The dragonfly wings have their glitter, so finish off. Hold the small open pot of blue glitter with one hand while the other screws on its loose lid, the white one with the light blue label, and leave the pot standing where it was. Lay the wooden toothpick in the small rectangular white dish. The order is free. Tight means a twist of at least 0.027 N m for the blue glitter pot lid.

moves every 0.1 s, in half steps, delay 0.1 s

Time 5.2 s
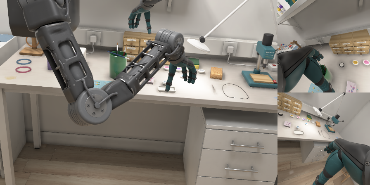C525 R547624540500600506569496573096t515488623i521606624m504606625r487607622e476608456 L512603652509599506558499419096t515512623i521394624m504394625r487393622e464513681

hold
Rm500498500
Ri498500500m500481499r500489501
Ri496500500m500456485r500458494
Ri495500500m502446462r502437467
Rm502461457r503451448
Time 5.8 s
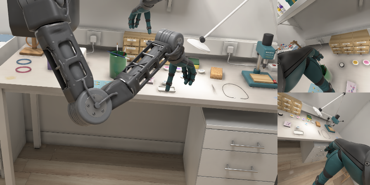C525 R547624540500600506569496573080t515488623i517606624m504560608r488561612e476608456 L512603652509599506558499419096t515512623i521394624m504394625r487393622e464513681

Ri498500500m502484470r502480459
Rr501497481
Rm500499494r500499493
Rt500501500i500499500m500500496r500500495
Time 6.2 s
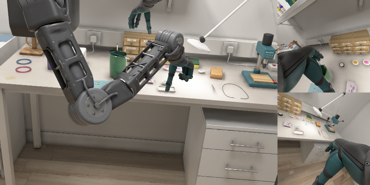C525 R547624540500600506569496573072t515488623i515605624m506544577r490539570e476608456 L512603652509599506558499419096t515512623i521394624m504394625r487393622e464513681

R486506504503506498500t500512501i500489501m500500497r500501496
R466514510507514496500t500515501i500487501
R447520514507520493500t500513498i500485494
R445520515509522492500t500511492i500486486
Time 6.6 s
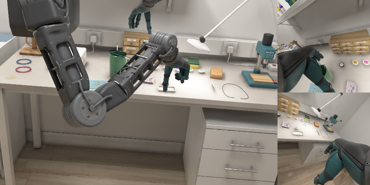C525 R541626542503599510574491566049t515503624i515590624m506544574r490540566e469611455 L512603652509599506558499419096t515512623i521394624m504394625r487393622e464513681

R448520515512522492500t501512484i501487484
R448520515512522492500t501510485i501490489
R445520515509522492500t501511490i501490496
R446520516509522492500t500511496i501490499
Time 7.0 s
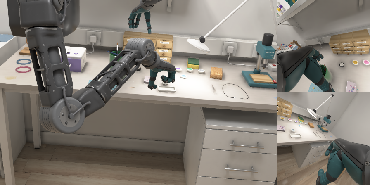C525 R530630546511598516583482552027t517517607i517574608m506544574r490540566e453616456 L512603652509599506558499419096t515512623i521394624m504394625r487393622e464513681

R446520516509520492500t501512499i502488500
R446520516510520493500t501509500i501495500
R446520516510522493500i501495500
R448520515511522491500t500505500i500497500
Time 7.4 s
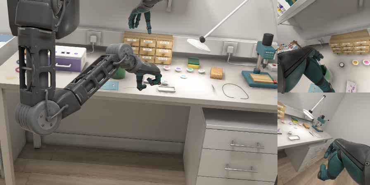C525 R519634550519596521589474538009t518529607i518564608m506544574r490540566e435618460 L512603652509599506558499419096t515512623i521394624m504394625r487393622e464513681

R460516512507516493500t499495499i500497499
Rt500499499i501494498m500500498r500500498
Rt500502500i500499500m501500500r500499500
Rt500503501m500500501r500500501
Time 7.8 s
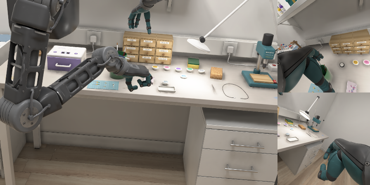C525 R514636551524595522590470531007t517530606i519559607m506544573r490540565e427618462 L512603652510599506558499419096t515512623i521394624m504394625r487393622e464513681

Rt500504500m500500501r500500501
Rt500500499i500499499 B501500502
R500500500t501503498i501496498m500500497r500500498 B503500507
Rt500501500i500500501m499500500r500501500 B505500514
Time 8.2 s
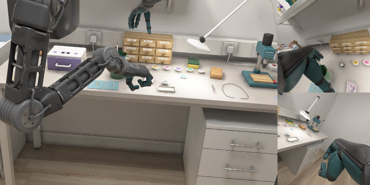C525 R514636552524595522590470531004t518533605i519559607m506544573r490540566e428618462 L511603653509599506559499419096t515512623i521394624m504394625r487393622e464513681

Rm500500501r500500501 B508500521
Rr500500501 B511500528
B514499535
B517499542
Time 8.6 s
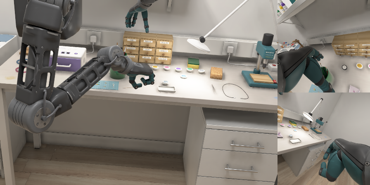C525 R518636558522595524587470538003t517533606i518560608m506544574r490540566e439618461 L507603658509599507565499424096t515512623i521394624m504394625r487393622e457513683

B520499548
B523497554
B526496559
B528495564
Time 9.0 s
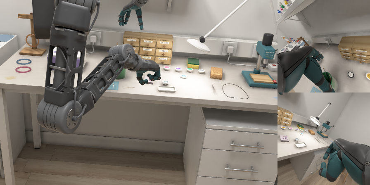C525 R524636570518595527580470551003t517533606i518560608m506544574r490540566e461618462 L498603667508599508576499435096t515512623i521394624m504394625r487393622e445513684

B531492569
B533490573
B536488577
B537485580
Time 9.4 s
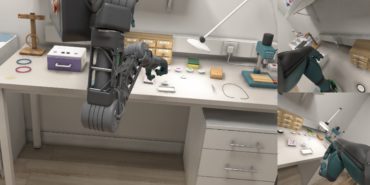C525 R531636586512595530568470567003t517533606i518560608m506544574r490540566e492618467 L485603675506599509588499452096t515512623i521394624m504394625r487393622e430513680

B538481583
B538478584
B538476586
B537473587
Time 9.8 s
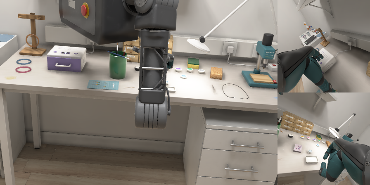C525 R537636601504595532549470582003t517533606i518560608m506544574r490540566e529618477 L471603677504599510597499475096t515512623i521394624m504394625r487393622e416513668

B535470587
B533469587
B530468586
B527466584
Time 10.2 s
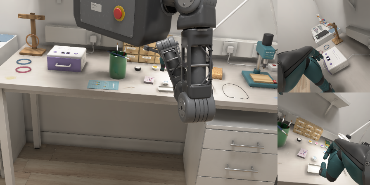C525 R540636614496595532527470592003t517533606i518560608m506544574r490540566e563618491 L456603670501599511600499501096t515512623i521394624m504394625r487393622e405513647

B524466582
B521466579
B518467576
B515468572
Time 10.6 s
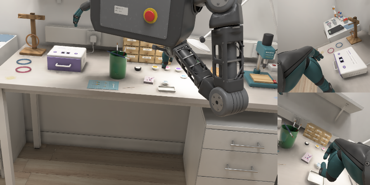C525 R539636621488595530505470595003t517533606i518560608m506544574r490540566e590618507 L445603656498599511597499524096t515512623i521394624m504394625r487393622e400513622

B511470568
B509473564
B508476558
B505478552
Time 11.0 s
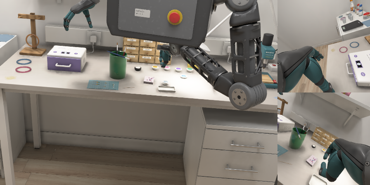C525 R536636624483595527487470594003t517533606i518560608m506544574r490540566e608618521 L437603640496599511591499542096t515512623i521394624m504394625r487393622e400513599

B503481546
B503484541
B502486534
B501489527
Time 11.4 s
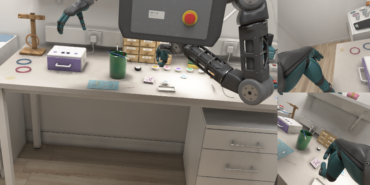C525 R533636624479595525475470592003t517533606i518560608m506544574r490540566e617618531 L433603628495599510585499553096t515512623i521394624m504394625r487393622e401513582

B500492519
B500495512
B500498506
hold
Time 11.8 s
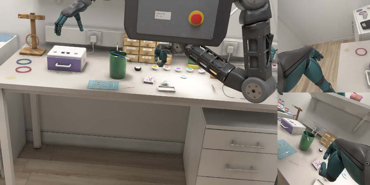C525 R532636624478595524471470591003t517533606i518560608m506544574r490540566e620618534 L432603624494599510583499556096t515512623i521394624m504394625r487393622e402513577

hold
hold
hold
R464528507490500492500
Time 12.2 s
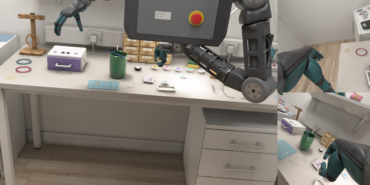C525 R532636624478595524471470591003t517533606i518560608m506544574r490540566e620618534 L432603624494599510583499556096t515512623i521394624m504394625r487393622e402513577

R427556512482500488500e425522554
R411572518483502489500e432518564
R426582515489502495500e446508545
R439590509e452504522
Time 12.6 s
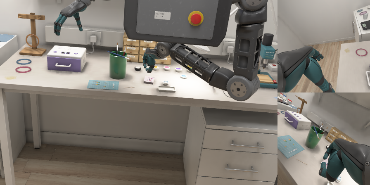C525 R517651626486598514471482594004t517533606i518560608m506544574r490540566e606621545 L431603624494599510583499556096t515512623i521394624m504394625r487393622e402513577

R444588506
R463556505
hold
hold
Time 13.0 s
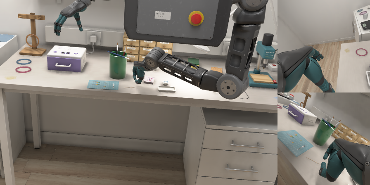C525 R509663627485598514470483594004t517533606i518560608m506544574r490540566e600621546 L431603624494599510583499556096t515512623i521394624m504394625r487393622e402513577

hold
R483512504492498491500
R465526509483496482500
R459532510481494479500e449494557
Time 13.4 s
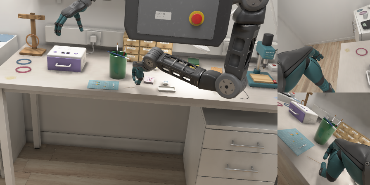C525 R507666627491599508468490594004t517533606i518560608m506544574r490540566e595621550 L432603624494599510583499556096t515512623i521394624m504394625r487393622e402513577

R468532506483496482500e465492564
R486532504490498488500e486494548
R494528502e499496527
R499516498e505498511
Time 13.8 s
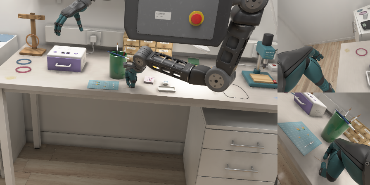C525 R502672628500600500466500594004t517533606i518560608m506544574r490540566e590620560 L431603624494599510583499556096t515512623i521394624m504394625r487393622e402513577

hold
hold
hold
R496504505e502498511
R497508509e502496521
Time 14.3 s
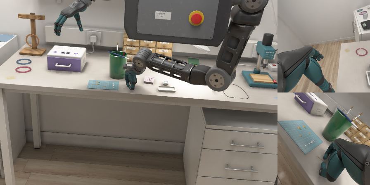C525 R503673628500600500466500594004t517533606i518560608m506544574r490540566e591620561 L431603624494599510583499556096t515512623i521394624m504394625r487393622e402513577

R497506509
Ri499502500
hold
Ri499503501
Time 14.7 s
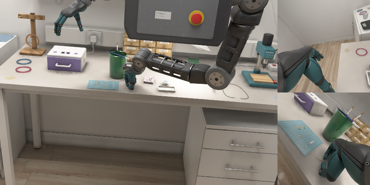C525 R502673630500600500466500594003t517534606i518559607m506544574r490540566e591619563 L432603624494599510583499556096t515512623i521394624m504394625r487393622e402513577

hold
Rt500500501e504500507
R502502499i499503502
Rt501499501e507500510
R502502499
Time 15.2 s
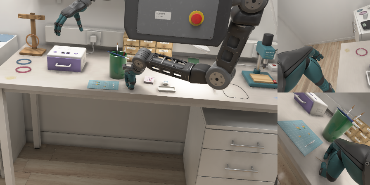C525 R502673630500600500466500594004t517534606i518561607m506544574r490540566e592619564 L431603624494599510583499556096t515512623i521394624m504394625r487393622e402513577

hold
hold
Rt500505500i501496501
hold
Ri500495500
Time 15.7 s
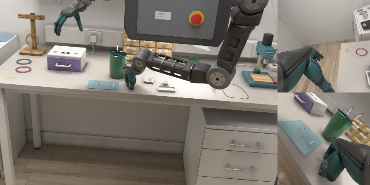C525 R502673630500600500466500594001t518536607i518560608m506544574r490540566e592619565 L431603624494599510583499556096t515512623i521394624m504394625r487393622e402513577

Ri500495500
Ri500495500
Rt500501500i501495500
Rt499503500
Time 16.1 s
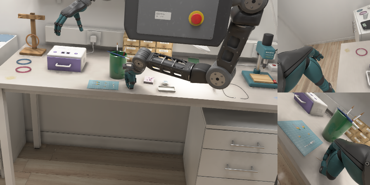C525 R502673630500600500466500594000t518538607i519554608m506544574r490540566e592619565 L431603624494599510583499556096t515512623i521394624m504394625r487393622e402513577

Rt499504500
Rt500500499
Rt500502498i500497498m500500499r500500499
Rt501504497i501495497m500500497r500500497
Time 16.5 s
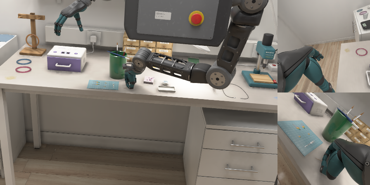C525 R502673630500600500466500594000t517539607i519552608m506544574r490540566e592619565 L432603624494599510583499556096t515512623i521394624m504394625r487393622e402513577

Rt501506496i501494496
Ri501495497m500500497r500500497
R500498500m500500497r500500497
R500490500t500505497i500497499m500500497
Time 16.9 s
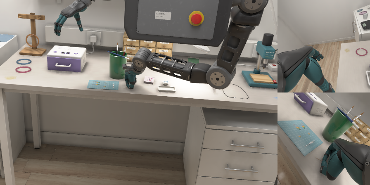C525 R502673630500600500466500594000t518539606i520551606m507544571r490540562e592619565 L431603624494599510583499556096t515512623i521394624m504394625r487393622e402513577

R500482500t500504498i500498500m500500497r500500497
R500478500
R500474500
R500468500
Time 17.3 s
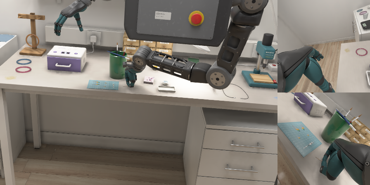C525 R502670630500600500466500594000t517539607i519551607m507544567r490541559e592619565 L432603624494599510583499556096t515512623i521394624m504394625r487393622e402513577

R500472500
R500486500
hold
hold
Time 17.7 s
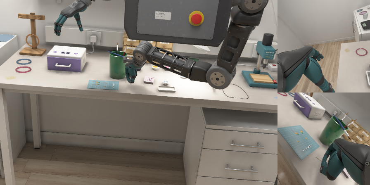C525 R502665630500600500466500594000t517539607i519551607m507544567r490540559e592619565 L432603624494599510583499556096t515512623i521394624m504394625r487393622e402513577

R540492500510502508500
R579482500518506517500
R603482497519506518500e615502456
R600484499518506517500e609492459
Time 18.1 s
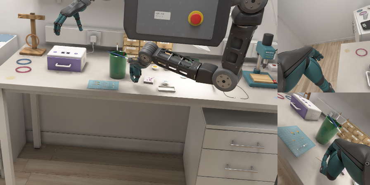C525 R512663630493599508469490595000t517539607i519551607m507544567r490540559e607620558 L432603624495599510583499556096t515512623i521394624m504394625r487393622e402513577

R597488501512508511500e597486462
R597496501506508506500e584482468
R595504502499506498500e573480480
R593508503492506491500r500501501e564480491
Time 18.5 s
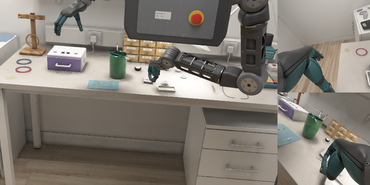C525 R533661630487598516474481595000t517539607i519551607m507544567r490540559e626617552 L432603624495599510583499556096t515512623i521394624m504394625r487393622e402513577

R592512504487506487500i501497499e557478499
R587514505487506487500e550478503
R555510504492504491500
R520502501495502496500t501505497i500496498r500500499
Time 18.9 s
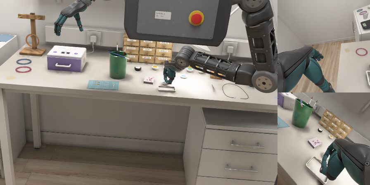C525 R552663631495600508477491597000t517539607i520550607m507544567r490541560e636613552 L432603624494599510583499556096t515512623i521394624m504394625r487393622e402513577

Rt501506497m500501499r500501498
Rt501507496i500495497m500501498
Ri501495497m500500497r500501498
Rm500500497r500501498
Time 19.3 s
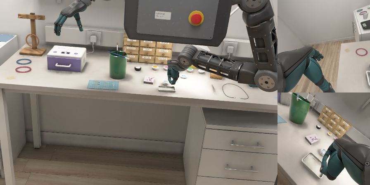C525 R553663631496600507478492597000t517540606i519550607m507545566r490542558e636613552 L432603624494599510583499556096t515512623i521394624m504394625r487393622e402513577

hold
R498502501m500501499
R491510501491502497500
R484520501478502493500r500500499
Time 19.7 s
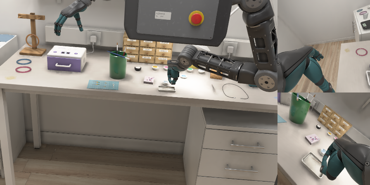C525 R552664631496600506478493597000t517540606i519550607m507545563r490543556e635613553 L432603624494599510583499556096t515512623i521394624m504394625r487393622e402513577

R479524504472502490500t500502499i500498499m500500499
R481526503473502492500i500499499m500499501r500499501
R487526502482500495500m500499503r500499503
R496524501t501502499m500499504r500499503
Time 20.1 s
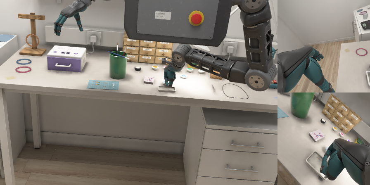C525 R548669630502599488480512597000t517539606i519551607m507545563r490543556e627616559 L431603624494599510583499556096t515512623i521394624m504394625r487393622e402513577

R500516500m500500503r500499503
Ri500499500m500500502
Rt500502499
Ri500500501m500500501
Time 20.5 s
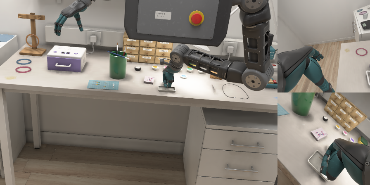C525 R548670631502599487479513597000t517539606i520550606m507544567r490541560e626616560 L432603624494599510583499556096t515512623i521394624m504394625r487393622e402513577

hold
R501506494t500500499i500503501m500500502r500500501
R501502494t500496500i499509502r500499504
Rt500493501i498512502m500500502r500499505
R499500498t500494501i498512502m499500505r500499505
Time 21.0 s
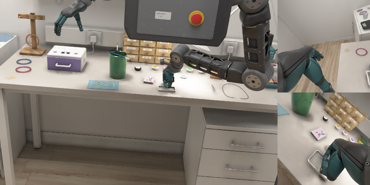C525 R548670630502599487479513597000t517536606i519553606m507544569r490541563e627616559 L432603624494599510583499556096t515512623i521394624m504394625r487393622e402513577

R500500500i498510502m499500502
R501496502i498508502m500500502r500500501
R502480499503500501500m500500502
R502460499509500503500i499503502
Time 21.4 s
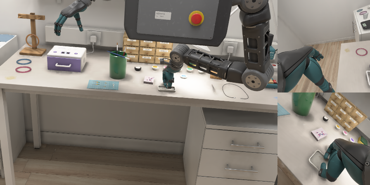C525 R548669630503599487479513597007t517532607i518564608m506544572r490540566e627616559 L431603624494599510583499556096t515512623i521394624m504394625r487393622e402513577

R502450496520500506500t500501500i500499500
R504454495530502509500i500497500
R501470494522500507500i501497499
R501488497509500503500e511496495
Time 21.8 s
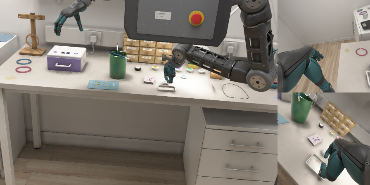C525 R549660630498600502480497598007t517532607i517564609m506544574r490540566e631615554 L432603624494599510583499556096t515512623i521394624m504394625r487393622e402513577

Re505498504
R498500501
hold
hold
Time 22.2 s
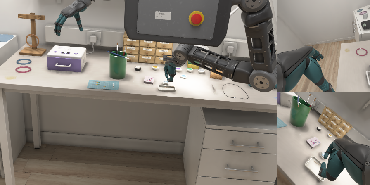C525 R548659630497600504479495598006t517533607i518563608m506544574r490540566e632614555 L432603624494599510583499556096t515512623i521394624m504394625r487393622e402513577

hold
L506504498501498497500
L514510496501496490500e498504497
L524518493501494483500e497506495
L537524490501490476500e492512491
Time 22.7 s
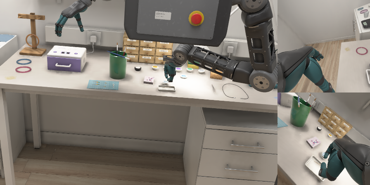C525 R548659630497600504479495598006t517533607i518563608m506544574r490540566e632614555 L434604623499600510581495558096t515512623i521394624m504394625r487393622e402514576

L550528489502486467500e488522486
L563530487502482460500e490522485
L578530487504478455500e490526485
L593526492504474447500e489528483
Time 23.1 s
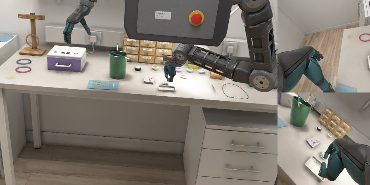C525 R548659630497600504479495598006t517533607i518563608m506544574r490540566e632615555 L446610621522597512571476566096t515512623i521394624m504394625r487393622e399519573

L605516496505470442500e487536480
L616506502503464438500e487540484
L625492508501458432500e486544483
L627476519500452428500e491548482
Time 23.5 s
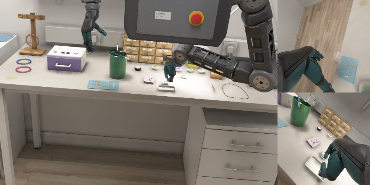C525 R548659630497600504479495598006t517533607i518563608m506544574r490540566e632614555 L470612620555580524537451579096t515512623i521394624m504394625r487393622e397527570

L626458532499448426500e492554484
L618444542495444427500
L605432553490438427500
L588424564486436428500
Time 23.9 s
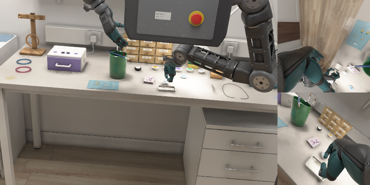C525 R548659630497600504479495598006t517533607i518563608m506544574r490540566e632614555 L497601628575546548477450583096t515512623i521394624m504394625r487393622e395538567

L569422572481434431500
L551426577475432433500e504564499
L533438576470432436500e507560503
L518452574465434439500e509560506
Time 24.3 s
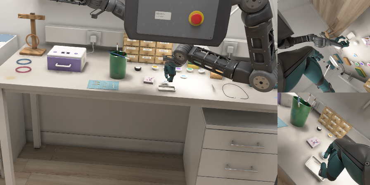C525 R548659630497600504479495598006t517533607i518563608m506544574r490540566e632614555 L510584644560523576424488564096t515512623i521394624m504394625r487393622e396550567

L506470570458438444500
L499490563454442451500
L497508550448446458500
L497524535444450463500e521556517
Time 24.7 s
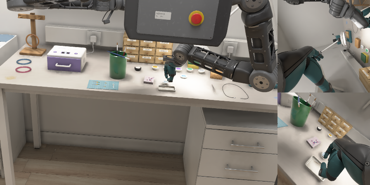C525 R548659630497600504479495598006t517533607i518563608m506544574r490540566e632614555 L510579658533533588409535522096t515512623i521394624m504394625r487393622e399562570

L503536522443456468500
L507548507445464474500
L513550494446470480500
L515552483447476485500
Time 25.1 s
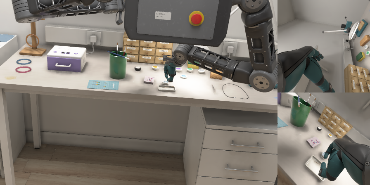C525 R548659630497600504479495598006t517533607i518563608m506544574r490540566e632615555 L510588662519562576419553476096t515512623i521394624m504394625r487393622e403573574

L521550474450480490500
L522546469455486494500
L523540466459490496500
L518534466463492498500
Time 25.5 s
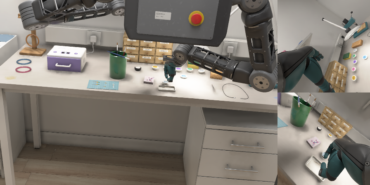C525 R548659630497600504479495598006t517533607i518563608m506544574r490540566e632615555 L514599655515584552427545449096t515512623i521394624m504394625r487393622e408579578

L517528467468494499500
L515522471476496499500
L511516476483498499500
L506510484488500500500
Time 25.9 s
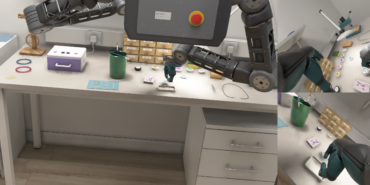C525 R548659630497600504479495598006t517533607i518563608m506544574r490540566e632615555 L517605648514593533429533438096t515512623i521394624m504394625r487393622e411582580

hold
L502502499498500501500
L500500500
hold
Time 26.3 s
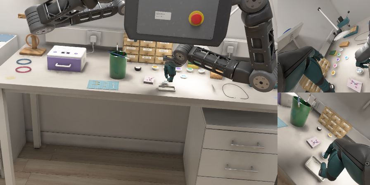C525 R548659630497600504479495598006t517533607i518563608m506544574r490540566e632615555 L518606646514595530429530437096t515512623i521394624m504394625r487393622e411582581

hold
L500500500
hold
Rt501498503i499504505m500500503
Rt501487513i498516515m499500517r500499511
Rt500471518i499532517m498525543r498510538
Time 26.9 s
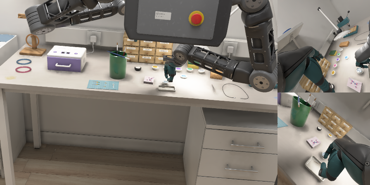C525 R548659630497600504479495598008t518531609i517566612m506543577r490540567e632615555 L518606646513595530429530437096t515512623i521394624m504394625r487393622e411582581

Rt498462512i501535508m498550545r497538553
Rt499470503i503522500m499558528r496564540
Rt498484498i504511498m500534509r499555515
Rm500518500r501525500
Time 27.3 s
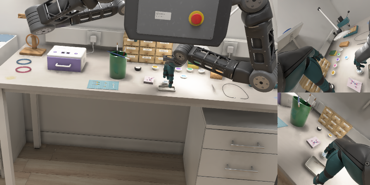C525 R548659630497600504479495598093t517492624i519604624m504596626r486589624e632615555 L518606646513595530429530437096t515512623i521394624m504394625r487393622e411582581

Rr501510498
Rt499499500
Ri500499501 Lm500501500
Li498500500m500512501r500507501
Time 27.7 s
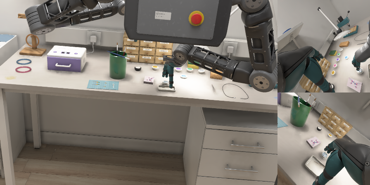C525 R548659630497600504479495598096t515488623i521607624m504606625r487606622e632615555 L518606646513595530429530437096t515512623i521394624m504394625r487393622e411582581

Li496500500m500543488r500533498
Li495500500m501557464r502561474
Lm502542455r502553453
Li498500500m502518467r504527451
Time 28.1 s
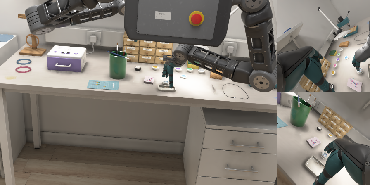C525 R548659630497600504479495598096t515488623i521606624m504606625r487607622e632615555 L518606646514595530429530437076t515512623i517395624m505448601r487446607e411582581

Lm501504487r501506475
Lm500502493
Lm500500495r500500496
R507498500499498506500t500510501i500485501m500489500r500489500 L512510507500502500500t500490501i500510501r500500496
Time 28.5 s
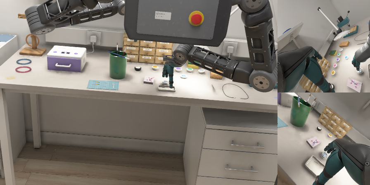C525 R548659630497600504479495598096t515488623i521606624m504606625r487607622e632615555 L518606646513595530429530437072t515512623i515394624m506457576r490460570e411582581

R520494501499494517500t500511501i500484501m500488500r500488500 L535528520500508500500t500488502i500511502m500500499
R533490502499490527500t500514501i500487501m500488500r500489500 L559544531498512501500t500486501i500514501
R535488503497490531500t500512500i500488500m500488500r500489500 L566550535498514501500t500488500i500513500
R533488502498490533500t500512500i500488500m500488500r500488500 L564550535500512500500t500490500i500511500
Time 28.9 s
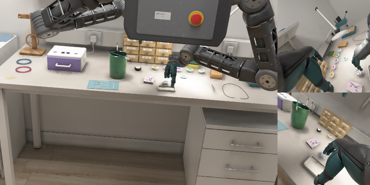C525 R552658630483599503475493597074t515502625i521589626m504593625r487594622e643609552 L526613651515595528425529441050t515498625i515409626m506456574r490460566e420590587

R530490502498488533500t500511500i500489500m500488500r500489500 L559550535501512502500i500499500
R533490502498488533500t500511500i500495500m500488500r500488500 L560552532499514503500t500495500i500504500m500500499r500500499
R534490504498490533500t500510500i500495500m500490500r500489500 L561552534498514501500t500499500i500503500m501500500
R533492502495490532500t500502500i500496500m500495500r500495500 L558554534497512502500t500497500m500500501
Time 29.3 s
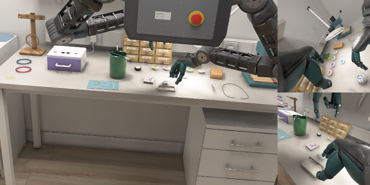C525 R558655631461592499470488595046t515516625i521576626m504577625r487578622e656599552 L539623658516595526419528448038t515490625i515416626m506456574r490460566e432596594

R533494500495488532500t500503500m500497500r500497500 L557556532497512502500t500499500i500501500m500500501
R531496503498490530500t500501500 L551548531498510504500t500494499i500505499m500500499r500500499
R524498503498492523500t501507499i500496499m500497499 L539536522499506503500t500501500i500501500m500500499r500500501
R514500500497494517500t500501500i500498500m500499500 L526528514498506501500t500496500i500506500m500500499r500499500
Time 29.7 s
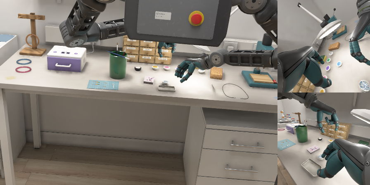C525 R564654631442581494467483593038t515520625i521573625m504572625r487573622e666587558 L551634665516596523415525454032t515486624i515421625m506456574r490460565e443599601

R506500498498494516500t500501500i500501500e522448555 L520526513498504501500t500501500i500499500m500500501r500500501
R512500500499496513500i500502500m500501500 L522524515498504501500
R519502504499498513500 L525524512498504501500
R520506501497496514500 L523526513498506501500
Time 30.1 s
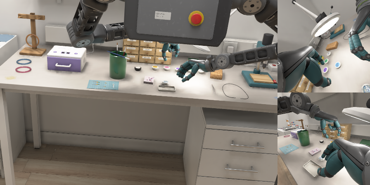C525 R567653632434575491465480592036t515522624i521572625m504572625r487573622e670575570 L556640668515596522413524457033t515486624i515421625m506457575r490460566e449599604

R523506502497496514500 L523526513498506504500
R523504502497496514500e495462547 L522526515498504504500
R523506499498494516500 L527532516497506502500
R528508503498492523500 L539544522497508502500
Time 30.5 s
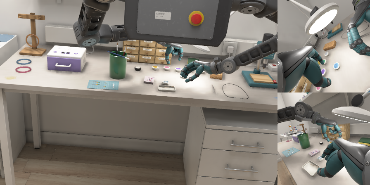C525 R571653632427567489466477591036t515522624i521572625m504572625r487573622e669566581 L561645670514597519411521460033t515487624i515420625m506456575r490460566e455599607

R535512503497490528500 L550554529496510505500
R541512504497488531500 L555558529496510505500
R535510503497490528500 L548552526495510503500
R519506500497494517500 L525530517
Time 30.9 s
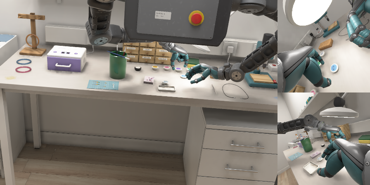C525 R579655633416551482464471589036t515522624i521572625m504572625r487573622e665567587 L572657676512598515408517466033t515487624i515420625m506456575r490460566e471597613

L506510506
R498500501500500500500
R498500501 L499500498
Ri500505500m500504500r500504500
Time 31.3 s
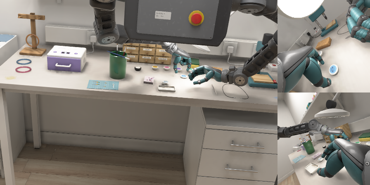C525 R580655632414547480464471588036t515522624i521572625m504572625r487573622e665568588 L574659677512598514407516467033t515487624i515420625m506456575r490460566e473597613

Rm500505501r501505501
Ri500505501m500505501r501505501
Ri501505500m500505500r500505501
Ri501505500m500504500r499505500
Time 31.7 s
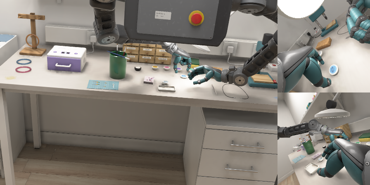C525 R580655633414547480464471588041t515522624i521578626m504578626r488578623e665568588 L574659677512598514407516467033t515487624i515420625m506456575r490460566e473597613

Ri501506500m500504500r499505500
Ri500506500m500504500r499505500
Ri500506500m500504500r500506500
Ri500506500m500504500r500506500
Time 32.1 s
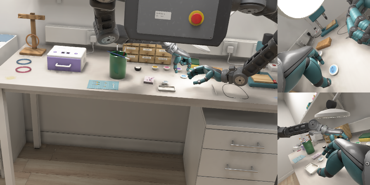C525 R580655633414547480464471588048t515522624i522586625m504583626r487585623e665568588 L574659677512598514407516467033t515487624i515420625m506456575r490460566e473597613

Ri500506500m500504500r500506500
Ri500506500m500503500r499506500
Ri500506499r499506500
Ri500506499r499506499
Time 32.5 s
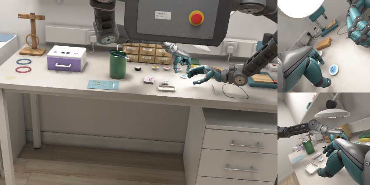C525 R580655633414547480464471588054t515522624i522594626m504587626r487593623e665568588 L574659677512598514407516467033t515487624i515420625m506456575r490460566e473597613

Ri501506499r500506499 L503502498498500504500
Ri501506499r500506499 L511506491488500510500
Ri501505499r500506499 L517510486481500515500
Ri500505499r499506499 L517516486481500515500
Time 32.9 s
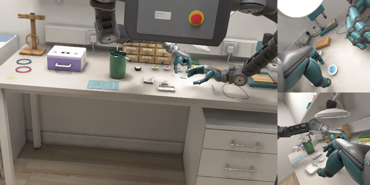C525 R580655632414547480464471588058t515522624i523601624m504588626r486601622e665568588 L575660676507599509406510466033t515487624i515420625m506456575r490460566e477595614

Ri500505498r499506499 L514524488484500513500
Ri500505498r500506498 L506528491
Ri500505498r500506498 L501524497
Ri500505498r500505498 L497514499
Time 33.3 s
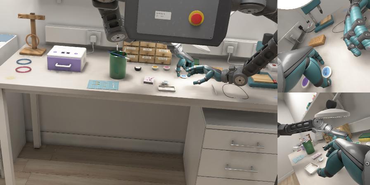C525 R580655633414547480464471588061t515522624i523608622m504588626r486609620e665568588 L577665673500600500406500466033t515487624i515420625m506456575r490460566e483594615

Ri500505498r499505498
Ri501505498r499505498 Li499498501
Ri501505498r499505498
Ri501505498r500505498
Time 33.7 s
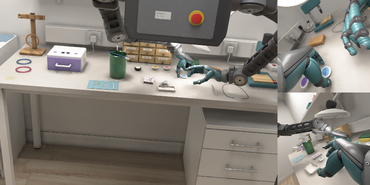C525 R580655633414547480464471588064t515522624i523614620m504588626r485615618e665568588 L577665674501600501406501466033t515487624i515422625m506456575r490460566e483595615

Ri500505498r500505498 L494506499i499497500
Ri500505497r500505497 L494504499i499496500
Ri500505497r500505497 L494504499
Ri500505497r500505497
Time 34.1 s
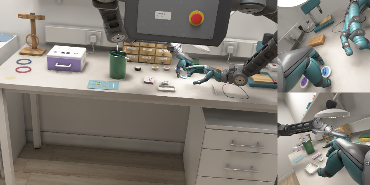C525 R580655632414547480464471588067t515522624i524620616m504588626r485622615e665568588 L577665673501600500406501466033t515487624i515420625m506456575r490460566e483595615

Ri500505497r499505497
Ri500505497r499505497
Ri501505497r499505497 Lt500495500i500504500
Ri501505497r500505497 Li500505500
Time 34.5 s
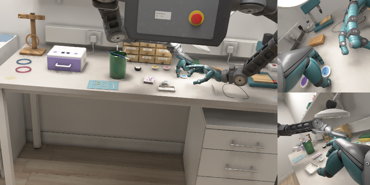C525 R580655633414547480464471588071t515522624i524627612m504588626r484628611e665568588 L577665673501600500406501466034t515487624i515419625m506456575r490460566e483595615

Rr500505497 Lt500495500
Ri500502499r500505496 Lt500496500i500505500
Rr500505496 Lt500496500i500505500
Ri500502499r499505496 Li501505500
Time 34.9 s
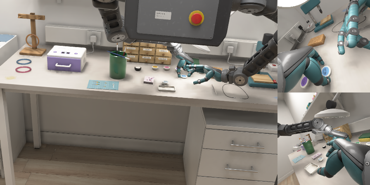C525 R580655633414547480464471588072t515522624i525631610m504588626r483635606e665568588 L577665673501600500406501466026t515480624i515422626m506456575r490460566e483595615

Rr499504496 Lt500496500i501506500
Ri500502498r499504496 Li500506500
Ri500502498 Lt500496500i500506500
Ri500502498r500501499 Lt500496500i500506500
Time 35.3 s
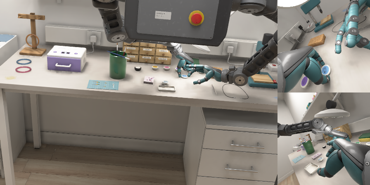C525 R580655633414547480464471588073t515522624i525631610m504588626r482640601e665568588 L577665674501600501406501466021t515477624i515425626m506456575r490460566e483595615

Rr500501500 Lt500499499i501504499m500500499
Ri500502498r500501500 Lt500499499i501505499m500500498r500499498
Ri500502498r500501499 Lt500497499i501506499m500500497
Rr500503497 Lm500500497r500500497
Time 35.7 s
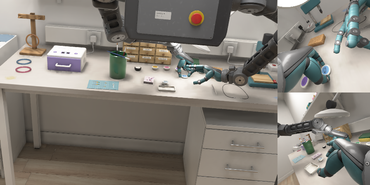C525 R580655633414547480464471588072t515522624i524630611m504588626r482642601e665568588 L577665674501600501406501466020t515477624i515427625m506456573r490459565e483595615

Ri500502499 Lr500500498
hold
hold
Ri500502499 L496492498
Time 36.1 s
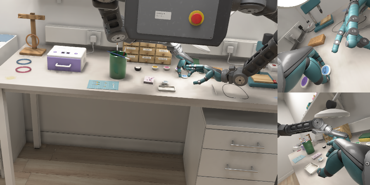C525 R580655633414547480464471588073t515522624i524631610m504588626r482645597e665568588 L577665674501600501406501466020t515476624i515427626m506456571r490459563e483595615

Ri500502498 L496478498
Ri500502498 L493460497502496499500
Ri500502498 L484452494502490496500e450498504
Ri500502499 L466464482507482493500
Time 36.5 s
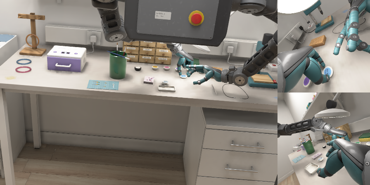C525 R580655633414547480464471588073t515522624i524631610m504588626r482645597e665568588 L576659673501600501407502464015t515474624i516431625m506457571r490459563e477594615

L451480470511474488500t499498501i499503501m500500504r500501503
L446488461513468487500
Ri501502499 L444488463513466487500t500498501i500505500
Ri500501499 L441490462509466489500t500495500i500507500
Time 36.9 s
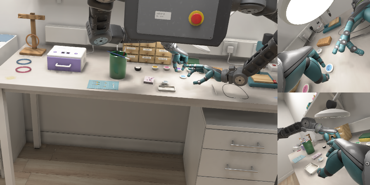C525 R580655632414547480464471588073t515522624i524632609m504588626r482645597e665568588 L566654667509599510416512447012t515472625i515434626m507457574r490460565e459601606

Ri500501499 L451494470504472492500t500495500i500507500
Ri500502498 L475498483t500495500i501507500
Ri500502498 Lt500495500i501507500
Lt500495500i501507500
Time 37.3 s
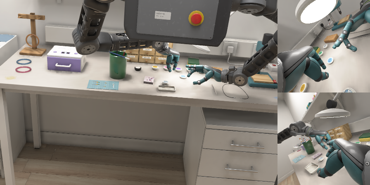C525 R580655632414547480464471588073t515522624i524632609m504588626r482645597e665568588 L558653662512598514426518435002t515466625i516442626m506457575r490460566e453605598

Lt500501500i500503500
Ri500502498 L509496506498506501500t500515500i499481500
L519490518499512503500t500522500i499474500
Ri501502499 L526486526499516506500i499479499
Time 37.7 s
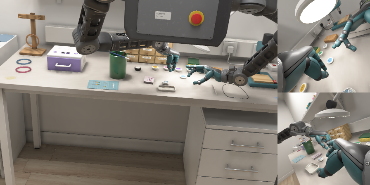C525 R580655632414547480464471588072t515522624i524630611m504588626r482645597e665568588 L559652663512598513424517437011t515472625i515437627m506457575r490460566e454603601

L528490525499516506500
L528492525498516504500
Ri500502498 L527496523499516503500
Ri500501499 L528500525501518502500
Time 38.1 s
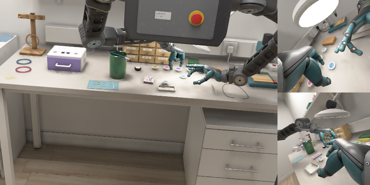C525 R580655632414547480464471588073t515522624i525632609m504588626r482645597e665568588 L565650668509599511417514446031t515485625i515422626m506456575r490460566e460599609

L527506523503518501500
L527512523504516499500
L527516523504516499500
L527518523504516499500
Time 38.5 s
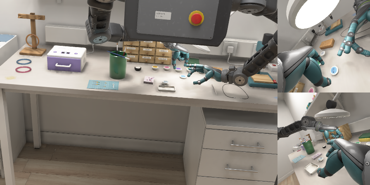C525 R580655633414547480464471588074t515522624i525633608m504588626r482645597e665568588 L571652673510599513411515458032t515486625i515421626m506456575r490460566e467596613

L526518521504516499500
L516514513504512499500
L506506506
hold
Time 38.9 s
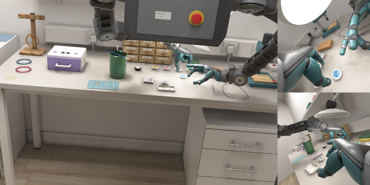C525 R580655633414547480464471588074t515522624i525633608m504588626r482645597e665568588 L575655677511598515407516467032t515486625i515421626m506456575r490460566e472594616

hold
L501512490488500508500
L503526479479500516500
L503532476479500516500
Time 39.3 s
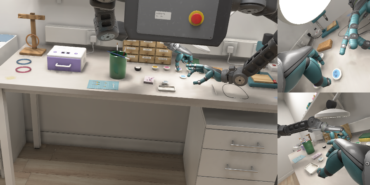C525 R580655632414547480464471588074t515522624i525633608m504588626r482645597e665568588 L575657675508599510406511466032t515486625i515421626m506457575r490460566e475593616

L502534482484500513500
L500532488490500507500
L499528496
L500518500
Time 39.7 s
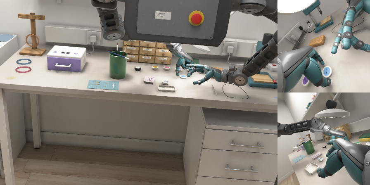C525 R580655633414547480464471588074t515522624i525633608m504588626r482645597e665568588 L575664672500600500406500466032t515486625i515421626m506456575r490460566e480594616

hold
hold
Li500498500
Lt500494500i500506500
hold
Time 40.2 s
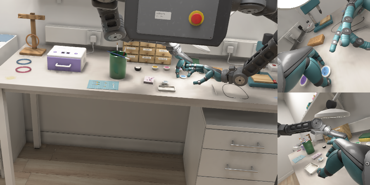C525 R580655633414547480464471588074t515522624i525633608m504588626r482645597e665568588 L576665672501600500406501466030t515485625i515423626m506457575r490460566e480594616

Lt500494500
Lt500495500i500507500
Lt500495500i500507500
Lt500495499i500508499
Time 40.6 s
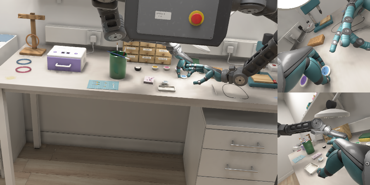C525 R580655633414547480464471588074t515522624i525633608m504588626r482645597e665568588 L576665672501600500406501466021t515478625i515427626m506457575r490460566e480594616

Lt500497499i501506498m500500499
Lm500500498r500499499
Li501505499m500500497r500499498
Lr500499498
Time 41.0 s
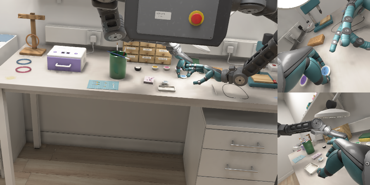C525 R580655633414547480464471588074t515522624i525633608m504588626r482645597e665568588 L576665672501600500406501466021t515478624i515429625m507456572r490459564e480594616

Lm500500498r500500498
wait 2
L496502498
L496500498
L499496498
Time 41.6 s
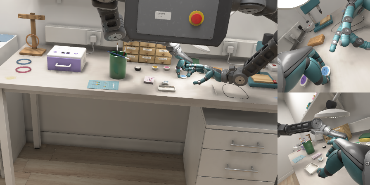C525 R580655633414547480464471588074t515522624i525633608m504588626r482645597e665568588 L575665672501600500406501466021t515478624i515429625m507456571r490459563e480594616

L500492500
L501488502
L500486500e493490507
L500488500e493492507
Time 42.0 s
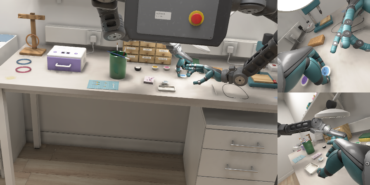C525 R580655633414547480464471588074t515522624i525633608m504588626r482645597e665568588 L575663672500600500406500466020t515479624i515430625m507457571r490459563e479593617

hold
Li500502500
Lt500499500
Lt500497500i500503500m500500504r500500503
Lt500497500i500504500
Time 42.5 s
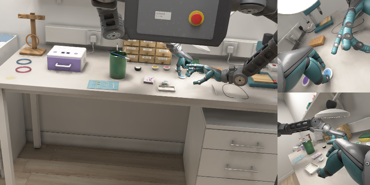C525 R580655633414547480464471588074t515522624i525633608m504588626r482645597e665568588 L575662672500600500406500466015t515475624i515433625m507457571r490459563e479592617

Lt500496500
Lt500497500i500504500
Lt500497500i500504500
Lt500497500i500504500
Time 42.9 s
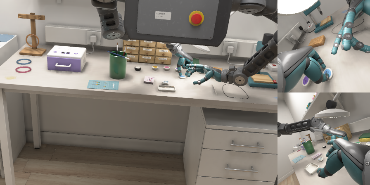C525 R580655633414547480464471588074t515522624i525633608m504588626r482645597e665568588 L575662672500600500406500466008t515471624i516438625m507457574r490459566e479592617

Lt499497500i500504500
Lt499497500i500504500
Lt500497500i501504500
Lt500496500i500504500
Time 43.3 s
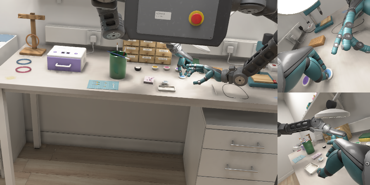C525 R580655633414547480464471588074t515522624i525633608m504588626r482645597e665568588 L575662672500600500406500466002t515467624i516443625m507457574r490459566e479592617

Li500504500
Lt500502500i500504500
Lt500499500i500502499
Lt500502500i500496500
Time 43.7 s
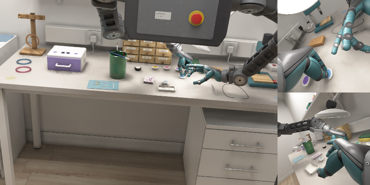C525 R580655633414547480464471588074t515522624i525633608m504588626r482645597e665568588 L575662672500600500406500466000t515466624i516448626m507457574r490459566e479592617

L497500499502500499500t500510501i499484501
Lt500518501i498476501
L497498499t500517500i499480500
L497498499501500497500
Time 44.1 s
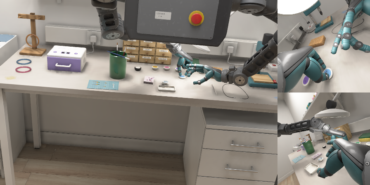C525 R580655632414547480464471588074t515522624i525633608m504588626r482645597e665568588 L575662672501600501406501466020t515478625i515429626m507457574r490459566e478593617

L497498499
L496500498
L497498499501500497500
hold
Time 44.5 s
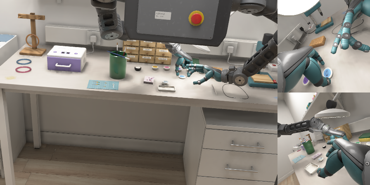C525 R580655633414547480464471588074t515522624i525633608m504588626r482645597e665568588 L575662671502600501406502466030t515485624i515422626m507457574r490459566e476593616

L499498498501500497500
L498498497
L496500498502500499500
L497500499502500499500
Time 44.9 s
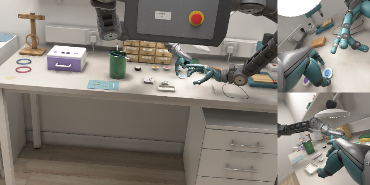C525 R580655633414547480464471588074t515522624i525633608m504588626r482645597e665568588 L574661671504600501406504466030t515485624i515422626m507457574r490459566e475594616

L497500499501500497500
hold
hold
hold
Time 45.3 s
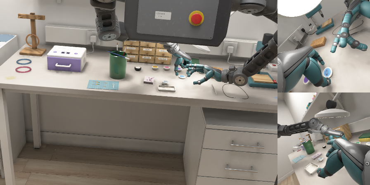C525 R580655633414547480464471588074t515522624i525633608m504588626r482645597e665568588 L574661671505600502406506466030t515485624i515422626m507457574r490459566e474594616

L502508499
L502516499
L502518499
L501514502
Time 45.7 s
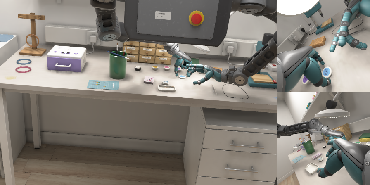C525 R580655633414547480464471588074t515522624i525633608m504588626r482645597e665568588 L574663671505600502406506466030t515485624i515422626m507457574r490459566e475595615

L499512503
L500508500
L499506498
hold
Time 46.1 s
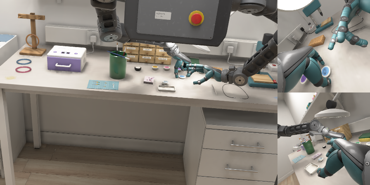C525 R580655633414547480464470588074t515522624i525633608m504588626r482645597e665568588 L574665671505600502406506466031t515485624i515422626m507457574r490459566e476595615

Lt500499500
hold
hold
L499504498501500502500
L499504498499500503500
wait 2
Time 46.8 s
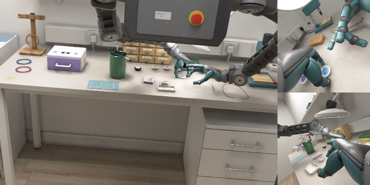C525 R580655633414547480464471588074t515522624i525633608m504588626r482645597e665568588 L574665671504600501406504466030t515485624i515422626m507457574r490459566e477594615

Lt500495501i500506500
Lt500495500
Li500506500
L500504500500500500500t500494500i500507500
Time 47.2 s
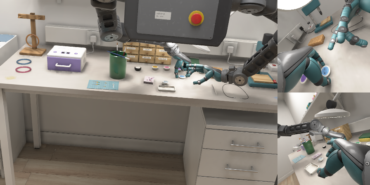C525 R580655633414547480464470588074t515522624i525633608m504588626r482645597e665568588 L574665671504600501406504466026t515483625i515428626m507457574r490459566e477594615

Lt500495500i500506500
Lt500495500i500507500
Lt500496499i500504499
Lm500500498r500500499
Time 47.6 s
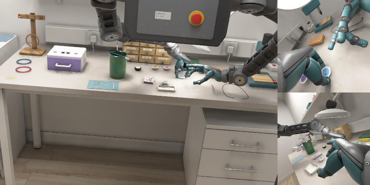C525 R580655633414547480464471588074t515522624i525633608m504588626r482645597e665568588 L574665671503600501406504466023t515483625i515433626m507457574r490459566e477594615

Lm500500497r500500498
hold
Lm500500498r500500498
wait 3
L500500500
L500496500
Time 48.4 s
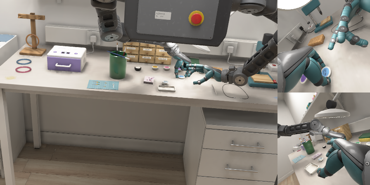C525 R580655633414547480464471588074t515522624i525633608m504588626r482645597e665568588 L574665671503600501406504466023t515483624i515433626m507456571r490459563e477594615

L500494500
L500492500
L500492500
L500494500
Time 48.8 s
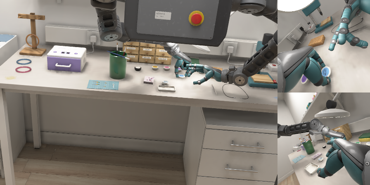C525 R580655633414547480464471588074t515522624i525633608m504588626r482645597e665568588 L574664671504600501406504466022t515482624i515433626m507456571r490459563e476594616

hold
hold
L500480500
L496462498502496499500
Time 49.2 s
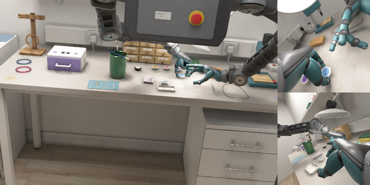C525 R580655632414547480464471588074t515522624i525633608m504588626r482645597e665568588 L574662671504600501406504466022t515482624i515433626m507456571r490459563e475594616

L478460488505486497500
L457472475507474493500
L447482468509468492500
L445486467511466491500
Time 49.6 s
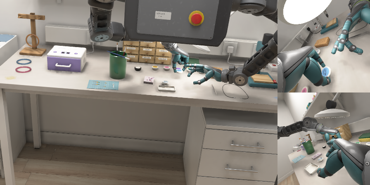C525 R580655632414547480464471588074t515522624i525633608m504588626r482645597e665568588 L567655667507599507413510452022t515482624i515433626m507456571r490459563e462597611

L445488467509464492500
R498500504 L441488465506462494500
R484504520500494500500e486512514 L438490464501462497500
R473510539500488500500e470520531 L436492465497464499500
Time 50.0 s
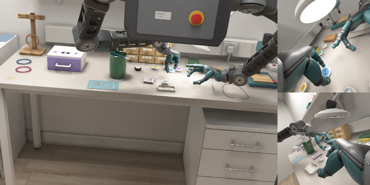C525 R579655634414547479462471588074t515522624i525633608m504588626r482645597e664569589 L554652660510599513430516431022t515482624i515433626m507456571r490459563e449604598

R465512552500484500500 L435494466494464502500
R465512552500484500500 L434496465489464505500
R466512551500484500500 L438498464487464506500
R466512551500484500500 L445504471488466508500
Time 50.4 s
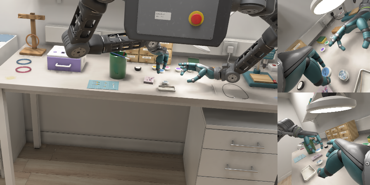C525 R572658644417547469452471583074t515522624i525633608m504588626r482645597e653573599 L540651653505600508450510414022t515482624i515433626m507456571r490459563e442607588

R465512552500486500500 L473524484490476507500
R467512548502486499500 L502538499493486504500
R481506529 L512530504
R495502511 L507512503
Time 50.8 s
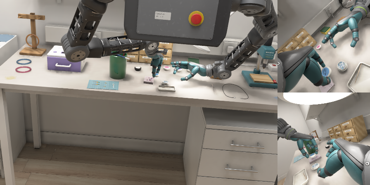C525 R565660653421547461444470578074t515522624i525633608m504588626r482645597e642576607 L538657652501600503461504408022t515482624i515433626m507456571r490459563e445609585

L502502499
hold
R494502499
R480510492
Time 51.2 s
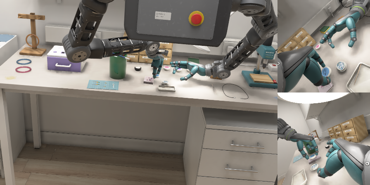C525 R565660653421547462445470578074t515522624i525633608m504588626r482645597e642576607 L538657652501600503461504408022t515482624i515433626m507456571r490459563e445609585

R460520483
R451522480
R452522481
R460518483
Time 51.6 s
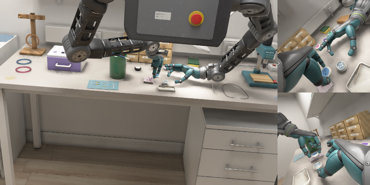C525 R556664650421547462445470578074t515522624i525633608m504588626r482645597e638581607 L538657652501600503461504408022t515482624i515433626m507456571r490459563e445609585

R467516486
R471514485
R475512488
R485508491t499499500
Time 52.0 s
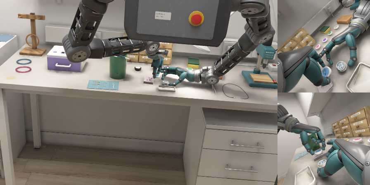C525 R550667647421547462445470578072t517523624i525633608m504588626r482645597e635583606 L538657652501600503461504408022t515482624i515433626m507456571r490459563e445609586

hold
hold
hold
R501504502497500499500
R502504503
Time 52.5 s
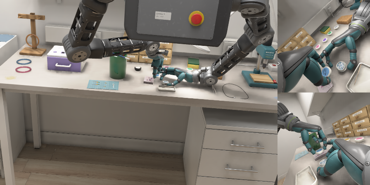C525 R549667647421547462445471578071t518524624i525633608m504588626r482645597e635584607 L538657652501600503461504408022t515482624i515433626m507456571r490459563e445609585

R502504503499502498500
hold
hold
R503502501500500500500
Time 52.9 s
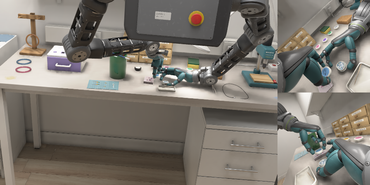C525 R549668647420547461445472579073t519523624i525633608m504588626r482645597e635584607 L538657652501600503461504408022t515482624i515433626m507456571r490459563e445609585

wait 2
Rm500493500
Rm500495501
Rm499497501
Rm499497501
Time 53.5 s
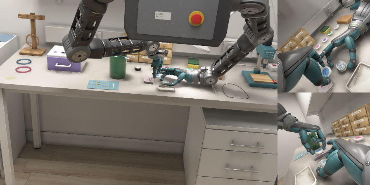C525 R549668647420547461445472579070t519523624i525633608m503583627r482645597e635584607 L538657652501600503461504408022t515482624i515433626m507456571r490459563e445609585

Rm500496501
Rm500496501
Rm500495500
Rm500495500
Rm500495500
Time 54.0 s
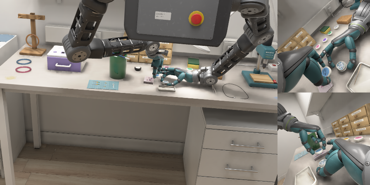C525 R549668647420547461445472579067t519523624i525633608m503577627r482645597e635584607 L538657652501600503461504408022t515482624i515433626m507456571r490459563e445609585

Rm500495500
Rm500495500
Rm500494499
L503500498
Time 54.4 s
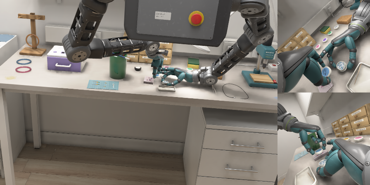C525 R549667647420547461445472579064t519523624i525633608m503571628r482645597e635584607 L538657652501600503461504408022t515482624i515433626m507456571r490459563e445609585

L523504492500506500500
Rm500498500 L543508486500512500500
L556508483500514500500e529504515
L553510482500514500500
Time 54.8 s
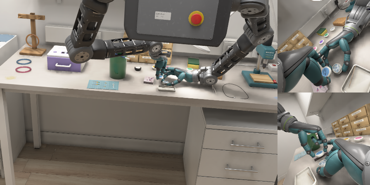C525 R549667647420547461445472579064t519523624i525633608m503571628r482645597e635584607 L545658649501600503455504411022t515482624i515433626m507456571r490459563e449610587

R502504499 L538516489500510500500
L522520493499506498500
L509516496
L501510497
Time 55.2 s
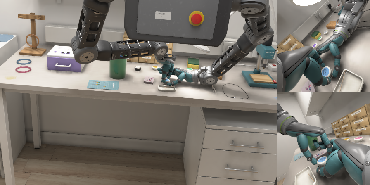C525 R549667647420546461445472579064t519522624i525633608m503570628r482645597e635584607 L551661647502600503450503413022t515482624i515433626m507456571r490459563e453611588

L499506498
L496504498
L499504498
L502502499
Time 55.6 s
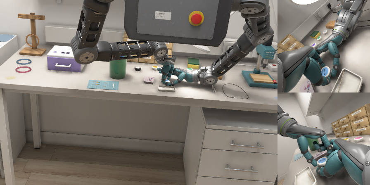C525 R549667647420547461445472579064t519522624i525633608m503570628r482645597e635584607 L550662647502600503450504413022t515482624i515433626m507456571r490459563e453611587

L503502501
L501502502
L499500503
L498500501
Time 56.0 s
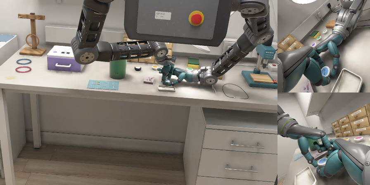C525 R549667647420547461445472579064t519522624i525633608m503570628r482645597e635584607 L551663647502600503450503413022t515482624i515433626m507456571r490459563e453611588

L498502501
L499506498
hold
hold
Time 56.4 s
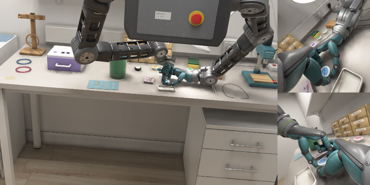C525 R549667647420547461445472579064t519522624i525633608m503570628r482645597e635584607 L551663647502600503450504413022t515482624i515433625m507456571r490459563e453611587

hold
L502500499501534502500t499495500i501504499m500500499r500500499
L503500501501566502500i501505499m500500498
L501500502501580502500r500499499
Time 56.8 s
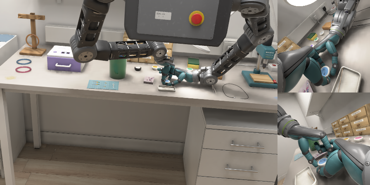C525 R549667647420547461445472579064t519522624i525633608m503570628r482645597e635584607 L551663647502600504432504427022t515482625i515433625m507456570r490459562e449608592

L502500499498580501500r500499499e470436575
L502498499498580501500
L500498500498580501500
L502498499500580500500
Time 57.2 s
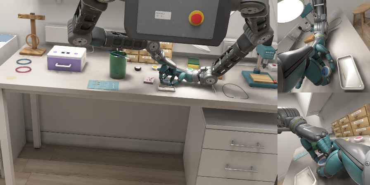C525 R549667648420547461445472579065t519522624i525633608m503570628r482645597e634584607 L551663646501600503403502476022t514482625i516434625m507456569r490458561e446595607

L500498500500576500500
L502498499499550498500
L502498499
hold
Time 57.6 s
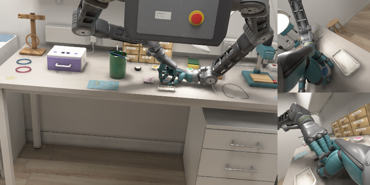C525 R549667647420547461445472579065t519522624i525633608m503570628r482645597e634584607 L551663646503600504401502512021t515481625i516433625m507456569r490458561e448590613

hold
hold
hold
Lt500497500i500502500
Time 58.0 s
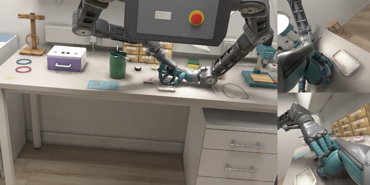C525 R549667647420547461445472579064t519522624i525633608m503570628r482645597e634584607 L552663646503600503401502512021t515481625i516433625m507456569r490458561e449590613

Lt500499500i500501500
Lt500502500i500498500
Lt500505500i500496500
Lt500506500i500491500m500500501r500500501
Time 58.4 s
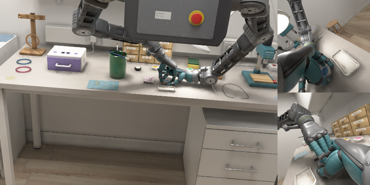C525 R549667647420547461445472579064t519522624i525633608m503570628r482645597e634584607 L552663646503600503401502512025t515484625i515431626m507456569r490458561e449590613

Lt500502500m500500502r500501503
Lt501498500m499500504r500501504
hold
L497498499m500500503
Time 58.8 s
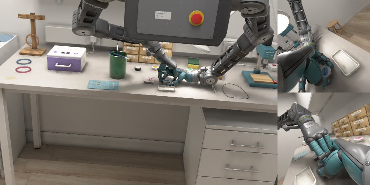C525 R549667647420547461445472579064t519522624i525633608m503570628r482645597e634584607 L552663646503600503401502512029t515485625i515424626m506456573r490459565e449590613

L493494500r500500501
L493494500498482501500m500500501e486512483
L496498498498450501500e482546447
L497504495500424500500e482562426
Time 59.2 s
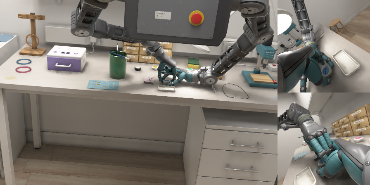C525 R549667648420547461445472579065t519522624i525633608m503570628r482645597e635584607 L550662646502600503400502496029t515484625i515423626m506457574r490459566e446594608

L498504497502412499500
L500500500501408497500
L502500499501402497500
L501500497502398499500
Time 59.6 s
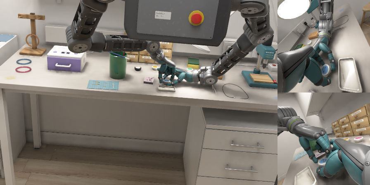C525 R549667647420547461445472579064t519522624i525633608m503570628r482645597e635584607 L550662646502600502424503436029t515484625i515423626m506457574r490459566e447606592

L501500497502424499500
L502500499503464501500
hold
L500500500
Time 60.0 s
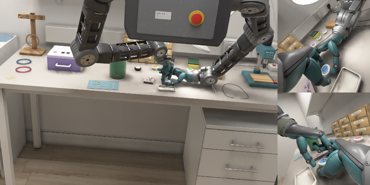C525 R549667647420547461445472579064t519522624i525633608m503570628r482645597e635584607 L550662647502600503450504413029t515484625i515423626m506457574r490459566e454613584

hold
hold
Lt500494500i500506500
hold
Lt500494500i500506500
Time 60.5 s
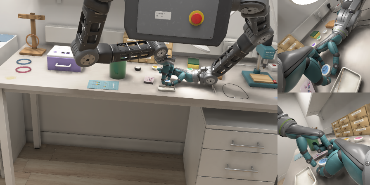C525 R549667647420547461445472579064t519522624i525633608m503570628r482645597e635584607 L550662647501600503450504414023t515480625i515427626m506457574r490459566e454613584

Lt500495499i500500499
Lt500495499
Lt500498499i500505499
Lt500498499i500509499m500500498r500500498
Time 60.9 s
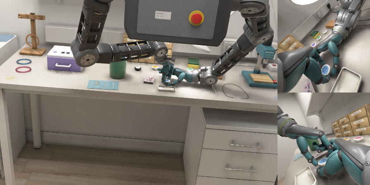C525 R549667647420547461445472579064t519522624i525633608m503570628r482645597e635584607 L550662647501600503450503414019t515476624i515426625m506457574r490459566e454613584

Lm500500497r500500497
Lt500496499m500500497r500500497
L499504498i501505500m500500497r500500497
L499506498500512500500
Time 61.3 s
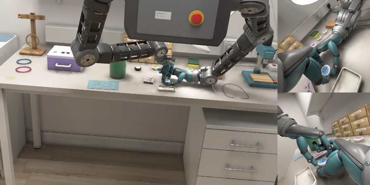C525 R549667647420547461445472579064t519522624i525633608m503570628r482645597e635584607 L550662647502600503450504414020t515477624i515429625m506457570r490459562e454613584

L499506498500552500500m500500498
L496502501498586501500
L492498503499598503500
L495498503500596500500
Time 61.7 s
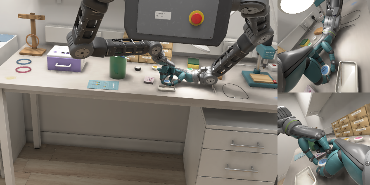C525 R549667647420547461445472579064t519522624i525633608m503570628r482645597e635584607 L550663646501600503414503449019t515477624i515428626m506457568r490459561e446604596

L495498503500590500500
L496496505498586501500
L498496504498570501500e519458554
L499496503499538498500
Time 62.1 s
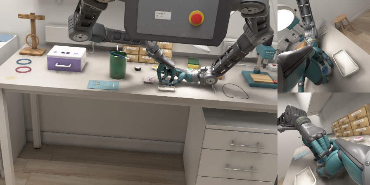C525 R549667647420547461445472579064t519522624i525633608m503570628r482645597e635584607 L549663646502600504400501507019t516477624i515428626m506457568r490459561e446592610

hold
hold
hold
hold
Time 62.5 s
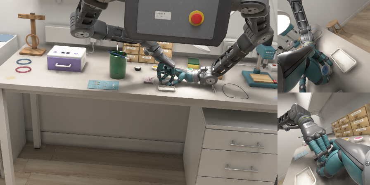C525 R549667647420547461445472579064t519522624i525633608m503570628r482645597e635584607 L549663646502600503401502512019t516477624i515428626m506457568r490459561e447592611

hold
Rt500499500m500505500
Rt500501500
Rt499500500m500506500
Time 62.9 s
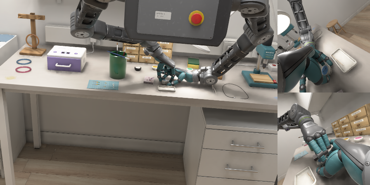C525 R549668647420547461445472579066t520523624i525633608m503574628r482645597e635584607 L549663646502600503401502512019t515477624i515429626m506457568r490459561e447592611

Rt499499500m500507501
Rt499499500m500507501 L500500500
Rm500506500
hold
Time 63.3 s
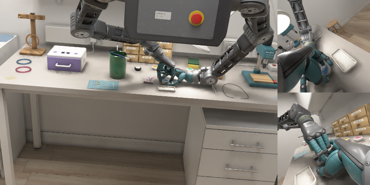C525 R550668647421547461445472579069t520523624i525633608m503582628r482645597e635584607 L549663646502600503401502512019t515477624i515429626m506457568r490459561e447592611

hold
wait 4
L500502500
L500506500
hold
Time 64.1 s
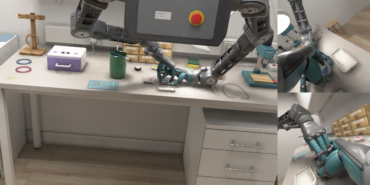C525 R550668647421547461445472579070t520523624i525633608m503583628r482645597e635584607 L549663647502600503401502512019t515477624i515429626m506457568r490459561e447592611

hold
L498502501
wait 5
L499502498
hold
hold
hold
Lt500498500i500503499
Lt501500500i500501500
L497500499t500502500i500498500
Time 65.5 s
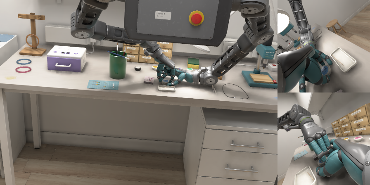C525 R550668647421547461445472579070t520523624i525633608m503583628r482645597e635584607 L549664646502600503401502512020t515478624i515428626m506457568r490459561e447592611

Lt500504500i500495500
L500500500t500508500i500491500m500500502r500500501
Lt500505500i500494499m500500503r500500503
Lt500503500m500500504r500500504
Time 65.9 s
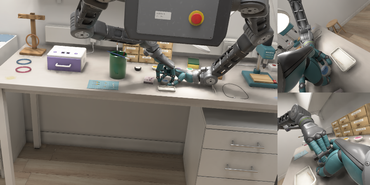C525 R550668647421547461445472579070t520523624i525633608m503583628r482645597e635584607 L549664646502600503401502512030t515484624i515421626m506457570r490459562e447592611

Li500501500m500500503
L500498500m500500502r500500502
Lm500500502
L500496500
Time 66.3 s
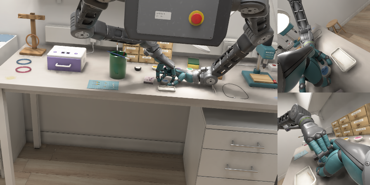C525 R550668647421547461445472579070t520523624i525633608m503583628r482645597e635584607 L549663646502600503401502512031t515485624i515421626m506457574r490459566e447592611

L500494500
L500494500
hold
hold
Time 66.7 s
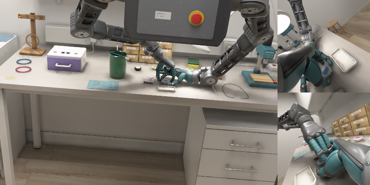C525 R550668647421547461445472579070t520523624i525633608m503583628r482645597e635584607 L549662646502600503401502512031t515485624i515421626m506457574r490459566e447592611

hold
L499498498
L496496498500496500500
L498498497500466500500e486528464
L498502497500432500500e484556432
L498504494499412498500
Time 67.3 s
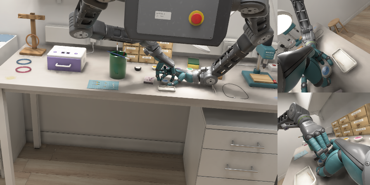C525 R549668648421547461445472579071t520522624i525633608m503583628r482645597e635584607 L549662646502600503400502496031t515485624i515421626m506457574r490459566e444597604

L497502499501408497500e504560418
L499500503502404499500
L501502497502398499500
L501500497502410499500
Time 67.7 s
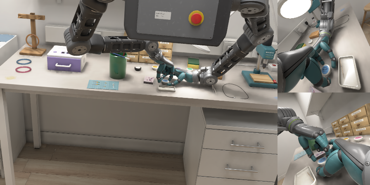C525 R549668647421547461445472579070t520523624i525633608m503583628r482645597e634584607 L548662646502600502425503434031t515485624i515421626m506457574r490459566e449610586

L500500500502448499500
L499498503
hold
hold
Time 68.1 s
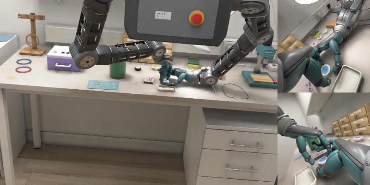C525 R549668647421547461445472579070t520523624i525633608m503583628r482645597e634584607 L548662647502600503450504414031t515485624i515421626m506457574r490459566e453614581

L501502497500498500500
hold
R497500502503498501500 L500500500500500500500
R493500507507496503500
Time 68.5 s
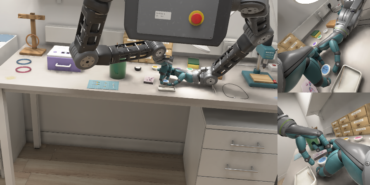C525 R549668647421547461445472579070t520523624i525633608m503583628r482645597e634584607 L548662646502600503450504413031t515485624i515421626m506457574r490459566e453614580

R493500507
hold
hold
Rm501500499
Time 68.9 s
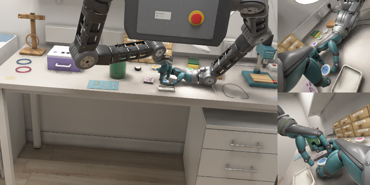C525 R548668648421547461444469577070t521523624i525633608m503583628r482645597e633585607 L548662647502600503450504413031t515485624i515421626m506457574r490459566e453614580

Rm500494499
Rm500495500
hold
Rm500496500
Rm500496500
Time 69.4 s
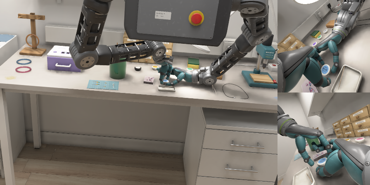C525 R548668648421547461444469577067t521523624i525633608m504577627r482645597e633585607 L548662647502600503450504413031t515485624i515421626m506457574r490459566e453614580

Rm500496500
Rm500496500
Rm500496500
Rm500496499
Rm500495499
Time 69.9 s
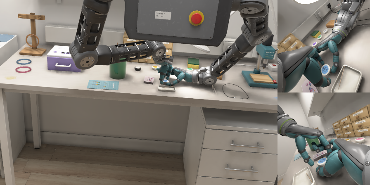C525 R548668648421547461444469577065t521523624i525633608m504572628r482645597e633585607 L548662647502600503450504413031t515485624i515421626m506457574r490459566e453614580

hold
hold
Lt500498501i500502500
Lt500496500i500504499m500500499
Lt500499500i500501500m500499500
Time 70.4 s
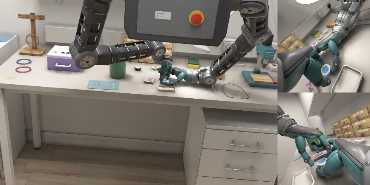C525 R548668648421547461444469577064t521522624i525633608m504570627r482645597e633585607 L548662647502600503450504413028t515483624i515423625m506457574r490459566e453614580

Rm500498500 L504502502
L506502506
L506502506
R499502498 Lm500501500
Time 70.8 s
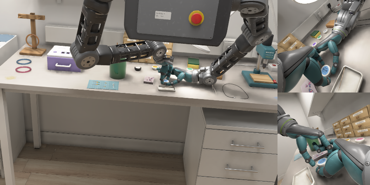C525 R548668648421547461444469577064t521522624i525633608m504570628r482645597e633585607 L549662647502600503450504413029t515483624i515423626m506456574r490459566e454614581

hold
L500500500
Lt500498500i500503500
Rt498499500 Lt500495500i500505500
Li500505500
Lt500496500i500506500
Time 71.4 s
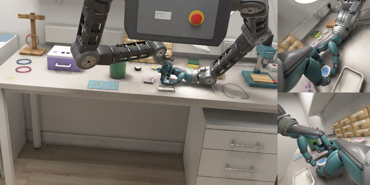C525 R548668648421547461444469577064t521522624i525633608m504570628r482645597e633585607 L549662648502600503450504413024t515480624i515426626m506457574r490459566e454614581

Lt500501500i500506500
Li500506500
Lt500496499i500503499m500500499
Li500504499m500500497r500500498
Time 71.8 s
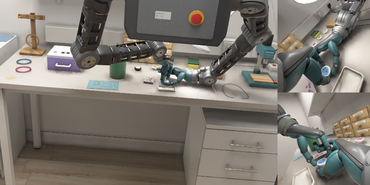C525 R548668648421547461444469577064t521522624i525633608m504570627r482645597e633585607 L549662648502600503450504413022t515481624i515431626m506457574r490459566e454614581

Lt500493500i500505499r500500497
L500502500t500495500m500500497r500500497
L500504500m500500497r500500497
L499504498500524500500r500499498
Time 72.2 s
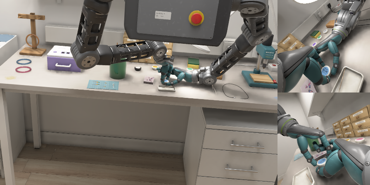C525 R548668648421547461444469577064t521522624i525633608m504570627r482645597e633585607 L549662648502600503450504413020t515479625i515431626m506457571r490459563e455614581

L499504498501556502500
L497502499499574503500
L496502498498578501500
L496500498498580501500
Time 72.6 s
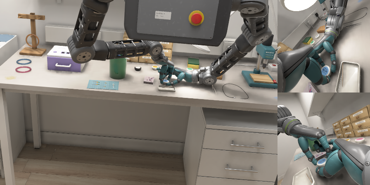C525 R548668648421547461444469577065t521522624i525633608m504570627r482645597e633585607 L549663647501600503420503440020t515479625i515431626m506457569r490459561e446606592

L496500498498580501500
L497500499498580501500
L497500499500580500500
L497498499500558500500
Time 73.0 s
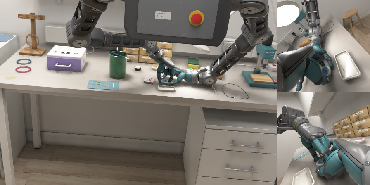C525 R548668648421547461444469577065t521522624i525633608m504570627r482645597e633585607 L549663646501600504400501493020t515479625i515431626m506457569r490459561e446596606

L500498500499528498500
hold
hold
Lt499495499m500499499
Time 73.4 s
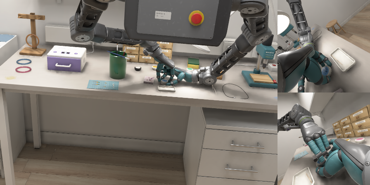C525 R548668648421547461444469577065t521522624i525633608m504570628r482645597e633585607 L548663646502600503401502513020t516479625i515431626m506457569r490459561e447595608

Lt499498500i500502500
Lt500501500i500499500m500500501
Lt500503500i500497500m500501501
Lt500505500i500496500
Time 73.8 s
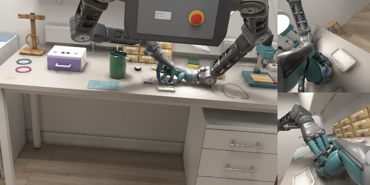C525 R548668648421547461444469577065t521522624i525633608m504570628r482645597e633585607 L548663646502600503401502512022t515480625i515430626m506456569r490459561e447595608

Lt500506500i500493500m500500502r500501502
Lt500501500r500501503
Li500497500m500500504r500501504
hold
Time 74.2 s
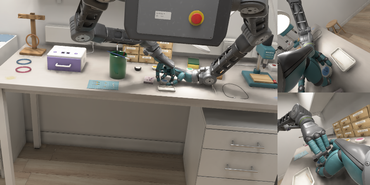C525 R548668648421547461444469577065t521522624i525633608m504570628r482645597e633585607 L548663646502600503401502512030t515485625i515423626m506457571r490460563e447595608

L501500502
L505498504500498500500r500500501
L505496504500474500500m500500501e497520478
L503500501500438500500e491550436
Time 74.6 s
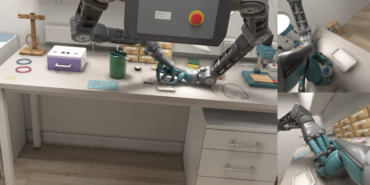C525 R548668648421547461444469577065t521522624i525633608m504570628r482645597e633585607 L549662647502600504401502510029t515483625i515422626m506457573r490460566e447596606

L498504494499412498500
L499504496499404498500e503560414
L500502500502402499500
L501502497502398499500
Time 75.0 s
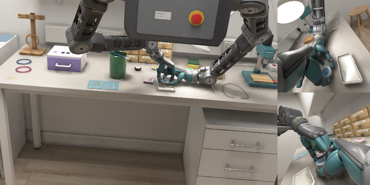C525 R548668648421547461444469577064t521522624i525633608m504569627r482645597e633585607 L549662647502600502413503451029t515484625i515422626m506457574r490460566e448609589

L501500497502406499500
L499498498502442499500
hold
hold
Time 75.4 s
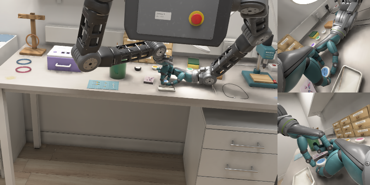C525 R549668648421547461444469577064t521522624i525633608m504570628r482645597e633585607 L549662647502600503450504414029t515484625i515422626m506457574r490460566e456616577

hold
hold
hold
L502500499
hold
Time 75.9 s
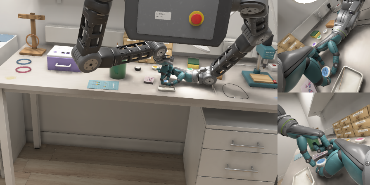C525 R548668648421547461444469577064t521522624i525633608m504569627r482645597e633585607 L549662647502600503450504414029t515484625i515422626m506457574r490460566e456616577

hold
hold
L498500501
L497500502
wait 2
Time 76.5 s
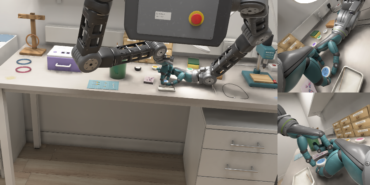C525 R548668648421547461444469577064t521522624i525633608m504569627r482645597e633585607 L548662648502600503450504414029t515484625i515422626m506457574r490460566e456616578

hold
Lt500495500i500507500
hold
Lt499498500i500508500
Lt499501499i500508499
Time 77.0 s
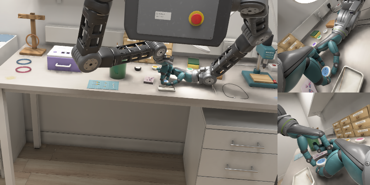C525 R548668648421547461444469577064t521522624i525633608m504569627r482645597e633585607 L548662648502600503450504414023t516481625i515428626m506457574r490460566e456616578

Li500508499
Lt500495499i500504499
Lt501492499i501504499m500500498r500500498
Lm500500497r500500497
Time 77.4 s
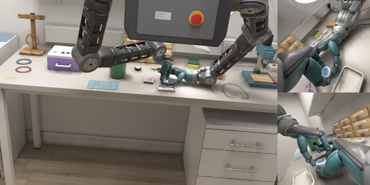C525 R548668648421547461444469577064t521522624i525633608m504569627r482645597e633585607 L548662648502600503450504414022t515482624i515433626m507457574r490460566e456616578

L500502500t501494500m500500497r500500497
L500504500m500500497r500500497
L500504500500516500500r500499498
L499504498500548500500
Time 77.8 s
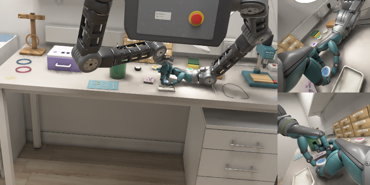C525 R548668648421547461444469577064t521522624i525633608m504569627r482645597e633585607 L549663648502600503449504414022t515482625i515432626m507457570r490460562e455615578

L499502498501572502500t500494499m500499498r500499499
L497502499499578503500
L499500498498580501500
L499500498498580501500
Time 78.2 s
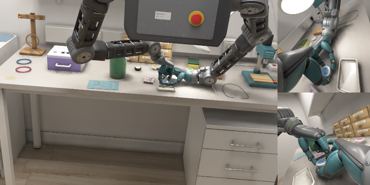C525 R548668648421547461444469577064t521522624i525633608m504569627r482645597e633585607 L549663647501600504414503449022t516481624i515432626m507456568r490458561e447606592

L499498498498580501500
L499498498498580501500
L499498498499564498500
L502498499499534498500
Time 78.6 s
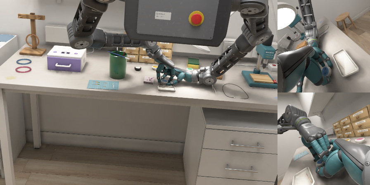C525 R548668648421547461444469577064t521522624i525633608m504569627r482645597e633585607 L549663646501600504400501504022t516481624i515432626m507456568r490458561e447598604

L501500497
hold
hold
Lt500497500i500503500
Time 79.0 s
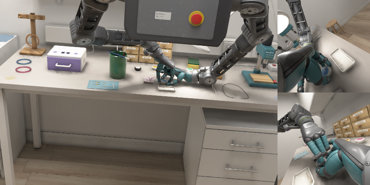C525 R548668648421547461444469577064t521522624i525633608m504569627r482645597e633585607 L549663646502600503401502512022t516481624i515432626m507456568r490458561e448598605

Lt501500500i500501500
Lt500502500i500498500
Lt500504500i500496500
Lt499505500i500491500m500500502r500500501
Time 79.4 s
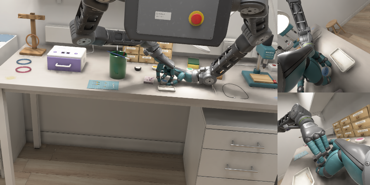C525 R548668648421547461444469577064t521522624i525633608m504569627r482645597e633585607 L549663646502600503401502512024t516482624i515430626m507456568r490458561e448598605

Lt499503500i500493500m500501503r500501503
Lt499499500m500501505r500501504
Lr500501504
L498500501t500498500
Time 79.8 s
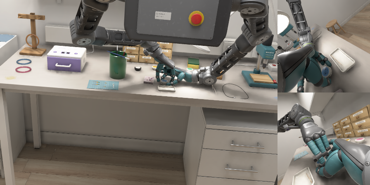C525 R548668648421547461444469577064t521522624i525633608m504569627r482645597e633585607 L549663646502600503401502512030t515485624i515423626m507457572r490459564e448598605

L498496504i500500499m500500501
L499496506500478500500e493508486
L499500503500442500500e489532450
L498504497499414498500
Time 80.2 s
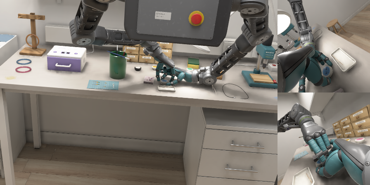C525 R548668649421547461444469577064t521521624i525633608m504569627r482645597e633585607 L548662647502600503400502501029t515484624i515423625m507457574r490460566e447601601

L499502496501404497500e500554416
L500500500502402499500
L502500499502398499500
L502500499502404499500
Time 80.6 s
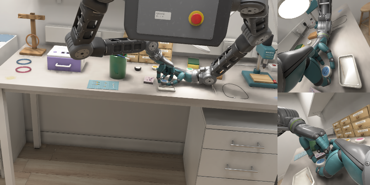C525 R548668648421547461444469577064t521522624i525633608m504569627r482645597e633585607 L548662647502600502422503437029t515484624i515423625m507457574r490460566e451612583

L499500498502438499500
hold
hold
hold
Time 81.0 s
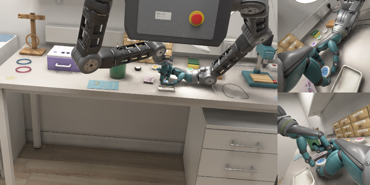C525 R548668648421547461444469577064t521522624i525633608m504569627r482645597e633585607 L548662647502600503450504413029t515484624i515423625m507457574r490460566e456616576

Lt500497500i500501501
Lt500495500i500504501
Lt500495500
Lt500495500i500506500
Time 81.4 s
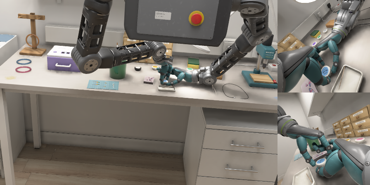C525 R548668648421547461444469577064t521522624i525633608m504569627r482645597e633585607 L548662647502600503450504414023t515480625i515426626m507457574r490460566e457616576

Lt500501500i500507500
Li500507500
Lt500497499i500503499
Lt500492499i500504499m500500498r500500498
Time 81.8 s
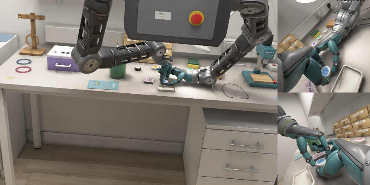C525 R548668648421547461444469577064t521522624i525633608m504569627r482645597e633585607 L548662647502600503450504414022t515481625i515431626m507457574r490460566e457616576

Lm500500497r500500497
L500502500r500500497
L500504500i501505499m500500497r500499497
L502504499500530500500
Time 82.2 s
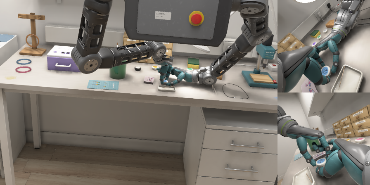C525 R548668648421547461444469577064t521522624i525633608m504569627r482645597e633585607 L548663647502600503450504414020t515479624i515431626m507457570r490459562e457616576

L502504499501572502500
L498502501501598502500
L497500499498604501500
L497498499498602501500
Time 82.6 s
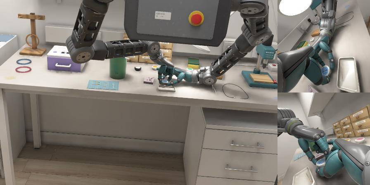C525 R548668648421547461444469577064t521521624i525633608m504569627r482645597e633585607 L548663646501600504409503459020t515479624i515431626m507457569r490459561e447607592

L497498499498598501500
L499498498498580501500
L500496500499544498500
hold
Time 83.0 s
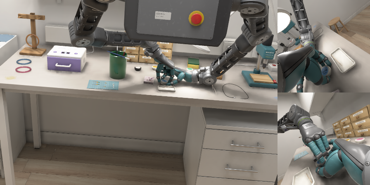C525 R548668648421547461444469577064t521521624i525633608m504569627r482645597e633585607 L548663646502600504401501512020t515479624i515431626m507457569r490459561e448599604

hold
hold
Lt501497500i500503500
Lt500499500i500501500
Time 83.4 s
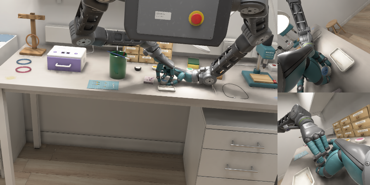C525 R548668648421547461444469577064t521522624i525633608m504569627r482645597e633585607 L548663646502600503401502512021t515479625i515430626m507457569r490459561e448599604

Lt500502500i500498500
Lt500504500i500496500
Lt500506500i500493500m500500501r500500501
Lt500503500m500500503r500501503
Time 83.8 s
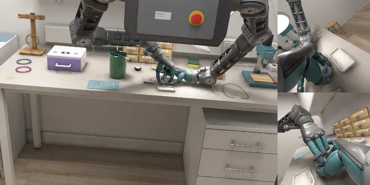C525 R548668648421547461444469577064t521522624i525633608m504569627r482645597e633585607 L548663646502600503401502512027t515483625i515426626m507457569r490459561e448599604

Lm500500504r500501504
Lt500499500
L500500500i500500499m499500502r500500502
L501498504
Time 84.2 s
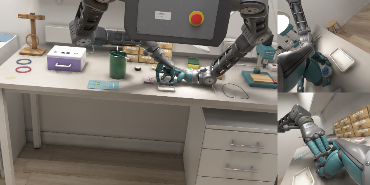C525 R548668648421547461444469577064t521522624i525633608m504569627r482645597e633585607 L548663646502600503401502512029t515484625i515423626m507457573r490460565e448599604

L499496506500482500500e498508487
L499498503500446500500e491532451
L498504497499416498500
L499504496499402498500e502556415
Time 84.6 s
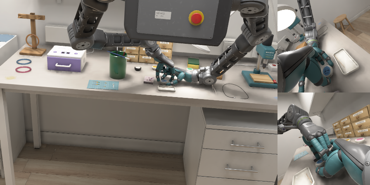C525 R548668648421547461444469577064t521522624i525633608m504569627r482645597e633584607 L548663647502600503402502478029t515484625i515423625m506457574r490460566e446604596

L500500500501398497500
L501502497502396499500
L501500497502404499500
L499500498502438499500
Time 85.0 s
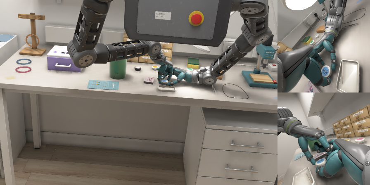C525 R548668648421547461444469577064t521522624i525633608m504569627r482645597e633585607 L548663647502600502441503419029t515484625i515423625m506457574r490460566e455616577

L500500500503476501500
hold
L500500500
Rt500501500m500504500
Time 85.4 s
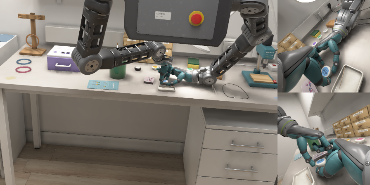C525 R548668648421547461444469577064t521522624i525633608m504569627r482645597e633585607 L548663647502600503450504413029t515484625i515423625m506457574r490460566e457617574

Rt500499500
Rt500499500
Rt499499500m500504500
Rm500504500
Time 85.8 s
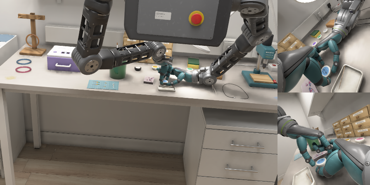C525 R548668648421547461444469577066t521522624i525633608m504573627r482645597e633585607 L548663647502600503450504413029t515484625i515423625m506457574r490460566e457617574

Rm500505500
Rm500505500
Rm500504500
hold
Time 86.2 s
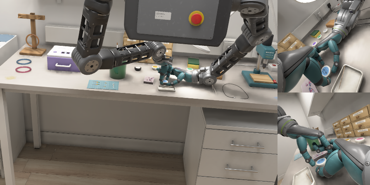C525 R548668648421547461444469577070t521522624i525633608m504580627r482645597e633585607 L548663647502600503450504413029t515484625i515423625m506457574r490460566e457617574

hold
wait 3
R494500499
R492500498
R493500500
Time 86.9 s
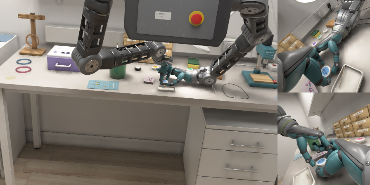C525 R548668648421547461444469577070t521522624i525633608m504580627r482645597e633585607 L548663647502600503450504413029t515484625i515423625m506457574r490460566e457617574

hold
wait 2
Rm500493499
Rm500495500
Rm500495500
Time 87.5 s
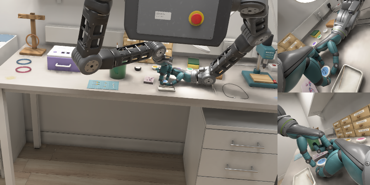C525 R547668648421547461444469577068t521521624i525633608m504577627r482645597e632585607 L548663647502600503450504413029t515484625i515423625m506457574r490460566e457617574

Rm500496500
Rm500495500
Rm500495500
Rm500495500
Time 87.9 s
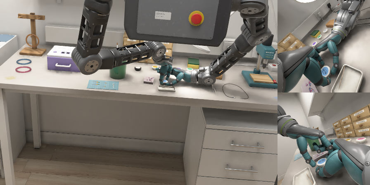C525 R547668648421547461444469577065t521522624i525633608m504571627r482645597e632585607 L548663647502600503450504413029t515484625i515423625m506457574r490460566e457617574

Rm500494499
hold
Rt500501500
hold
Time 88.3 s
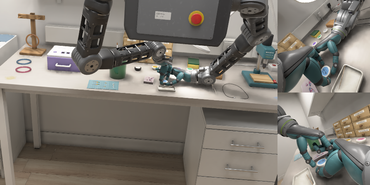C525 R547668648421547461444469577065t521521624i525633608m504568627r482645597e632585607 L548663647502600503450504413029t515484625i515423625m506457574r490460566e457617574

Rm499497499
Rt499501500 Lt500495500i500504501
hold
Lt500495500i500505500
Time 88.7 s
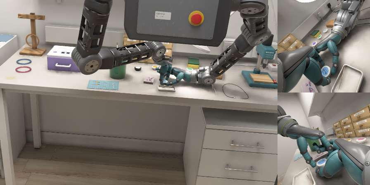C525 R547667648421547461444469577065t521521624i525633608m503568627r482645597e632585607 L548663647502600503450504413024t515480625i515425626m506457574r490460566e457617574

Lt500499500i500507500
Li500507500
Li500506500m500499501
Rm500498500 Lt500496499i500503499
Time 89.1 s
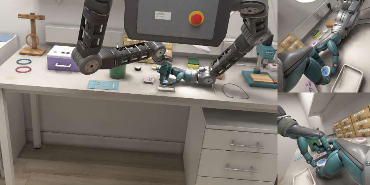C525 R547667648421547461444469577065t521521624i525633608m503568627r482645597e632585607 L548662647502600503450504413022t515481625i515431626m506457574r490460566e457617574

Lt501491498i501507498m500500498r500500498
Lt501490498m500500497r500500497
L500502500i500508498m500500497r500500497
L500504500t500492499m500500497r500500497
Li501508498m500500497r500500497
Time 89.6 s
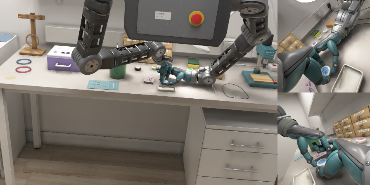C525 R547667648421547461444469577064t521521624i525633608m503569627r482645597e632585607 L548663647502600503450504413020t515479624i515431625m506456571r490460563e457617574

Lm500500497r500500497
hold
Lm500500497r500499498
hold
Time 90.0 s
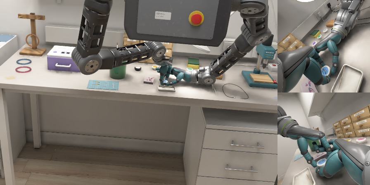C525 R547667648421547461444469577064t521521624i525633608m504569627r482645597e632585607 L548663647502600503450504413020t515479624i515431625m506456568r490460559e457617574

hold
Lm500499498r500499499
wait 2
Rm500492499
Rm500493500
Rt500501500
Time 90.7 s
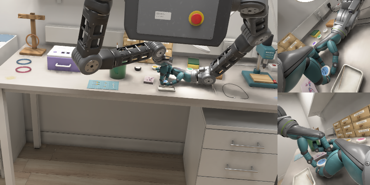C525 R547667648420547461444469577064t521521624i525633608m504568628r482645597e632585607 L548663647502600503450504413021t515479624i515431625m506455564r490458558e457617574

hold
R499504496t500502500 L501502497
hold
Rt500503499
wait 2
L499500498500532500500
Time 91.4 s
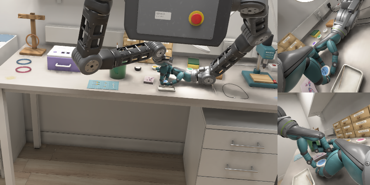C525 R547667649420547462444468577064t521521624i525633608m504567629r482645597e632585607 L548663647502600503450504413021t515479624i515431625m506455564r490458558e457617574

L501500497498564501500
Rm500494498 L496500501499580503500
L497500499500582500500
L499500498500580500500
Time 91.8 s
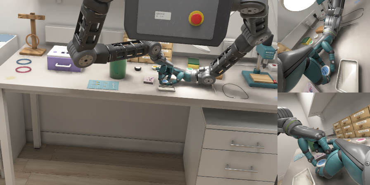C525 R547667649420547462444468577064t521520624i525633608m504566628r482645597e632585607 L548663647501600503418503443020t515479624i515431625m506455564r490458558e448609588

L497500499498580501500
L496498498498580501500
L496498498498576501500
L499498498500550500500
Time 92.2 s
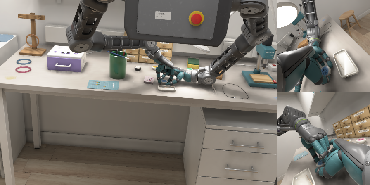C525 R547667649420547462444468577064t522521624i525633608m504566628r482645597e632585607 L548663646502600503400502497020t516479624i515431625m506455564r490458558e447600602

hold
hold
Rm500494498
Lt499494499i500506499
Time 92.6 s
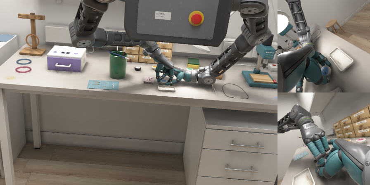C525 R547667649420547462444469577064t522521624i525633608m504566628r482645597e632585607 L548663646502600504401501512020t516479624i515431625m506455564r490458558e448600603

Lt500498500i500502500
Lt500501500i500499500
Lt500503500i501497500
Rt499502500 Lt500505500i501495500
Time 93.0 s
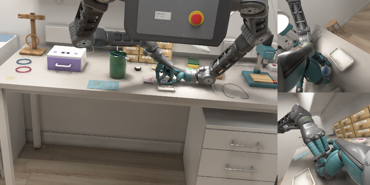C525 R547667649420547462444469577064t522521624i525633608m504566628r482645597e632585607 L548663646502600503401501512023t516480625i515430625m506455564r490458558e448600603

Lt499505500i500494500m500501504r500501504
Lt499502500m500500506r500501505
Rt500503500 Lm500500506r500501506
Lt500499500m500500506r500501504
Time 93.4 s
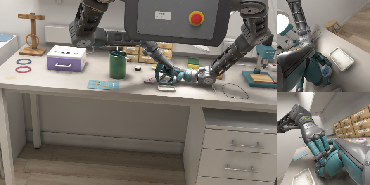C525 R547667649420547462444468577065t521520624i525633608m504566628r482645597e632585607 L548663646502600504401501512029t515484625i515424625m506456569r490459562e448600603

L501498502i500498500r500501503
L502496506500494500500t500499500
L502498503499462498500m500500501r500500501e496524464
L500502500499426498500e491544432
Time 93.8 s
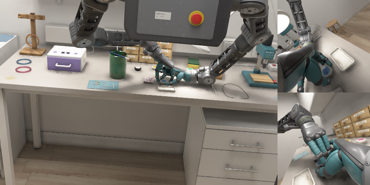C525 R547667649420547462444468577064t521520624i525633608m504566628r482645597e632585607 L548662647502600504400502508029t515484625i515423625m506456574r490460565e448601601

L498506494499404498500i500501500
L499502498502398499500
L502500499502396499500e542560400
L502500496502396499500
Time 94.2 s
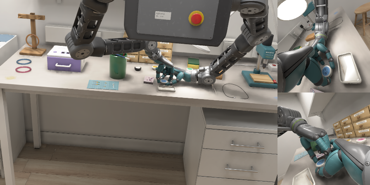C525 R547667649420547462444469577064t522520624i525633608m504566628r482645597e632585607 L547663647502600503418503443028t515483625i515423625m506456574r490460566e451612583

L501500497502422499500
hold
Rm500493498 L497500502503492501500
hold
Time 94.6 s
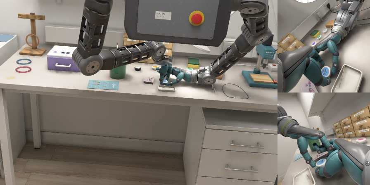C525 R547667648420547462444469577064t522520624i525633608m504566628r482645597e632585607 L547662648502600503450504414029t515483625i515423625m506456574r490460566e458617573

hold
hold
L499500496
L498500494
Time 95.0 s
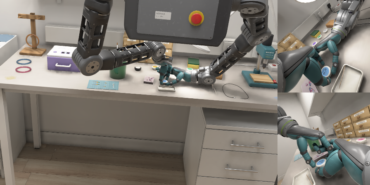C525 R547667648420547462444469577064t522520624i525633608m504565628r482645597e632585607 L547663647502600503450504414029t515483625i515423625m506456574r490460566e458617573

hold
L499500498
L499500498
hold
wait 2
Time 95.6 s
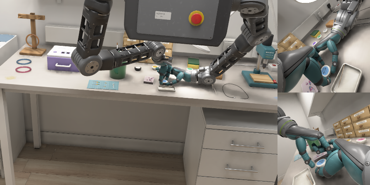C525 R547667648420547462444469577064t522520624i525633608m504565628r482645597e632585607 L547662647502600503450504414029t515483625i515423625m506456574r490460566e457617572

Lt500495500i500505500
hold
Lt500495500i500505500
Lt500495500i500505500
Lt499500500i500505500
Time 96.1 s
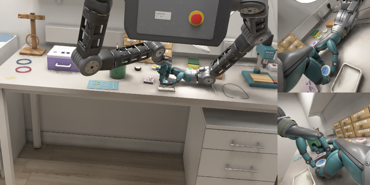C525 R547667648420547462444469577064t522520624i525633608m504565628r482645597e632585607 L547662647502600503450504414021t515479625i515428626m506456574r490460566e457617572

Lt500498499i500502499
Lt500493498i500506498m500500498r500500498
Rt499503499 Lt501490498i501508498m500500497r500500497
L502502499m500500497r500500497
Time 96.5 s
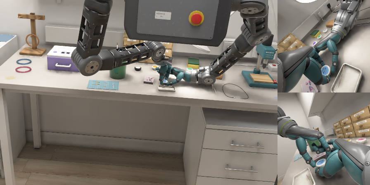C525 R547667648420547462444469577064t522520624i525633608m504565628r482645597e632585607 L547662647502600503450504414020t515478624i515430625m506456572r490460564e457617572

L502506499m500500497r500500497
L501506497498522501500m500500497r500500497
Rt500503500 L499504498499564503500m500500497r500500497
L497502499499594503500
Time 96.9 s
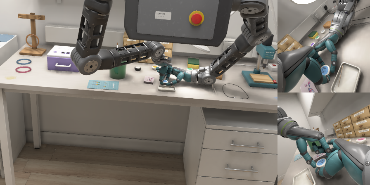C525 R547667648420547462444468577065t521519624i525633608m504565628r482645597e632585607 L548663646501600503433503426019t516477624i515429625m506456568r490460560e453615577

L496500501498602501500t500493499m500500497r500499497
Rm499496499 L497500499498602501500
L496500498498602501500t499493499m500500497r500499498
L499498498499588498500
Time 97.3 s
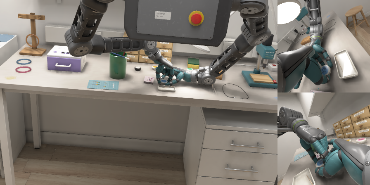C525 R547667648420547462444468577063t522520624i525633608m504564628r482645597e632585607 L547664646501600504400501490019t516477624i515430625m506456565r490459557e446603597

Rm500496499 L500498500499550498500m500499498r500499499
hold
hold
hold
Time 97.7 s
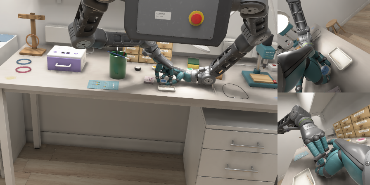C525 R547667648420547462444468577063t522521624i525633608m504565628r482645597e632585607 L547663646502600504401501512020t516478624i515430625m506455563r490458556e448600602

Lt499495499i500504499
Rt499502500 Lt500499500i500501500
Lt500502500i500498500
Lt500504500i500496500
Lt500504500i500496500
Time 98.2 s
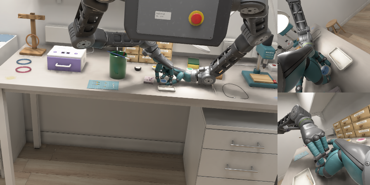C525 R547667648420547462444468577063t521520624i525633608m504565628r482645597e632585607 L547663646502600503401502512023t516479624i515428625m506455563r490458556e448600602

hold
L501500497
Li500498500
hold
Rm500496499 L500496500
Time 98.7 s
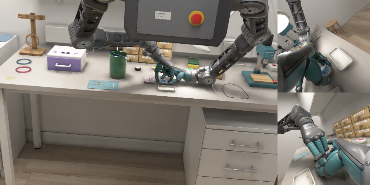C525 R547667648420547462444468577064t521520624i525633608m504565628r482645597e632585607 L547663646502600504401502512027t516483624i515426625m506455563r490458556e448600602

L501494502500486500500i501498500
L501496502500450500500
L499502498499418498500m500501503r500501503
Rm499497499 L499502498501406497500t499500500i499500500m500501507r500501505e495546424
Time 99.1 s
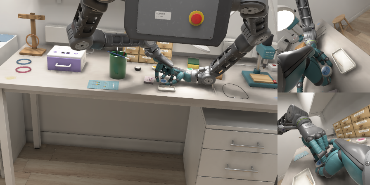C525 R547667648420547462444469577063t521521624i525633608m504565628r482645597e632585607 L547663646501600503402502480028t516483624i516424625m506455564r490458557e445603596

L501502497501402497500m500502507r500501505
L502500496501398497500m500500506r500501506
L501500497502400499500m500500504
L498500501502430499500m500499503r500500503
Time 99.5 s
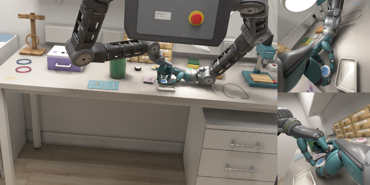C525 R547667648420547461444468577063t521521624i525633608m504565628r482645597e632585607 L547662646502600502439503421028t515483624i515424625m506457572r490460564e453615578

L498500501m500500502
Lr500500501
L500500500501500502500
Rm500498500
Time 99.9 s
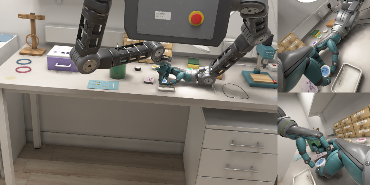C525 R547667648420547461444468577063t521521624i525633608m503565628r482645597e632585607 L547662646502600503450504414028t515483624i515424625m506457574r490460566e456617574

Rt500499500m500505500
Rt500499500m500507500
Rt500501500m500506499
Rm500507499
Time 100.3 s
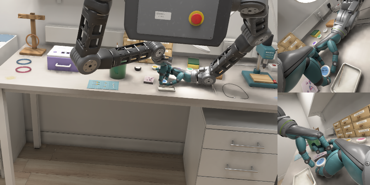C525 R547668648421547461444469577066t522521624i525633608m504571627r482645597e632585607 L547662646502600503450504414028t515483624i515424625m506457574r490460566e456617574

Rt499500500m499507500
Rm499510501
hold
Rm500503501
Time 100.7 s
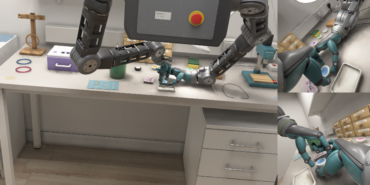C525 R547668648421547461444469577071t522521624i525633608m503581628r482645597e632585607 L547662646502600503450504414028t515483624i515424625m506457574r490460566e456617574

hold
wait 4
R494500499
R492500498
hold
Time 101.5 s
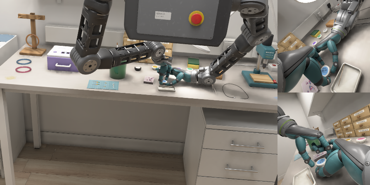C525 R547668648421547461444469577071t522521624i525633608m503581628r482645597e632585607 L547662646502600503450504414028t515483624i515424625m506457574r490460566e456617574

R497500499
hold
hold
Rm501497499
Rm500492499
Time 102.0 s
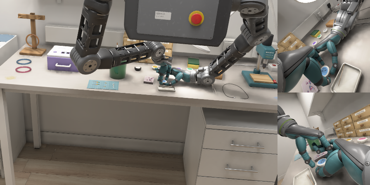C525 R546668648421547461444469577070t521521624i525633608m503580628r482645597e632585607 L547662646502600503450504414028t515483624i515424625m506457574r490460566e456617574

hold
Rm500494500
Rm500494499
Rm500494499
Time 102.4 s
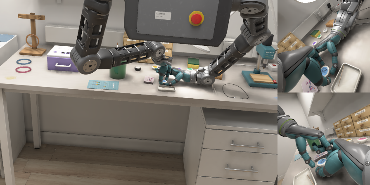C525 R546668648421547461444469577066t521521624i525633608m503572627r482645597e632585607 L547662646502600503450504414028t515483624i515424625m506457574r490460566e456617574

Rm500493499
Rm501494499
hold
hold
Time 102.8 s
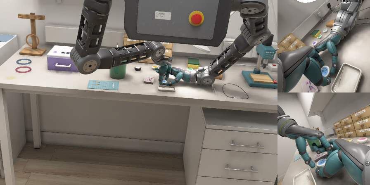C525 R546668648421547461444469577065t521520624i525633608m504567627r482645597e632585607 L547662646502600503450504414028t515483624i515424625m506457574r490460566e456617574

hold
hold
L498500501
Rm499498500 L497500502
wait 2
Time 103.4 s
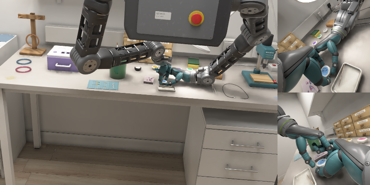C525 R546668648421547461444469577065t522520624i525633608m504567627r482645597e632585607 L546662647502600503450504414028t515483624i515424625m506457574r490460566e455616574

hold
Lt500495500i500504501
Rm500498499
Lt499495500i500505500
Lt500495500i500507500
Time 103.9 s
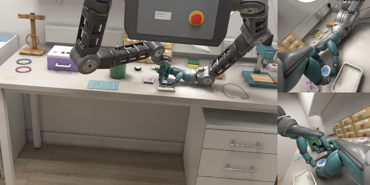C525 R546668648421547461444469577065t521520624i525633608m504567627r482645597e632585607 L546662647502600503450504414022t515479625i515427626m506457574r490460566e455617574

Lt500501500i500507500
Lt500497499i500504499
Rm500498500 L500502500m500500498r500500498
L499504498i500502499m500500497
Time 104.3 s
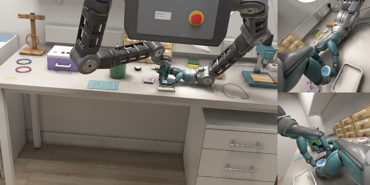C525 R546668648421547461444469577065t521520624i525633608m504568627r482645597e632585607 L546663647502600503450504414021t515479624i515430625m506457574r490460565e455617574

L499504498500524500500r500500498
L500504500501564502500
L498502501499592503500
L497498502499600503500
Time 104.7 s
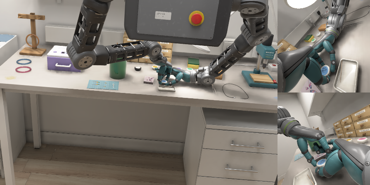C525 R546668648421547461444469577065t522520624i525633608m504567627r482645597e632585607 L547663646501600503421503439020t515478624i514429625m506457571r490460564e448611584

L498496501500590500500
Rt499502500 L498496501499556498500
L500498500
Rt500501500m500497499
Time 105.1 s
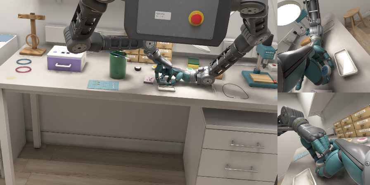C525 R546668648421547461444469577064t521521625i525633608m504567627r482645597e632585607 L546663646502600504403503477020t515478624i515429625m506457571r490460564e444603596

hold
Lm500500499r500500499
Lt500499500i501501500
Lt500501500i500499500m500500501r500500501
Lt500502500i500497500m500500501r500500501
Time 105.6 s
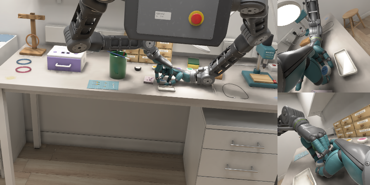C525 R546668648421547461444469577064t521521625i525633608m504567627r482645597e632585607 L546663646502600503403503477021t515479624i515429626m506457570r490460563e444603596

Lt500504500i499495500
Lt500504500
Lt500502500i500497500m500500501r500500501
Lt500501500m500500502
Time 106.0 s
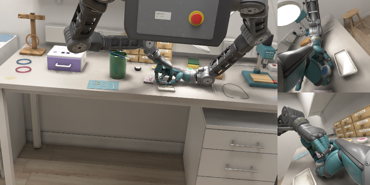C525 R546668648421547461444469577064t521521625i525633608m504567627r482645597e632585607 L546663646502600503403503477027t515483624i514424626m506457572r490460564e444603596

Lr500500502
Rt499500500 Lm500500502
L501498502
L501498502500476500500
L502500499500440500500
Rm500498500 L501502494499414498500
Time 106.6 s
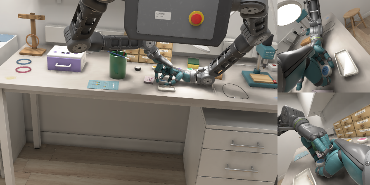C525 R546668648421547461444469577064t521521625i525633608m504566627r482645597e632585607 L546663647502600503406503466028t515483624i515423626m506457574r490460566e445606592

L502500496501406497500
L499498498502426499500
L499498498502462499500
hold
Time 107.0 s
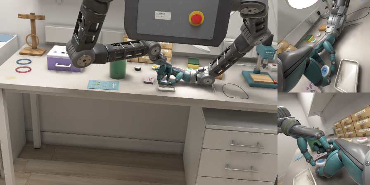C525 R546668648421547461444469577064t521521625i525633608m504567628r482645597e632585607 L546662646502600503439503421028t515483624i515423626m506457574r490460566e451614579

hold
hold
Rm500505500
Rm500504499
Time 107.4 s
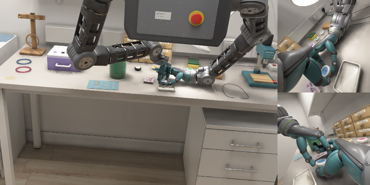C525 R546668648421547461444469577064t521521625i525633608m504567627r482645597e632585607 L546662646502600503440504420028t515483624i515423626m506457574r490460566e452614578

Rm501504499
Rt500499500m500506500
Rm500507501
Rm500507501
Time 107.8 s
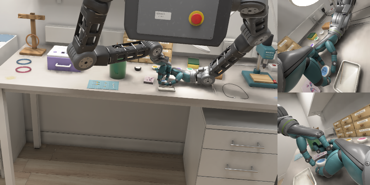C525 R546668648421547461444469577067t522521624i525633608m505575627r482645597e632585607 L546662646502600503440504420028t515483624i515423626m506457574r490460566e452614578

hold
Rm500501500
hold
hold
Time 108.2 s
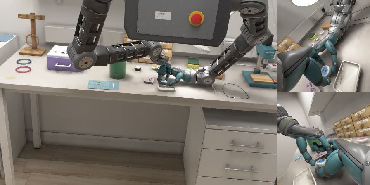C525 R546668648421547461444469577070t522521624i525633608m505578627r482645597e632585607 L546662646502600503440504420028t515483624i515423626m506457574r490460566e452614578

hold
hold
R499500496
R500500493
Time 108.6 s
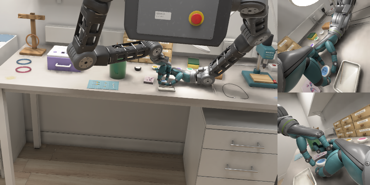C525 R546668648421547461444469577070t522521624i525633608m505578627r482645597e632585607 L546662646502600503440504420028t515483624i515423626m506457574r490460566e452614578

R501498494
hold
Rm500501499
hold
Rm499502499
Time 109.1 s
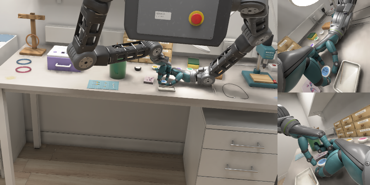C525 R546667647421547461444469577071t522521624i525633608m504579626r482645597e633585607 L546662646502600503440504420028t515483624i515423626m506457574r490460566e452614578

Rm499501499
R500498500m500493499
Rm499496501
R500500500m499496501
Rm500496501
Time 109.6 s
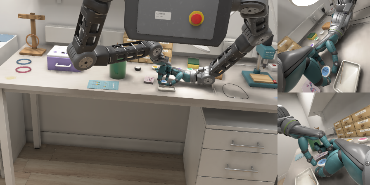C525 R546667647421547461444469577069t522520624i525633608m503575627r482645597e633585607 L546662646502600503440504420028t515483624i515423626m506457574r490460566e452614578

Rm500495500
Rm500494500
Rm500494500
Rm500494499
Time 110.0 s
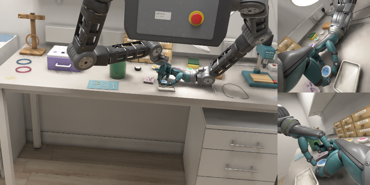C525 R546667647421547461444469577065t522520624i525633608m503568627r482645597e633585607 L546662646502600503440504420028t515483624i515423626m506457574r490460566e452614578

Rm501493499
Rm501493498
Rm501492498
Rm500492497
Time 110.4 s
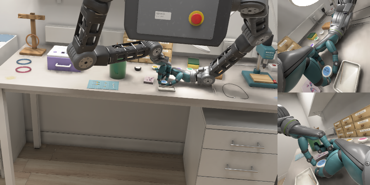C525 R546667647421547461444469577065t522518625i525633608m504564627r482645597e633585607 L546662646502600503440504420028t515483624i515423626m506457574r490460566e452614578

Rt499503500
Rm500495498
Rt498505499
hold
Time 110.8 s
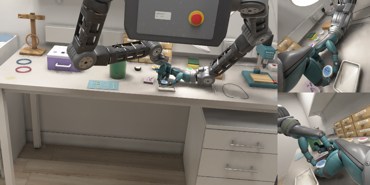C525 R546667647421547461444469577066t522517625i525633608m504563626r482645597e633585607 L546662646502600503440504420028t515483624i515423626m506457574r490460566e452614578

R506500501t498504500 L506502501
R509500503e497494507 L510502501
R512500507e496494505 L514500500
R513500508 L517498501
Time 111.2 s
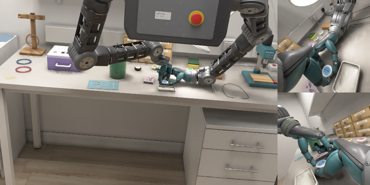C525 R548667648421547461444469577066t522517625i525633608m504563626r482645597e633584608 L548663646502600503440504420028t515483624i515423626m506457574r490460566e453614579

R511502505 L514498500
R509502503m501496499 L510500501
hold
hold
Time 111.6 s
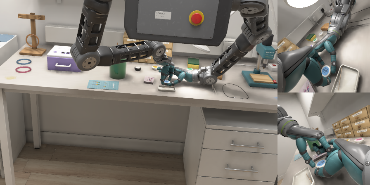C525 R549667649421547461444469577066t522517625i525633608m504563626r482645597e633584607 L550663647502600503440504420028t515483624i515423626m506457574r490460566e455615579

L502500499t500499500i500502500
Lt500495500i500506500
hold
Lt500496500i500506500
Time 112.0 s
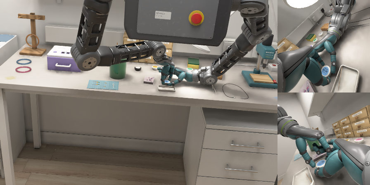C525 R549667649421547461444469577066t522517625i525633608m505563626r482645597e633584607 L550663646502600503440504420022t515480624i515428626m506457574r490460566e455615579

Lt500501500i500506500
Lt500501500i500502500
Lt500495500i501505499m500500499
Lt500491499i501509498m500500497r500500497
Lt500490498i501511497
Lt500489498i501512497m500500497r500500497
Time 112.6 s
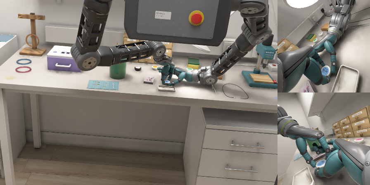C525 R549667649421547461444469577066t522517625i525633608m505563627r482645597e633584607 L550663646502600503440504420020t515479624i515431625m507457572r490460564e455615579

L500504500t501489498m500500497r500500497
Lm500500497
Lm500500497r500500497
hold
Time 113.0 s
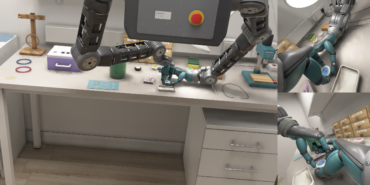C525 R549667649421547461444469577066t522517625i525633608m505563627r482645597e633584607 L550663647502600503440504420020t515479624i515431625m507457568r490459560e455615579

Lm500500497r500499497
hold
Lm500500497r500499498
hold
Lm500499498r500499499
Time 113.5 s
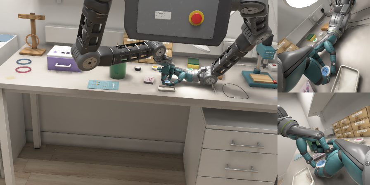C525 R549667649421547461444469577066t522517625i525633608m505563627r482645597e633584607 L550663647502600503440504420020t515479624i515431625m507456563r490458557e455615579

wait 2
Rt499503499m500489497
Rm500486493
hold
Rt498506500m500489494
Rm500491496
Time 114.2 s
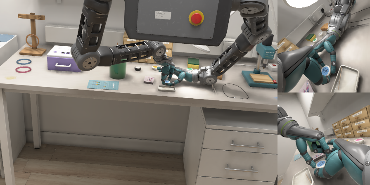C525 R549667649421547461444469577066t523515625i525633608m504560625r482645597e633584607 L550663646502600503440504420020t515479624i515431625m507456563r490457556e455615579

hold
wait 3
L500502500501542502500
L500502500499584503500
Rt497506499 L495500503499600503500
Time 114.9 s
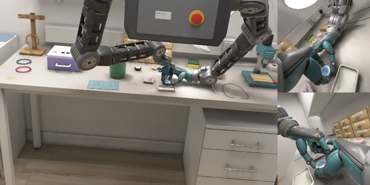C525 R550667649421547461444469577066t523515625i525633608m504560625r482645597e633584607 L551663646502600503425503433020t516479624i515431625m507456563r490457556e450610587

Rt496507499m501493497 L498498501500598500500t498489498m500499500r500499499
L500498500499574498500
Rm500495498 L500496500499536498500
Rm500495498 Lt497489498
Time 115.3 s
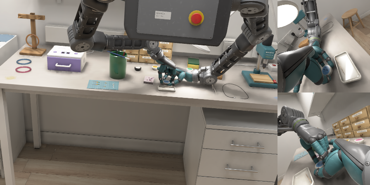C525 R549667649421547462444469577066t522515625i525633608m504558624r482645597e633584607 L550663646502600503401502486020t517479624i515432625m507455563r490457555e447601600

hold
Lt498492499i502507499
Lt498491498i502508498r500501501
Rt500499500m500506499 Lt498489498i502510498
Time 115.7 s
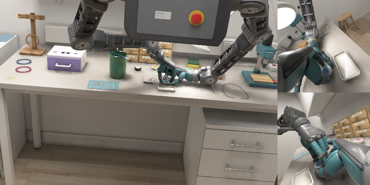C525 R549667649421547462444469577065t522516625i525633608m504558624r482645597e633584607 L550663646502600503401502487021t516479625i515432625m507455563r490457555e447601600

Rt500499500m500507499 Lt498488498
Rt499500500m501507499 Lt499488498r500499500
Rt499500500m501509500 Lt501492499i500507499
Rm500511501 Lt502495499i500505499m500501502r500500501
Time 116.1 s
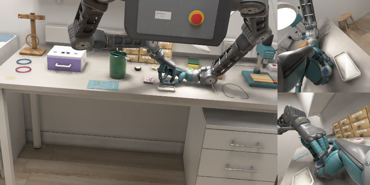C525 R550667649421547461444469577069t522516625i525633608m504566623r482645597e633584607 L551663646502600503401502488020t513478624i515432625m507455563r490457556e447601600

Rm499512502 Lm500501503r500501502
Rm499512501 Lm500501503r500502503
Rm500511500 Lm500500502
Rm500509500
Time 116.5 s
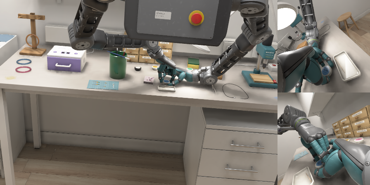C525 R549667649421547461444469577077t522515625i525633608m504581624r482645597e633584607 L550663646502600503401502488020t514479624i515431626m507456566r490458559e447601600

hold
Rm500502500
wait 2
R503500498 Lt501496499i501504499m500500501
R508500497 Lt500499500i500501500
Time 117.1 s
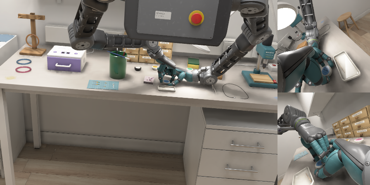C525 R549667649421547461444469577080t522515625i525633608m504588624r482645597e633584607 L550663646502600503401502488021t514479624i515431626m507456566r490459559e447601600

R518496502 Lt500501500i500499500m500500499
R524492508 Lt500503500i500497500m500500499
R535484513 Lt500505500i500494500m500501500
R542478516 Lt500517500i500481500m500501504r500501503
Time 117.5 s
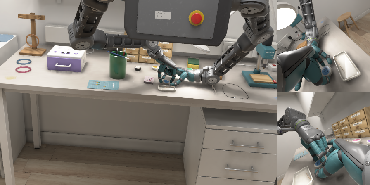C525 R553666649421547461444469577080t521516625i525633608m504588624r482645597e636582607 L550663646502600503401502488024t514481624i515429626m507456566r490459559e447601600

R551472519m500500501 L502498499t501514500m500500506r500501505
R555470514 L502492499m500500505r500501505
R562466507 L500480500m499500504
R568462498 L496466498502500499500r500500502
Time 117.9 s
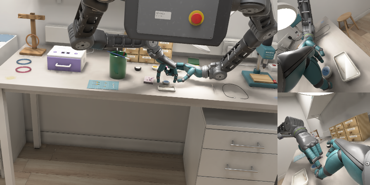C525 R564660652421547461444469577080t521516625i525633608m504588625r482645597e643576606 L551662646502600503401502488047t515496624i515411626m507457572r490460564e447601601

R573458488e559466473 L483456485505498497500
R569460481 L464450471510496493500
R544476483 L450448456512494490500
L444448451516492487500
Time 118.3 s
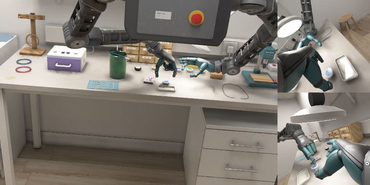C525 R579652650421547462444469577080t521516625i525633608m504588625r482645597e653569601 L546652642506599508401507486048t515496624i515410626m506457574r490460566e436598595

R498498501 L441448450516492487500
R498500501 L441450448516494487500
L444450448516494487500t500499500
L448452453516494487500
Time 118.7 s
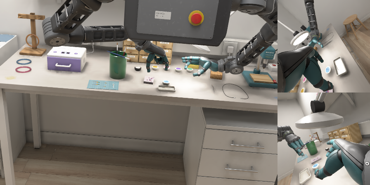C525 R580651650421547461444469577080t521516625i525633608m504588625r482645597e653569601 L534641631515597520403518482048t515496624i515410626m506457574r490460566e418591582

L467470472509496492500
L489490491
hold
hold
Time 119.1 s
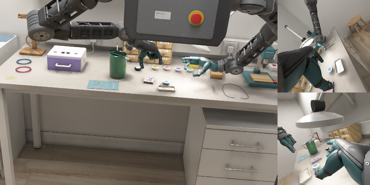C525 R580652649421547461444469577080t521516625i525633608m504588625r482645597e653569601 L528635627519595526405524481047t515496624i515410626m506457574r490460566e413587577

hold
hold
L498500501
hold
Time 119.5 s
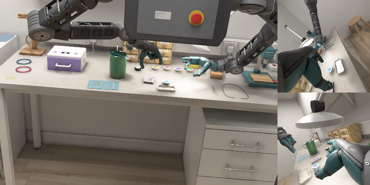C525 R580652650421547461444469577080t521516625i525633608m504588625r482645597e653569601 L528636627519595526405524481047t515496624i515410626m506457574r490460566e413586577

hold
hold
hold
hold
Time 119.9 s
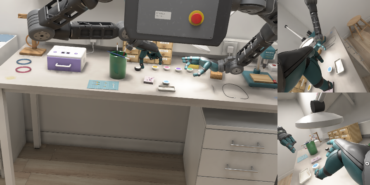C525 R580652650421547461444469577080t521516625i525633608m504588625r482645597e653569601 L528636627519595526405524481047t515496624i515410626m506457574r490460566e412586577

hold
hold
hold
hold
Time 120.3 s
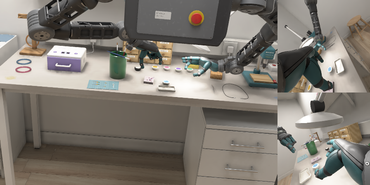C525 R580652649421547461444469577080t521516625i525633608m504588625r482645597e653569601 L528636627519595526405524481047t515496624i515410626m506457574r490460566e412586577

hold
hold
hold
hold
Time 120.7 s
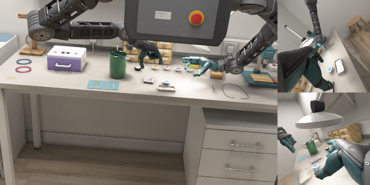C525 R580652649421547461444469577080t521516625i525633608m504588625r482645597e653569601 L528636627519595526405524481047t515496624i515410626m506457574r490460566e412586577

done
